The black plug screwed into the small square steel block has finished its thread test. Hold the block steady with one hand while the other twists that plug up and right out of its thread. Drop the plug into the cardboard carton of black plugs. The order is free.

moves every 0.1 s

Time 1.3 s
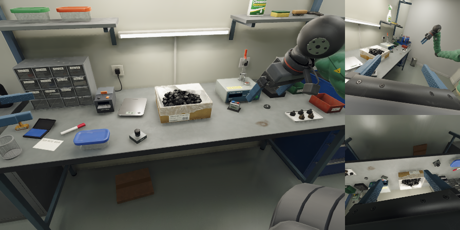C535 R574573380485590541406500465110e668602309 L408565354586507551551496414110e364652240

R500498498500500500460 L500499498500500500490
R498501499500501501460 L501501500
R496506501499503501460e504491498 L502504503500499500500
R490515506499507504460e504491497 L504510508500498501500
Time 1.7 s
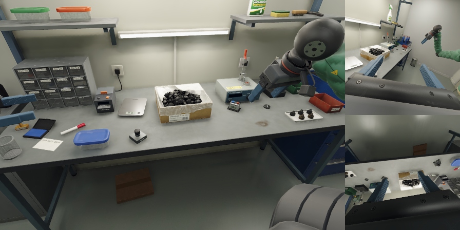C535 R573576381485590540405499468069e669602308 L409567356585507552552496415100e365653239

R483524512500511508472e502496497 L507516513499497502500
R475532518501515513500 L510523519498496502500
R468534523504517518500 L512527523498495502500
R463533525507517522500 L513530524498494503500
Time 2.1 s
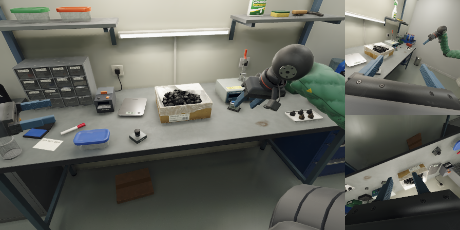C535 R562590390476585547403478490052e669603306 L414577365582511557557496418100e368655240

R459531527509517526500e493521494 L513531524498494503500
R457525527509516527500 L512529523498494503500
R454523528508515529500 L513530524498494503500e516508508
R452520528506514528500 L513530525498494502500
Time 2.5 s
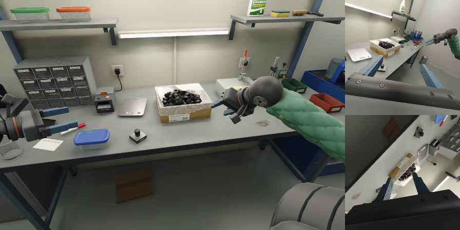C535 R543601402459566563418443507052e665613305 L419591376576517563564496423100e372659242

R451518528503513527500 L512531525498494502500
R453516527499511524500e475523530 L511530524498495503500
R455514524495510520500e474517536 L511527522499495503500
R458512522492509515500e472512542 L511525520499495502500
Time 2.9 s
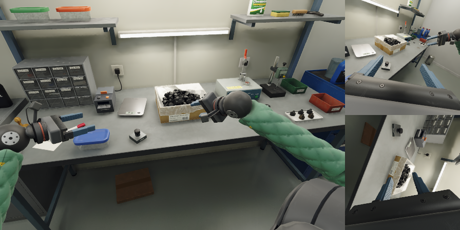C535 R524609413451554568442421521052e655623316 L424604386570521568570496429100e378662244

R462510518490509511500e478494547 L510522517499495502500
R464510516488508508500e486470553 L509521516498496502500
R468508515488507505500e490457554 L508519514499496502500
R475507511488506502500e489462546 L506515511499497501500
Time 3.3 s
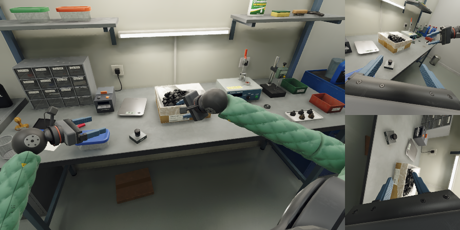C535 R510614421453561564454421541052e648614336 L428613393566524571574497433100e383664245

R481506508489506501500e485476537 L505512509499498501500
R482504508490505500500e478494531 L505510508499498501500
R482505507489505500500e470513526 L505511508500497501500
R479506508488506499500e461524526 L505512509500497501500
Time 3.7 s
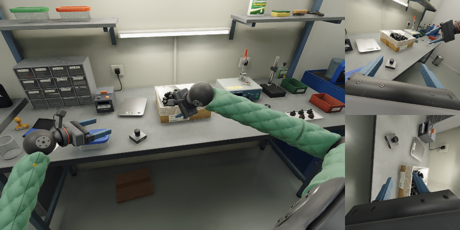C535 R502617425458571557458429557052e640609349 L430619398563525573576497436100e386665247

R477507508487507498500 L505514510499498501500
R476506508485507497500 L506514511499497502500
R476507508485508497500 L506514511499497502500
R474508509484509496500 L506516512499497501500
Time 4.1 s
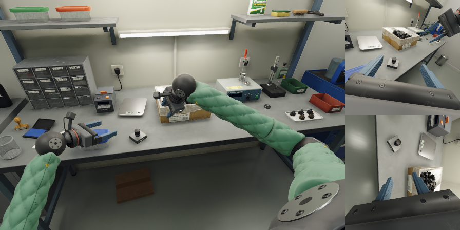C535 R492621429467583545463445575052e622620359 L433626403560528575579498438100e390666248

R470510509481512494500 L508519514499496501500
R466511511479514492500 L509522516499496502500
R461514512478516491500 L510525519499495503500
R456517513478519490500 L511528521498494503500e522503515
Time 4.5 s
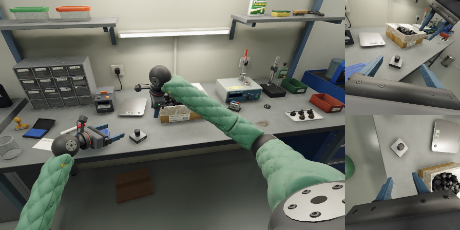C535 R477628434485597521477476594052e592626371 L437637411554531578583499444100e395667251

R453520511480521490500e423493528 L513531522498494502500e524504515
R454523510483520491500e440478528 L512531522499495502500e522502515
R463524509489516494500e454484518 L511528518499497502500e518500514
R468526505495511497500 L511525515
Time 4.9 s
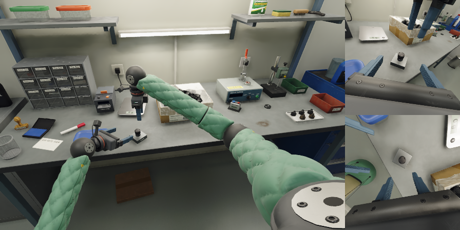C535 R459638439499600500502500600052e567622381 L443650420548534581586500449100e405669255

R478521501499506499500 L508517510
R487514500500502500500 L504510506
R495506499 L501503501
hold
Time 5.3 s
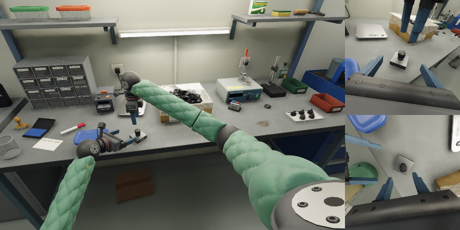C535 R454644439500600500505500600052e561624380 L444654423548534581586500449100e407669257

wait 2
R500498499
hold
R500496498 L500497498
hold
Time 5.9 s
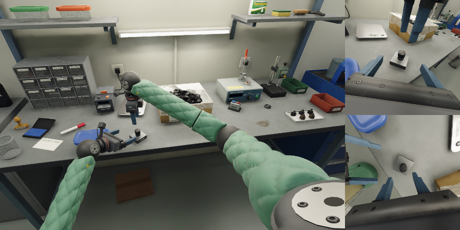C535 R454644439500600500505500600052e561624380 L444654423548534581586500449100e407669257

hold
hold
R500505499500501500508 L502504503
R500513500500503500500 L505512508
R500523500500505500500 L510520515
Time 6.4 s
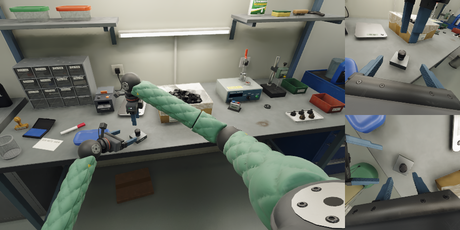C535 R454646440500600500507500600056e561625380 L445657425548534581586500449100e408668258

R500529501500506500500 L512524519500499499500
R501531500500506500500 L513525521
R500527500501505500500 L511522519
R500522499501504500500 L509516516
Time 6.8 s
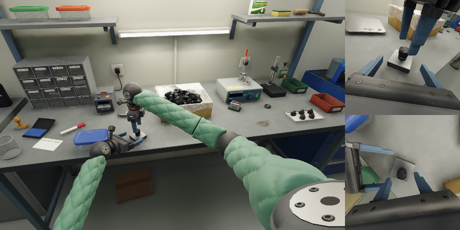C535 R454659440500600500515500599060e561629377 L450668434548534581586499449100e413667264

R499516498500504500500 L508511512
R499510498 L506506508
R500506498 L504503505501500500460
L502499501501500500460
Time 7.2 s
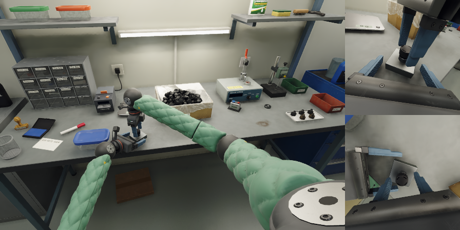C535 R454665440500600500518500598060e561632375 L453672438548534581586500449100e416665267

R500498499501501500500 L501499499500500500460
L500498498500500500460
R499498498500500500500 L501498498500500500460
L501498499500500500490
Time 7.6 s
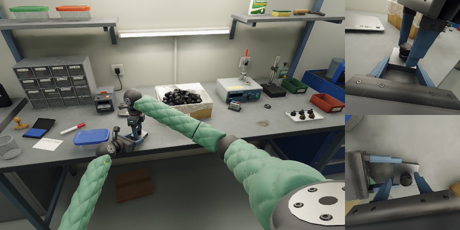C535 R454665440500600500519500598060e561632375 L453672439548534581586500449070e416665268

R500498499 L501498499500500500490
L501498499500500500490
hold
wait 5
R502498502
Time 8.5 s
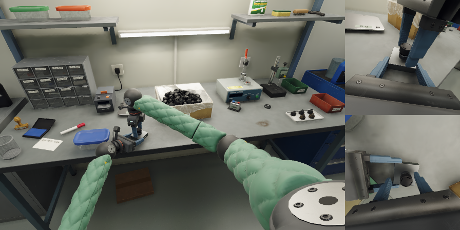C535 R454665441500600500519500598060e561632375 L453672439548534581586500450070e416665268

R503498505501500500460
R503497504501500500460
R501498500500500500460
R500498498500500500469
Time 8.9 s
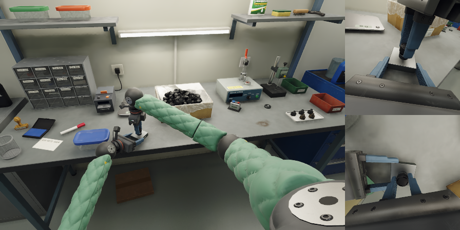C535 R455665442500600500519500598030e561631376 L453672438548534581586500449070e416665267

R499498498500499500500
R499498498500492500500
R500497498500482500500
R500497498500464500500
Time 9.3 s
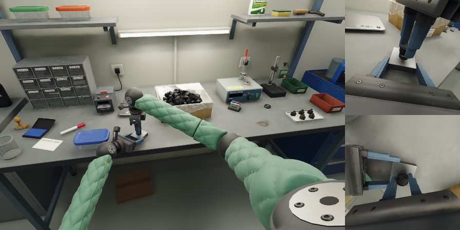C535 R455665442500600500502500600030e562630376 L453672439546534582587500451070e417665267

R499497498500448500500
R499496498500439500500
R500496498500438500500
R500496498500440500500
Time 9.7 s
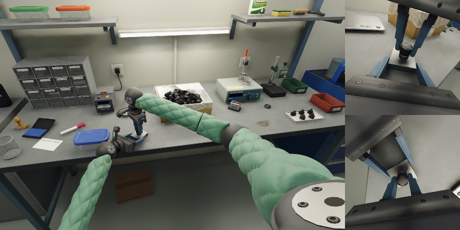C535 R455665442500600500425500566029e566622381 L453672438547534581586500450070e416665267

R500496498500442500500
R499496498500444500500
R500496498500444500500e495490506
R500496498500444500500
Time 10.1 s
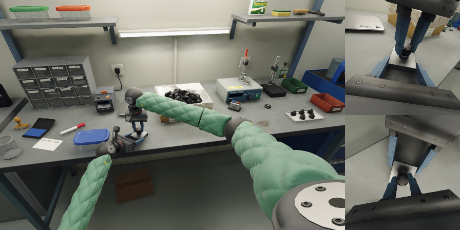C535 R455665442500600500401500490029e568616383 L453672438548534581586500449070e416665267

R500496498500442500500
R500496498500443500500
R500496498500444500500
R500496498500444499500
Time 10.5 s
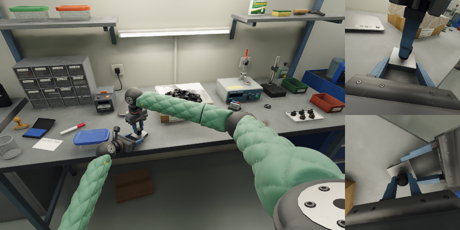C535 R455665442500600500440500420029e569610386 L453672438548534581586500449070e416665267

R500496498500443500500
R500496498500443500500 L500498499
R500496498500443499500
R500496498500443499500
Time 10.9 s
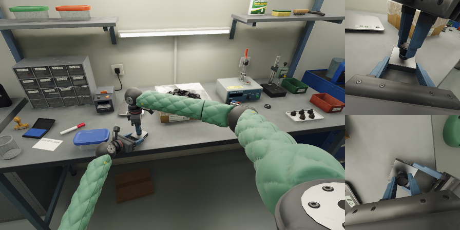C535 R455665442500600501520501402029e570605388 L453672438548534581586500449070e416665267

R500496498500443500500
R500496498499443500500
R500496499500444499500
R500496499500442500500
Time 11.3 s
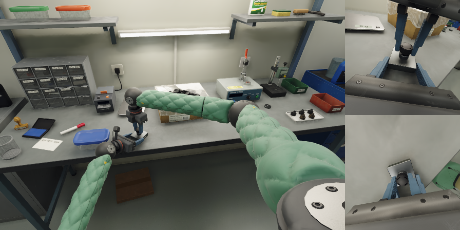C535 R455665442500600500586500449029e571600389 L453672438548534581586500449070e416665267

R500496498500443500500
R500496498500444499500
R500496499500444499500
R500496499500443500500
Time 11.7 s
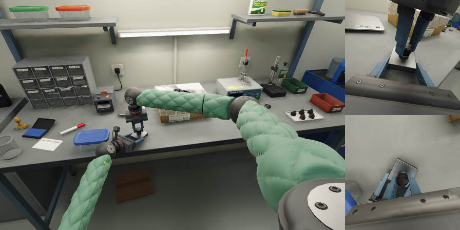C535 R455665442500600500596500528029e571596391 L453672438547534581586500450070e416665267

R500496498500443500500
R500496498500445499500
R499496498500464499500
hold
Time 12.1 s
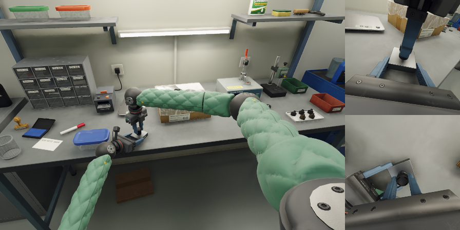C535 R455665442500600500560500580029e571593391 L453672438548534581586500450070e416665267

R500496498500497500500
hold
hold
R499496498500500500514
hold
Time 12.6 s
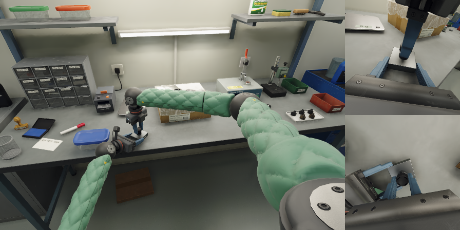C535 R455665442500600500560500580029e571593391 L453672438548534581586500450070e416665267

hold
hold
R501498499500503499500
R501500499500521500500
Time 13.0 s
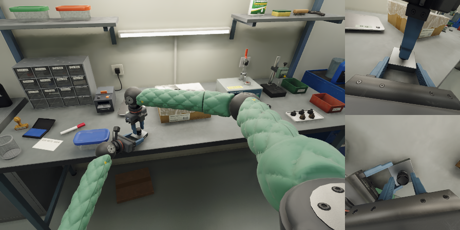C535 R455664442500600500563500577043e571593392 L453672439547534581586500450070e416665267

R500501499500542500500
R500501498500553500500
R500499498501554500500
R500497499501555500500e492514497
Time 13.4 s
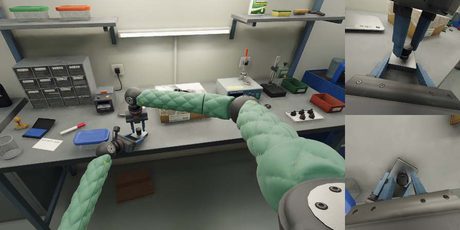C535 R455665442500600501599500512043e571596391 L453672438547534581586500450070e416665267

R500498499500556500500
R500499498500555500500
R500498499500556500500
R500498498500556500500
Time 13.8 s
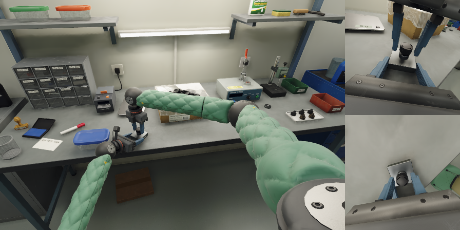C535 R455665442500600500577500436043e571600390 L453672438547534581586500450070e416665267

R499498498501557500500
R499498498501555500500
R500498499500556500500
R500498499500557500500
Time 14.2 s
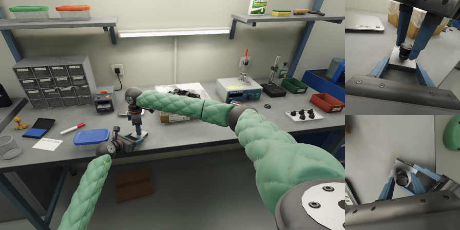C535 R455665442500600500505500400043e570604388 L453672439547534581586500450070e416665267

R500498498500559500500
R500499498501559500500
R500498499501559499500e489517494
R500498498500558500500
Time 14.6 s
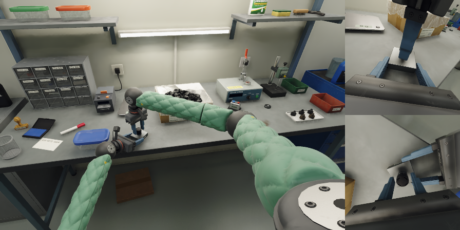C535 R455665442500600500427500431043e569610386 L453672439547534581586500450070e416665268

R499498498500557500500
R500498498500557500500
R499498499501558500500
R500499499501559499500
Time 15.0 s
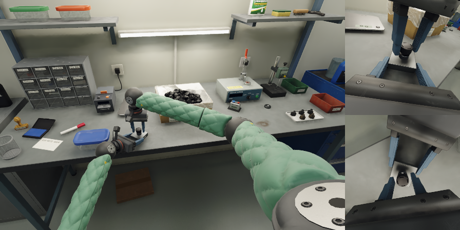C535 R455665442500600500400500509043e568616384 L453672439548534581586500450070e416665268

R500498499500557499500
R499498498500558500500
R500498498501558500500
R500498498501558500500e485520491
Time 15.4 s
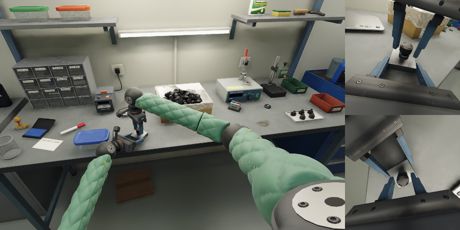C535 R455665442500600500442500581043e566622381 L453672439547534581586500450070e416665268

R500499499500558500500
R499499499500557500500
R500498499500552500460
R500498498500531500460
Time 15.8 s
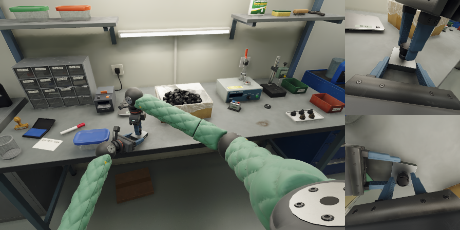C535 R455665442500600500515500599040e562630377 L453672439547534581586500449070e416665268

R500498499501511499460
R499498498500502499469
R499498498500494500500
R499498498500473500500
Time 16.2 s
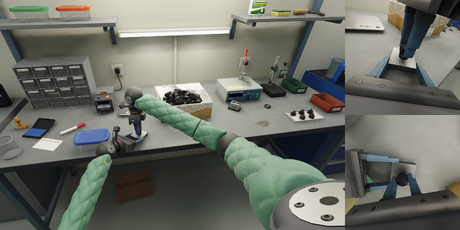C535 R455665442500600500512500599029e562630376 L453672439547534581586500450070e416665268

R500497498500453500500
R500497498500443500500
R500497498500442500500
R499496498500441500500
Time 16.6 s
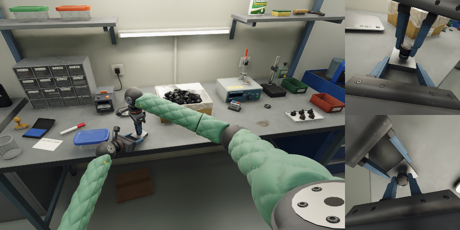C535 R455665442500600500436500576029e565623380 L453672438548534581586500449070e416665268

R499496498500442500500
R499496498500442500500
R500496498500441500500e497489506
R500496498499443500500e496489506
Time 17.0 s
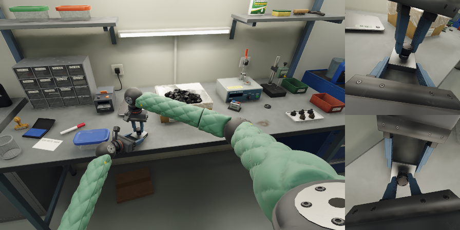C535 R455665442501600501400501502029e567616383 L453672438548534581586500449070e416665267

R500496498499442500500e496487507
R500496498500441500500e496487507
R500495498500443500500
R500495498499442500500
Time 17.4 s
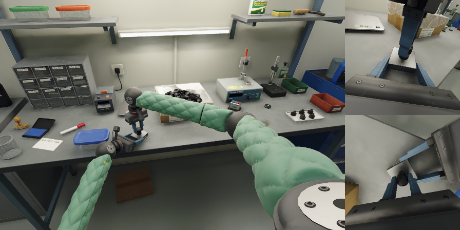C535 R455665442500600501433501426029e569610386 L453672438548534581586500449070e416665267

R500496498499442500500
R500495498499442500500
R500495498499443500500
R500495498500442499500
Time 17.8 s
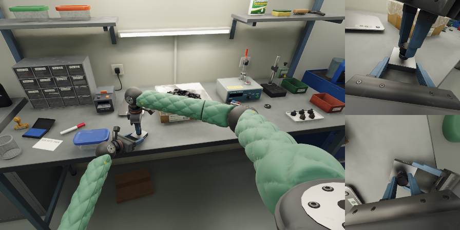C535 R455665442500600501512501401029e570605388 L453672438548534581586500449070e416665267

R500495498500444499500
R500496498499444499500
R500496498499444499500
R500496498499445500500
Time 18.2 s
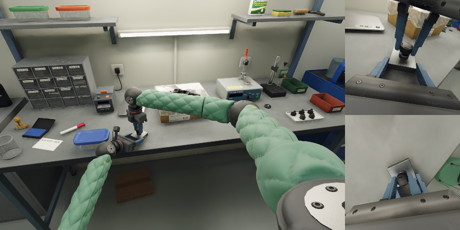C535 R455665442500600501581500441029e571600389 L453672438548534581586500449070e416665267

R500496498500445499500
R500496498500444499500
R500496498500444499500
R500496499499445499500
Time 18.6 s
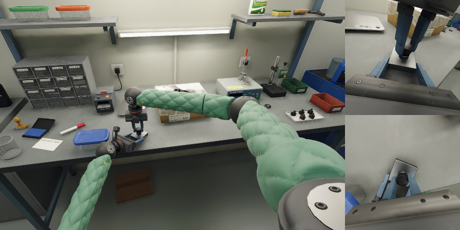C535 R455665442500600500598500519029e571596391 L453672438548534581586500449070e416665267

R500496499500445499500
R500496498500445500500
R500496498500454500500
R500496498500473499500
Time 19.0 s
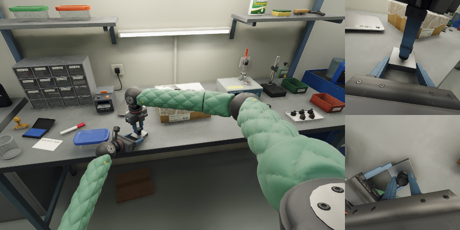C535 R455664442500600500562500579029e571593391 L453672438548534581586500450070e416665267

hold
hold
R500496498500500500514
hold
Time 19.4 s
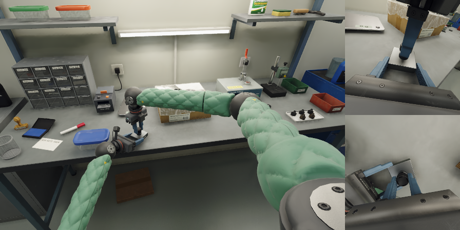C535 R455664442500600500560500580033e571593391 L453672438548534581586500449070e416665267

hold
hold
R500499499500502499500
R500500499500518500500
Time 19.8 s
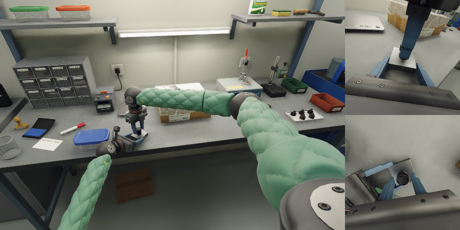C535 R455664442500600500563500578043e571593392 L453672438548534581586500449070e416665268

R499500499500540500500
R500500499501553500500
R500500498501556500500
R500498499500555500500
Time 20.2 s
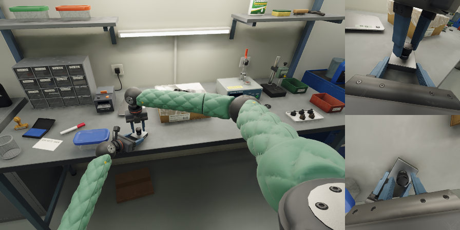C535 R455665442500600500599500514043e571596391 L453672438548534581586500450070e416665267

R500498499500555500500
R500498498500556500500e490515497
R500498498500555500500
R500498498501555500500
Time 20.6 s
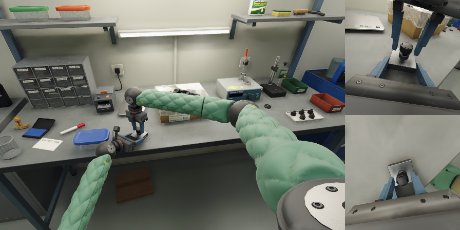C535 R455665442500600500578500437043e570600390 L453672438548534581586500449070e416665267

R500498499501555500500
R499498498500555500500
R499499498500556500500
R500499498501556500500
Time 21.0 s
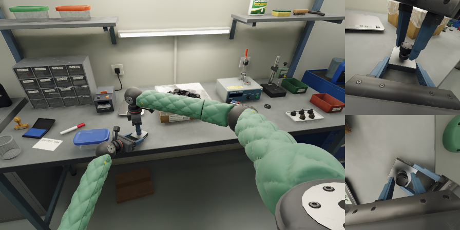C535 R455665442500600500508500400043e570604388 L453672438547534581586500449070e416665268

R500498499501556500500
R500498499500557500500
R500497499500558500500
R500498498500559500500
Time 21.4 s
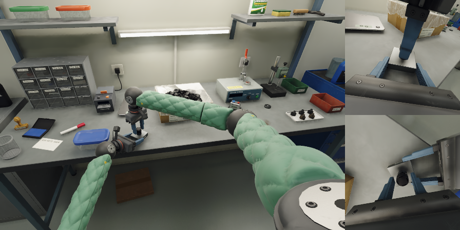C535 R455664442500600500431500427043e569608387 L453672438548534581586500449070e416665268

R500499498501558500500e488518494
R499498499501558499500
R500499498500557500500
R500498498500558500500
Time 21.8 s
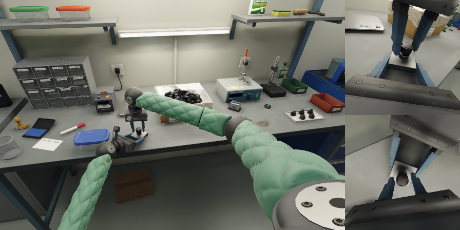C535 R455665442500600500400500505043e568615384 L453672439548534581586500449070e416665268

R500498498500557500500
R499498499501558500500
R500499499500558499500
R500498498500558499500
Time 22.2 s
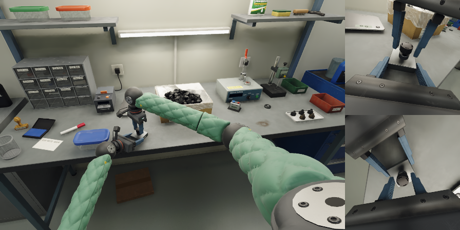C535 R455665442500600500438500578043e566621381 L453672439548534581586500449070e416665268

R500498498501557500500
R499498498501558500500e484520490
R500499499500556500460
R499498499500536500460
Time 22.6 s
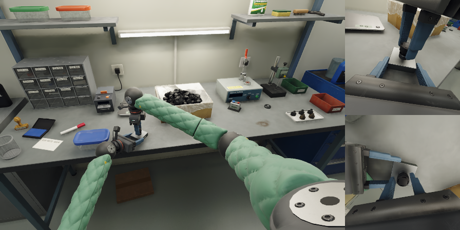C535 R455665442500600500513500599031e562629377 L453672439548534581586500449070e416665268

R500498499500514500460
hold
R500498498501497500500
R500497498501478499500
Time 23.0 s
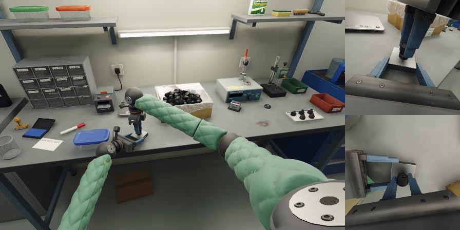C535 R455665442500600500515500599029e562630376 L453672438548534581586500449070e416665268

R500497498500456499500
R500497498500444500500
R500496498500442500500
R500496498500442500500
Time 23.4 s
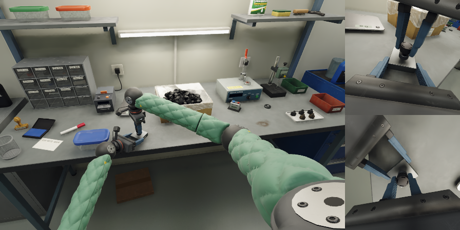C535 R455665442500600500439500579029e565623380 L453672438548534581586500449070e416665267

R500496498500442500500
R500495498500441500500
R500495499500442500500e497488507
R500495499500442500500
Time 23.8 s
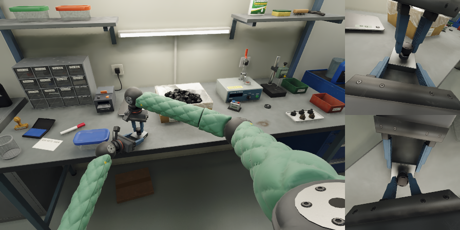C535 R455664442501600500400500506029e568616383 L453672438548534581586500449070e416665267

R499495498500442500500
R499495498500442500500
R500495498499442500500
R500495498499440500500
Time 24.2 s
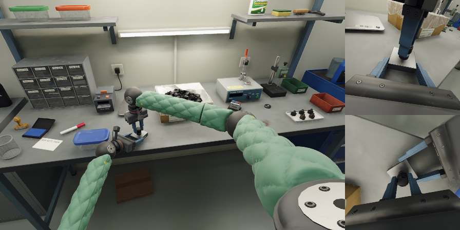C535 R455664442501600500430501428029e569610386 L453672438548534581586500450070e416665267

R500495498499441500500
R500495498499442500500
R500495498499443500500
R500495498499444500500
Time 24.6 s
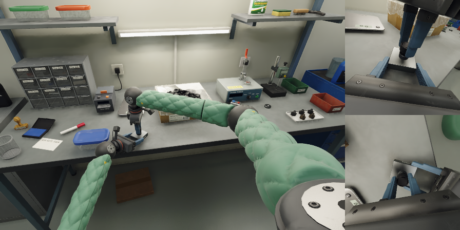C535 R455664442500600501507501400029e570604388 L453671438548534581586500449070e416665267

R499495498499445500500
R499495498499444500500
R500495498499443500500
R500495498499445500500
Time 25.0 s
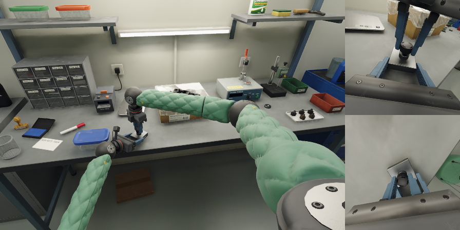C535 R455664442500600501578500437029e571600389 L453671438548534581586500449070e416665267

R500495498500445499500
R500495498500445499500
R500495498499445500500
R500495498499445499500
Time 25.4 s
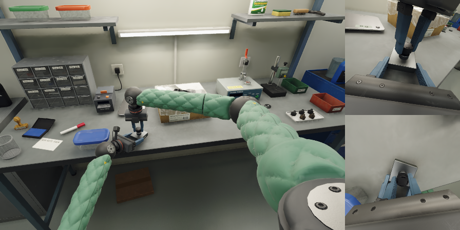C535 R455664442500600500599500514029e571596390 L453671438548534581586500449070e416665267

R500495498500451499500
R500495498500472500500
R500495498500490500500
hold
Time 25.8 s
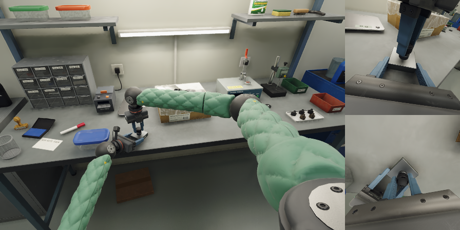C535 R455664442500600501588500547029e571594391 L453671438548534581586500449070e416665267

hold
R500495498500500499514
hold
hold
hold
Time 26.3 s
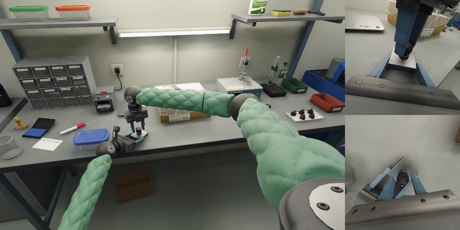C535 R455663442500600501588499547043e571594391 L453672438548534581586500449070e416665267

R500501499500507500500
R500501499500527500500
R500501499500546500500
R500499498500555500500
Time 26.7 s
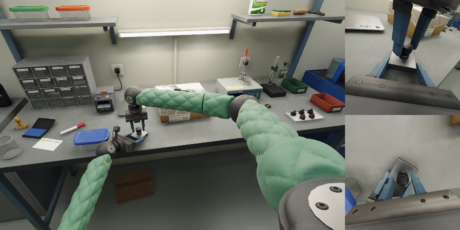C535 R455664442500600500599500513043e571596391 L453672438548534581586500449070e416665267

R500499498500555500500
R500498498501556500500
R500498499501555500500e491515496
R500498499500555500500
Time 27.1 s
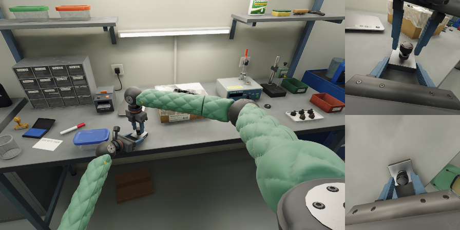C535 R455664442500600500577500436043e570600390 L453672438548534581586500449070e416665268

R500499498500555500500
R499498498501556500500
R499498498501555500500
R500498499500555500500
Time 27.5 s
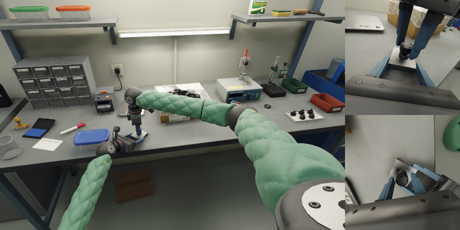C535 R455664442500600500507500400043e570605388 L453672438548534581586500449070e416665267

R500499499500555500500
R500499499501557500500
R500498498501557500500
R500498498500557500500
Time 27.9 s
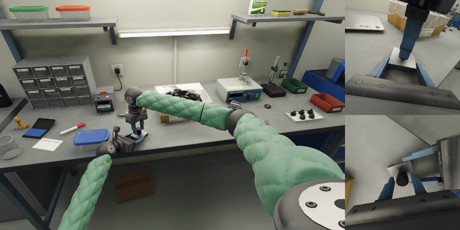C535 R455665442500600500431500427043e569609386 L453672438548534581586500449070e416665268

R499497499500558500500
R500498498500559500500
R500499498501558499500
R500498499501558499500e487518493
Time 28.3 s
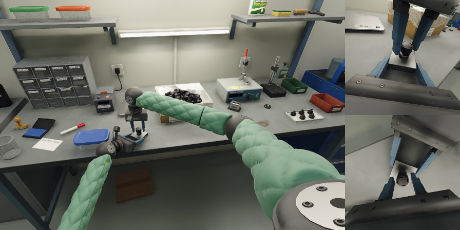C535 R455664442500600500400500503043e568614384 L453672439548534581586500449070e416665268

R499498498500559500500
R499498498500557500500
R500498499501558500500
R500498499501558500500
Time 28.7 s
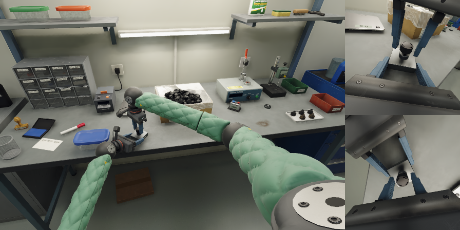C535 R455664442500600500437500578043e566621381 L453672439548534581586500449070e416665268

R500499498500559500500
R500499498500559500500
R500499498500548500460
R499498498500524500460
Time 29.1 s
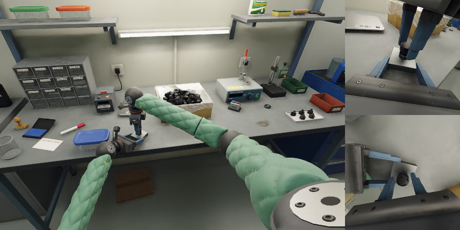C535 R455665442500600500513500599043e563628377 L453672439548534581586500449070e416665268

R500498499500507499460
R500497498500501499470
hold
hold
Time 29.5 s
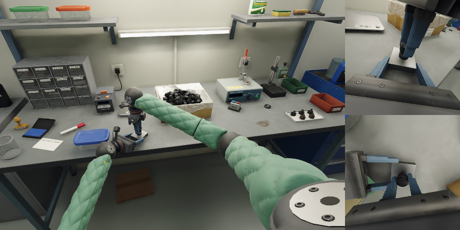C535 R455665442500600500520500598029e562629377 L453672438548534581586500449070e416665267

R500497498500488500500
R500497498500466500500e497492506
R500496498500449500500
R500496499500442500500
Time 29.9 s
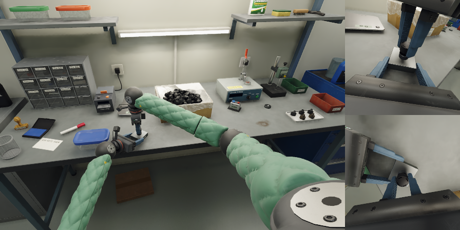C535 R455664442500600500477500597029e564625379 L453672438548534581586500449070e416665268

R500496499500442500500
R500495498501441500500
R500495498501442500500
R500495498500443500500
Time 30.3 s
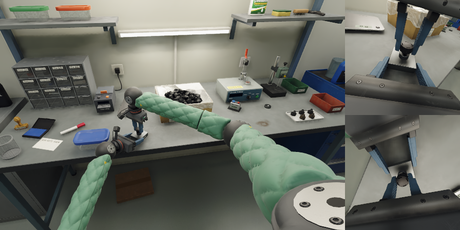C535 R455664442501600500412500547029e567618383 L453672438548534581586500449070e416665267

R500495499499442500500
R499495498500441500500
R499495498500441501500
R500495498499441500500
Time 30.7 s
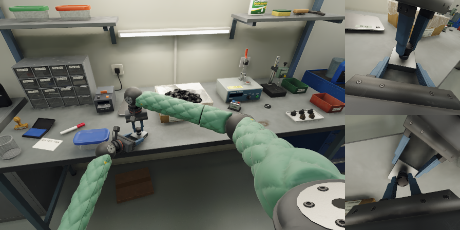C535 R455664442501600501407501464029e569611385 L453672438548534581586500450070e416665267

R500495498499441500500
R500495498499442500500
R499495498499444500500
R500495498499444500500
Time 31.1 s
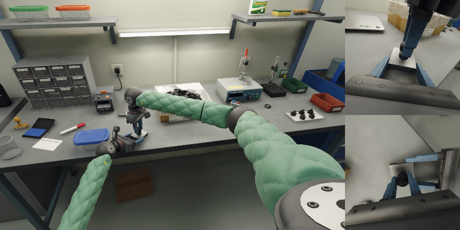C535 R455664442501600501466501406029e570606387 L453672438548534581586500450070e416665267

R500495498499445500500
R500495498499444500500
R499495498499445500500
R499495498499445500500
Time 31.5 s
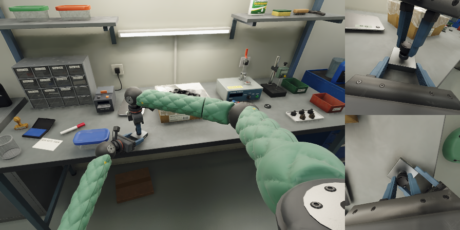C535 R455664442500600501544501410029e571601389 L453672438548534581586500449070e416665267

R500495498499444500500
R500495498499443500500
R500495498500444499500
R500495498500445499500
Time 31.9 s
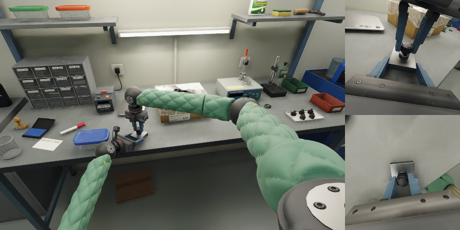C535 R455664442500600501596500472029e571597390 L453672438548534581586500449070e416665267

R500495498499445499500
R500495498499446499500
R500495498500458500500
R500495498500481500500
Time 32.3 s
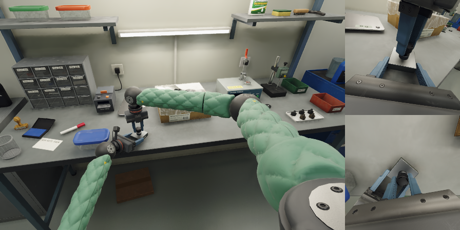C535 R455664442500600500590500543029e571594391 L453671438548534581586500449070e416665267

hold
hold
R500495498500500499514
hold
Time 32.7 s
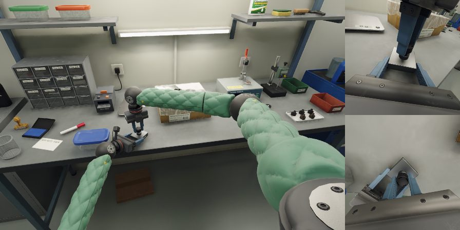C535 R455664442500600500588500547033e571594391 L453671438548533581586500449070e416665267

hold
hold
R500500499500505500500
R500501499500525500500
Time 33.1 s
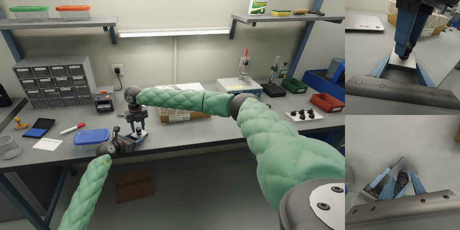C535 R455663442500600500589500545043e571594392 L453672438548534581586500449070e416665268

R500501498500545500500
R500500498500554500500e493515496
R500498499501556500500
R500498499501554500500
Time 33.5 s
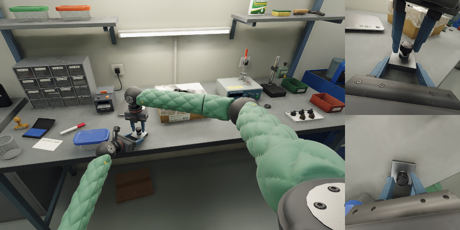C535 R455664442500600500597500475043e571598390 L453672438548534581586500449070e416665267

R500498499500556500500
R500498498500556500500
R500498498501555500500
R499498498501555500500
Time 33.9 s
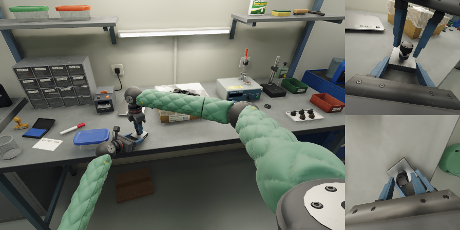C535 R455664442500600500548500412043e571602389 L453672438548534581586500449070e416665267

R499499498500555500500
R500498498500555500500
R500497499500556500500
R500498499500555500500
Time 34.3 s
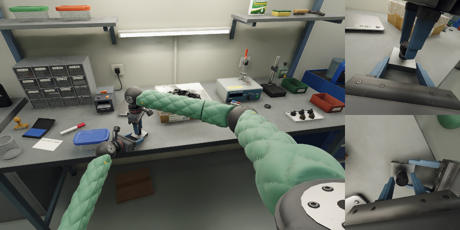C535 R455664442500600500469500405043e570606388 L453672438548534581586500449070e416665268

R500498499501557500500
R500498499501557499500e489517494
R500499498500559499500
R499499498500558500500
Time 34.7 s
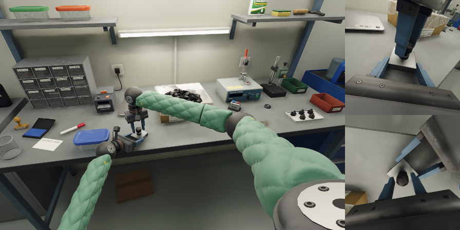C535 R455664442500600500408500461043e568612385 L453672438548534581586500449070e416665268

R500498498501558500500
R500498499501558500500
R500498498500557500500
R499498498500557500500
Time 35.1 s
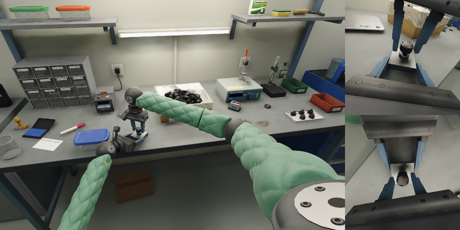C535 R455664442500600500410500544043e567618383 L453672439548534581586500449070e416665268

R499498498500557499500
R500498499501559499500
R500499499501557500500e485520491
R500498498500557500500
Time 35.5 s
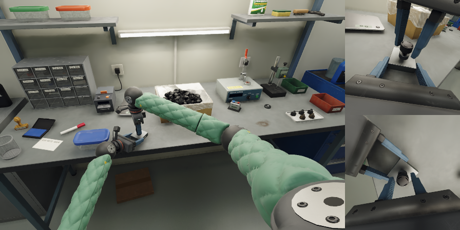C535 R455664442500600500473500596043e564624379 L453672439548534581586500450070e416665268

R500499498500550500460
R499498499501529500460
R500499498500509500460
R500497499500501500465
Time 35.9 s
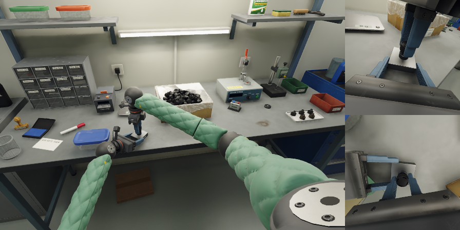C535 R455664442500600500520500598030e562629377 L453672438548534581586500449070e416665268

R500497498
hold
R500497498500490500500
R500497498500468500500
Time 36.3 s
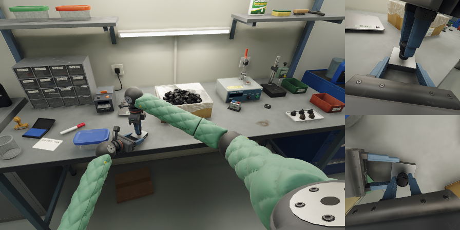C535 R455664442500600500508500600029e563628377 L453672438548534581586500449070e416665267

R500496498500450500500
R500496498500443500500
R500496498500440500500
R500495499500440500500
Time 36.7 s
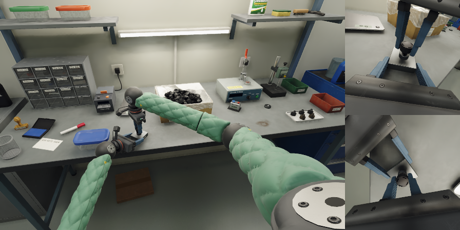C535 R455664442500600500433500574029e566621381 L453672438548534581586500449070e416665268

R500495499500441500500
R500495499500442500500
R500495498500442500500
R500494498500441500500
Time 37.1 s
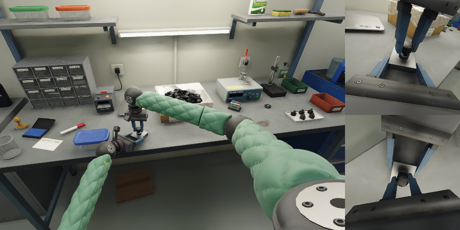C535 R455664442500600500400500497029e568614384 L453672438548534581586500450070e416665267

R500494498500442500500
R500495498500442500500
R499495498500442500500
R499495498499443500500
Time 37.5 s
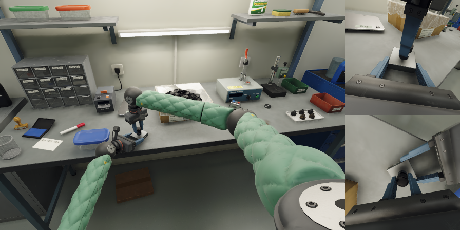C535 R455664442501600501437501422029e570608387 L453672438547534581586500450070e416665267

R499495498499444500500
R500495498499445500500e494494503
R500495498499445500500
R500495498499445500500
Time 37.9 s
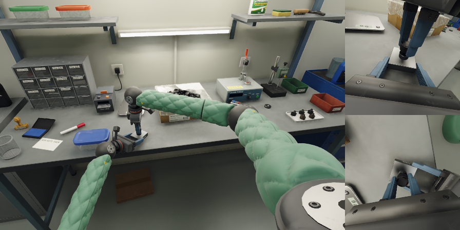C535 R455664442500600501513501401029e570604388 L453672438548534581586500450070e416665267

R500495498499444500500
R500495498499445500500
R499495498499445500500
R499495498499444500500
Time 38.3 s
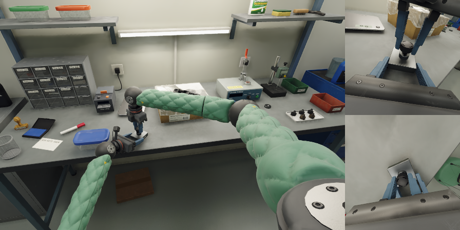C535 R455664442500600501581500442029e571600389 L453672438548534581586500450070e416665267

R500495498500444500500
R500495498500445500500
R500495498499444499500
R500495498499444499500
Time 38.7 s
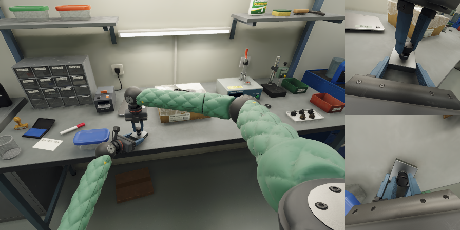C535 R455664442500600500598500520029e571596391 L453672438548534581586500449070e416665267

R500495498500456500500
R500495498500478500500
hold
hold
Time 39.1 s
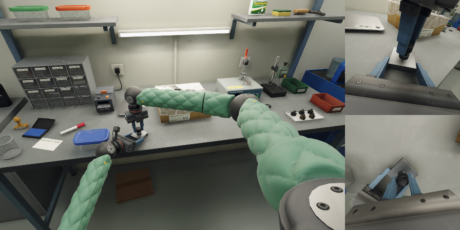C535 R455664442500600500588500547029e571594391 L453672438548534581586500449070e416665267

R500495498500500500514
hold
hold
hold
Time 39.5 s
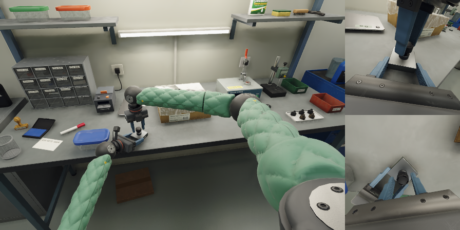C535 R455663442500600501588500548043e571594391 L453672438548534581586500449070e416665267

R500500498500504499500
R500500499500523500500
R500501499500544500500
R500500499500553500500
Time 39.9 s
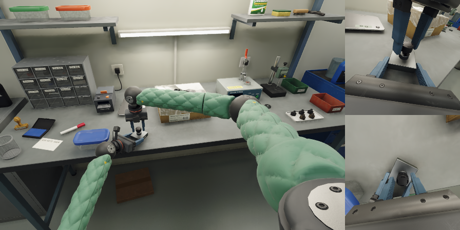C535 R455664442500600500600500507043e571596391 L453672438548534581586500449070e416665267

R500499498500554500500
R500498498500556500500
R500498498500556500500
R500498499501556500500
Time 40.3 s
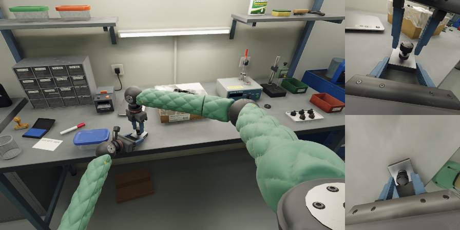C535 R455664442500600500573500432043e571599390 L453672438548534581586500449070e416665267

R500499499501555499500
R500498498500556500500
R499498498500556500500
R500498498501556500500e491517495
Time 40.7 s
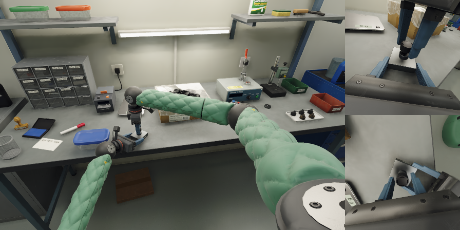C535 R455664442500600500500500400043e570603389 L453672438548534581586500449070e416665268

R499498498501554500500
R500498499500555500500
R500498499500557500500
R500498498501558500500
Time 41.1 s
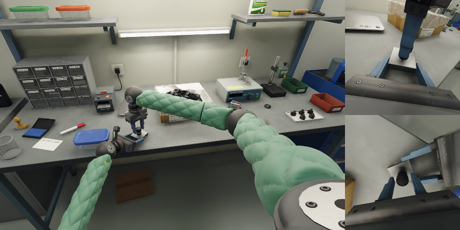C535 R455664442500600500427500432043e569608387 L453672438548534581586500449070e416665268

R500499498501558500500
R500498499500558500500
R499498498500558500500
R499498499500558499500
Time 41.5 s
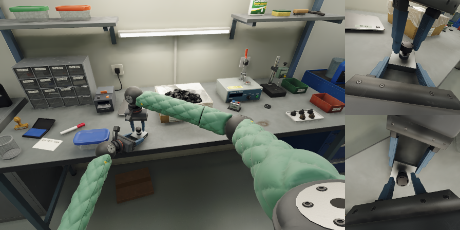C535 R455664442500600500401500511043e568614384 L453672438548534581586500449070e416665268

R500498498500558499500
R500498498501557500500
R500498498501559500500
R500499499500559500500e485520491
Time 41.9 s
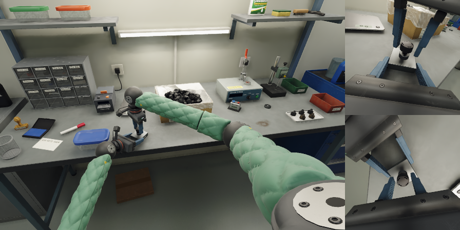C535 R455664442500600500442500582043e566620382 L453672439548534581586500449070e416665268

R500498499500557500500
R499499498500559500500
R500498499501552499460
R500498498500530499460
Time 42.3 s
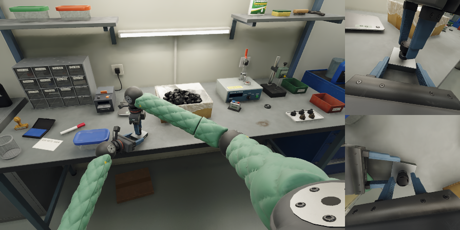C535 R455664442500600500516500599043e563627378 L453672439548534581586500449070e416665268

R500498498500510500460
R500498499500501500467
hold
hold
R500498498501493500500
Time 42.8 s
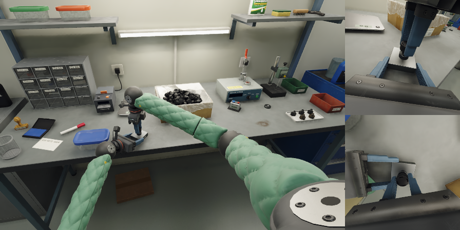C535 R455664442500600500519500598030e562628378 L453672439548534581586500449070e416665268

R500498498501471500500
R500498498500452500500
R500497498500443500500
R500497498500442500500
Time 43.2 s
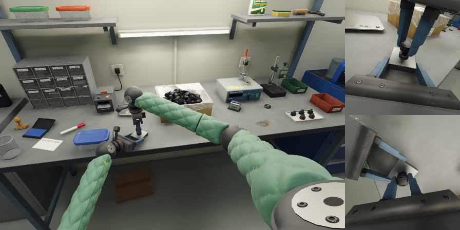C535 R455664442500600500462500592030e565622380 L453672439548534581586500449070e416665268

R500497498500441500500
R499496498500440500500
R499496498500441500500
R500496498500442500500
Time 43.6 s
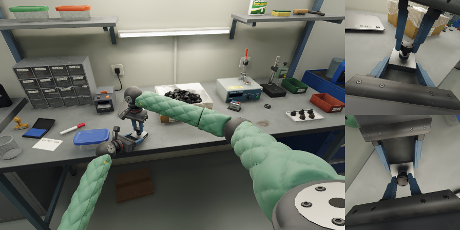C535 R455664442501600501405500530030e567615384 L453672438548534581586500449070e416665267

R500496498499443500500e496490505
R500496498499442500500
R500496498499441500500
R499496498499441500500
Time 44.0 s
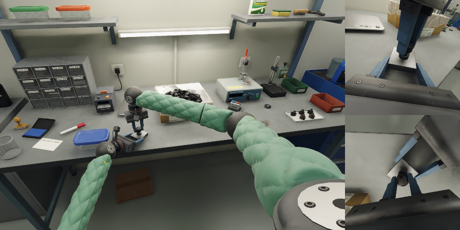C535 R455664442500600501415501448030e569610386 L453672438548534581586500449070e416665267

R499496498499443500500
R499496498499443500500
R500496498499444500500
R500496498499445500500
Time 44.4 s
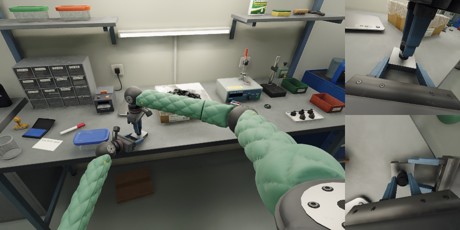C535 R455664442500600501480501402030e570605388 L453672438548534581586500449070e416665267

R500496498499444500500
R500496498500445499500
R500496498499445499500
R500496498499444499500
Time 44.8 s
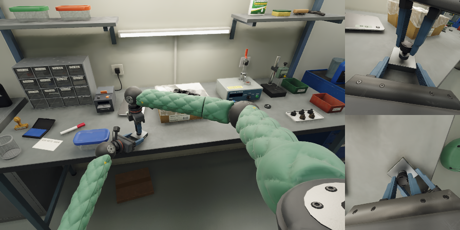C535 R455664442500600501558501419030e571600389 L453672438548534581586500449070e416665267

R500496498499444499500
R500496498499444499500
R500496498499445499500
R500496498500444499500
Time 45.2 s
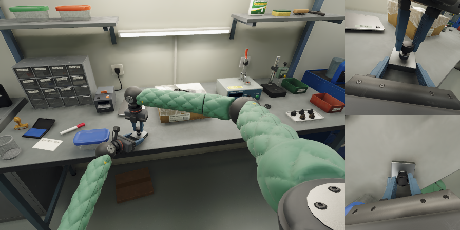C535 R455663442500600500599500488030e571596391 L453672438548534581586500449070e416665267

R500496498500445499500
R500496498500454499500
R500496498500476499500
R500496498500493499500
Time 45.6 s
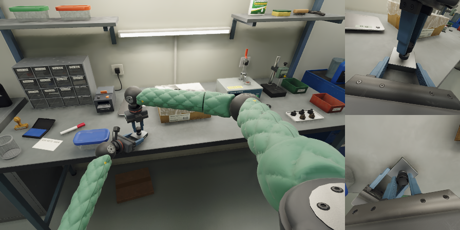C535 R455663442500600500589500546030e571594391 L453672438548533581586500449070e416665267

hold
hold
R500496498500500500514
hold
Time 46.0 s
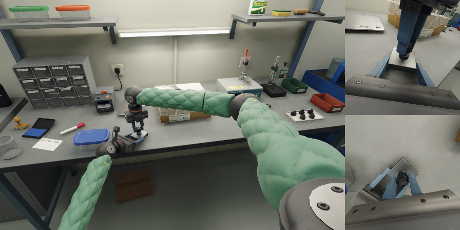C535 R455663442500600500588500547042e571594391 L453672438548534581586500449070e416665267

hold
hold
R500500499500510499500
R500501499500532499500
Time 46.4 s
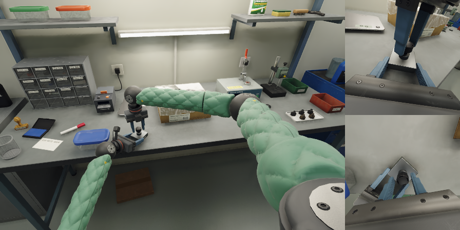C535 R455663442500600500593500537044e571594392 L453672438547534581586500450070e416665267

R500501499500548500500
R500499499500555500500
R501498499501556500500
R500498498501556500500
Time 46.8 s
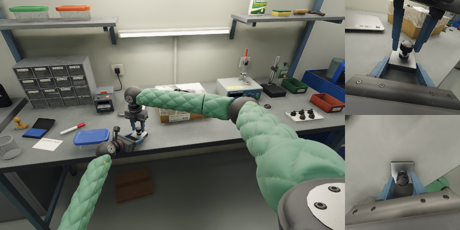C535 R455664442500600500591500459044e571597391 L453672438548534581586500449070e416665267

R500498498501556500500
R500498499500555500500
R500499498500555500500e491516496
R500498498500556500500
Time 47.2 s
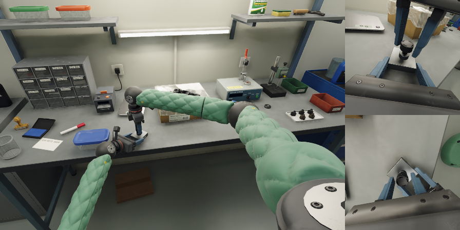C535 R455664442500600500532500405044e570601389 L453672438548534581586500449070e416665267

R499498498501556500500
R500498499501555500500
R499498498501556500500
R500498498500556500500
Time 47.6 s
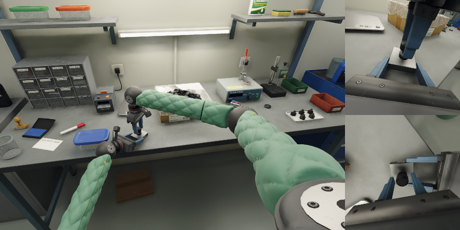C535 R455663442500600500453500412044e570606388 L453672438548534581586500449070e416665268

R500498499500556500500
R500498499500557500500
R500499498500559500500
R500498498501558499500
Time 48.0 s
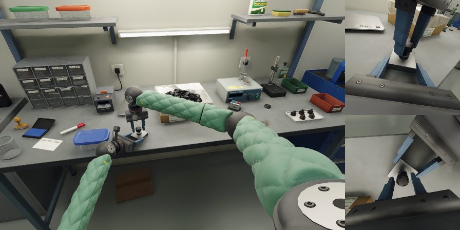C535 R455663442500600500403500476044e569611386 L453672438548534581586500449070e416665268

R499498498501559499500
R499498499501558500500e487518493
R500498499500558500500
R500499498500558500500
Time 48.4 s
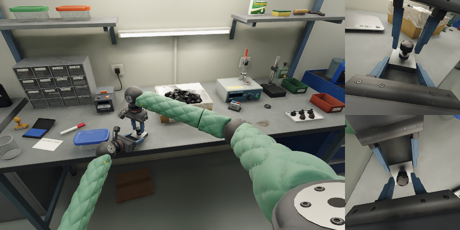C535 R455664442500600500419500558044e567617383 L453672439548534581586500449070e416665268

R500498498500558500500
R500498499501557500500
R500499498501558499500
R499498498500558500460
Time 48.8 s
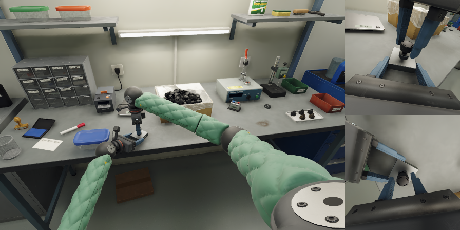C535 R455664442500600500491500600044e565624380 L453672439547534581586500450070e416665268

R500498499500543500460
R500498499500520500460
hold
R500498498500500500470
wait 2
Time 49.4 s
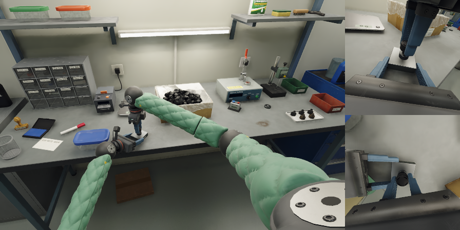C535 R455664442500600500519500598029e563627378 L453672438548534581586500449070e416665268

R500498498500485500500
R500498498500462500500
R500497498500447500500
R500497498500443500500
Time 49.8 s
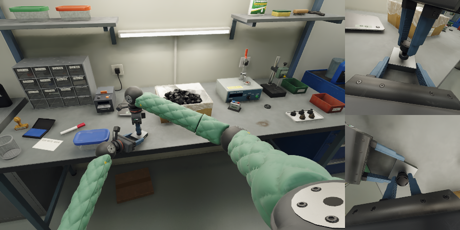C535 R455664442500600500474500596029e565623380 L453672438548534581586500449070e416665268

R500497498500441500500e498486508
R499497498500441500500
R499496498500441500500
R500496498500441500500
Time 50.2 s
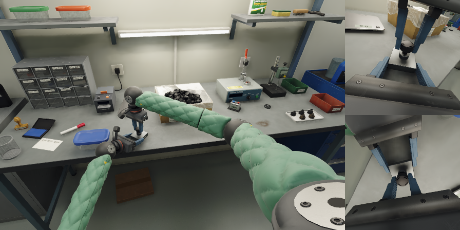C535 R455664442500600500409500542029e567616383 L453672438548534581586500449070e416665267

R500496498500443500500
R500496498500442500500
R500496498500442500500
R500496498500441500500
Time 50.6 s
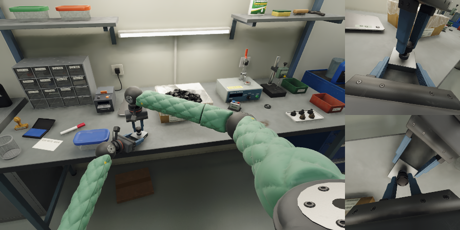C535 R455663442500600501408500461029e569610386 L453672438548534581586500449070e416665267

R500496498500441500500
R500496498500442500500
R500496498500444500500
R500496498500445499500
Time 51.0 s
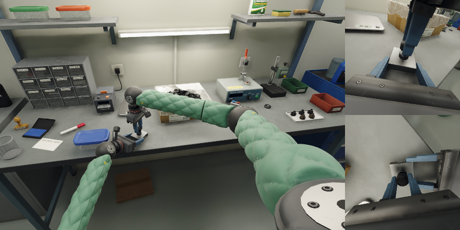C535 R455663442500600501468501405029e570605388 L453672438548534581586500449070e416665267

R500496498499444499500
R500496498499443500500
R500496498500444500500
R500496498500444499500
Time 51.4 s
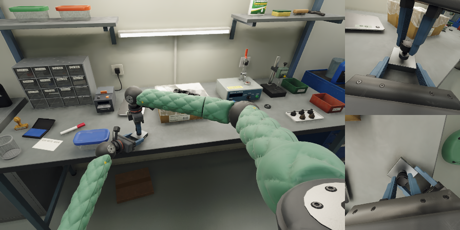C535 R455663442500600501548501412029e571600389 L453672438548534581586500449070e416665267

R500496498500444499500
R500496498499444500500
R500496498499444500500
R500496499500444499500
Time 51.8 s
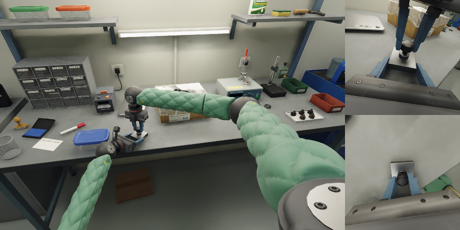C535 R455663442500600500597500475029e571597390 L453672438548534581586500449070e416665267

R500496498500444499500
R500496498500446500500
R500497499500462500500
R500498499500484500500
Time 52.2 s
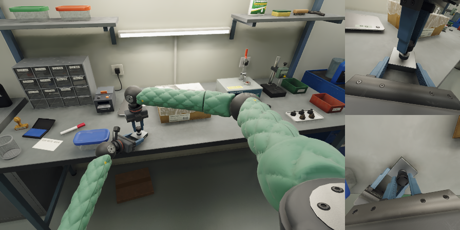C535 R455663442500600500589500545029e571593392 L453672438548534581586500449070e416665267

hold
hold
R500494498
R500488498
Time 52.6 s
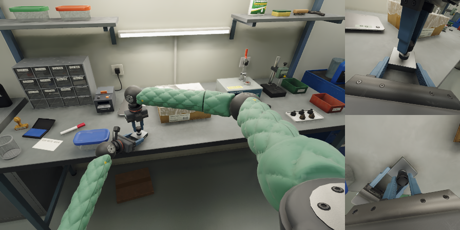C535 R455662442500600500588500547029e571593392 L453672438548534581586500449070e416665267

R500482499501501500500
R501477501502503500500 L500498498500500500522
R505463506504506501500
R511449513505508501500
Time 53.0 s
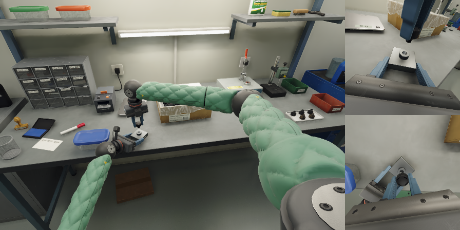C535 R456653443500600503590499543029e574589392 L453672438548534581586500449074e416665267

R519447521506509502500
R526454528506509502500 L500497498e505498507
R532465535506509502500 L498495495
R535472540507509502500 L496492491
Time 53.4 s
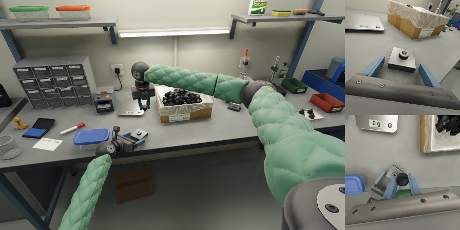C535 R466633456498599512595499531029e582581392 L453671438548534581586500449092e416665267

R538483542507510503500 L490486484
R539491543507510503500 L487479477
R539499543506509503500 L484472472
R540505544507509503500 L484466471
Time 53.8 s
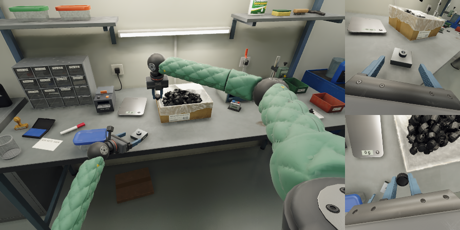C535 R483630474496598521599501517029e590578390 L447663429547534581586500450092e411668260

R538515542507509504500 L486467475
R535522538507509504500 L489471480
R528526530505507503500 L492479486
R519524520504506502500 L495486491
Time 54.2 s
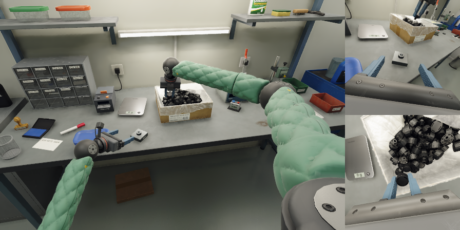C535 R498638492494595530600505505029e595581388 L442652421547534581586500450092e404669255

R510519511503504502500 L498493495
R504510504503502501500 L499496497
R502504500 L500497498
hold
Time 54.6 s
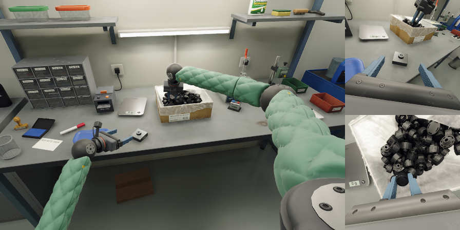C535 R501645495494594534600506501029e596583387 L442650420548534581586500449092e404669254

R500498498
hold
R500498499500500500523
hold
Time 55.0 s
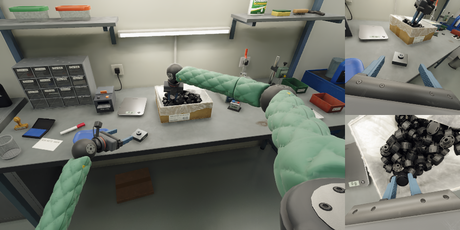C535 R501645495494594534600506501031e596583387 L442650420548534581586500449092e404669255

hold
hold
R499497498
R500493497
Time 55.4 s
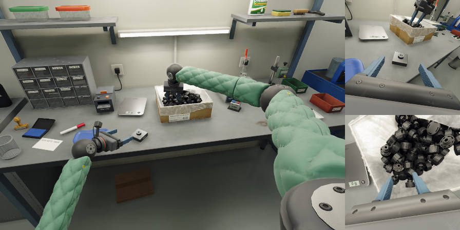C535 R501644495494594534600506501052e596583387 L442650420548534581586500449092e404669255

R500486496
R501474493
R501465491
R502460490
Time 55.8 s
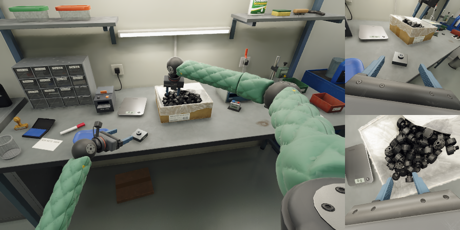C535 R501634493494594534600507501052e598580387 L442650420548534581586500449092e404669254

R501461490
R501470493
R500480495
R500491497
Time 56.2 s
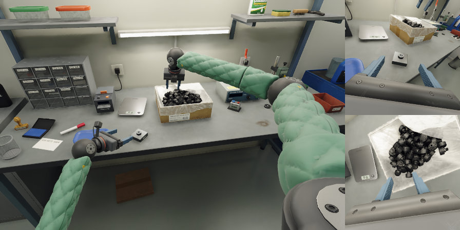C535 R502623491493594534600507501052e600576387 L442650420548534581586500449092e404669255

R500496498
hold
hold
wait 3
R499497497
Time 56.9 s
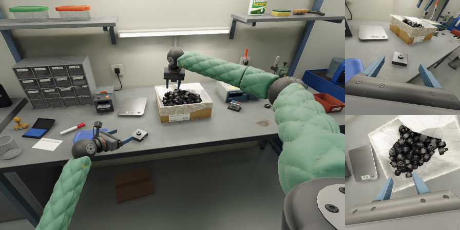C535 R502623490494594534600506501052e601576387 L442650420548534581586500449092e404669255

hold
hold
hold
hold
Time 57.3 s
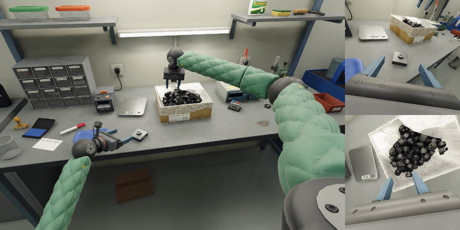C535 R502623490494594534600506501052e601576387 L442650420548534581586500449092e404669255

hold
hold
hold
hold
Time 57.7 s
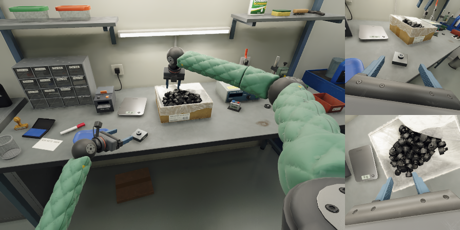C535 R502623490494594534600506501052e601576387 L442650420548534581586500449092e404669255

done
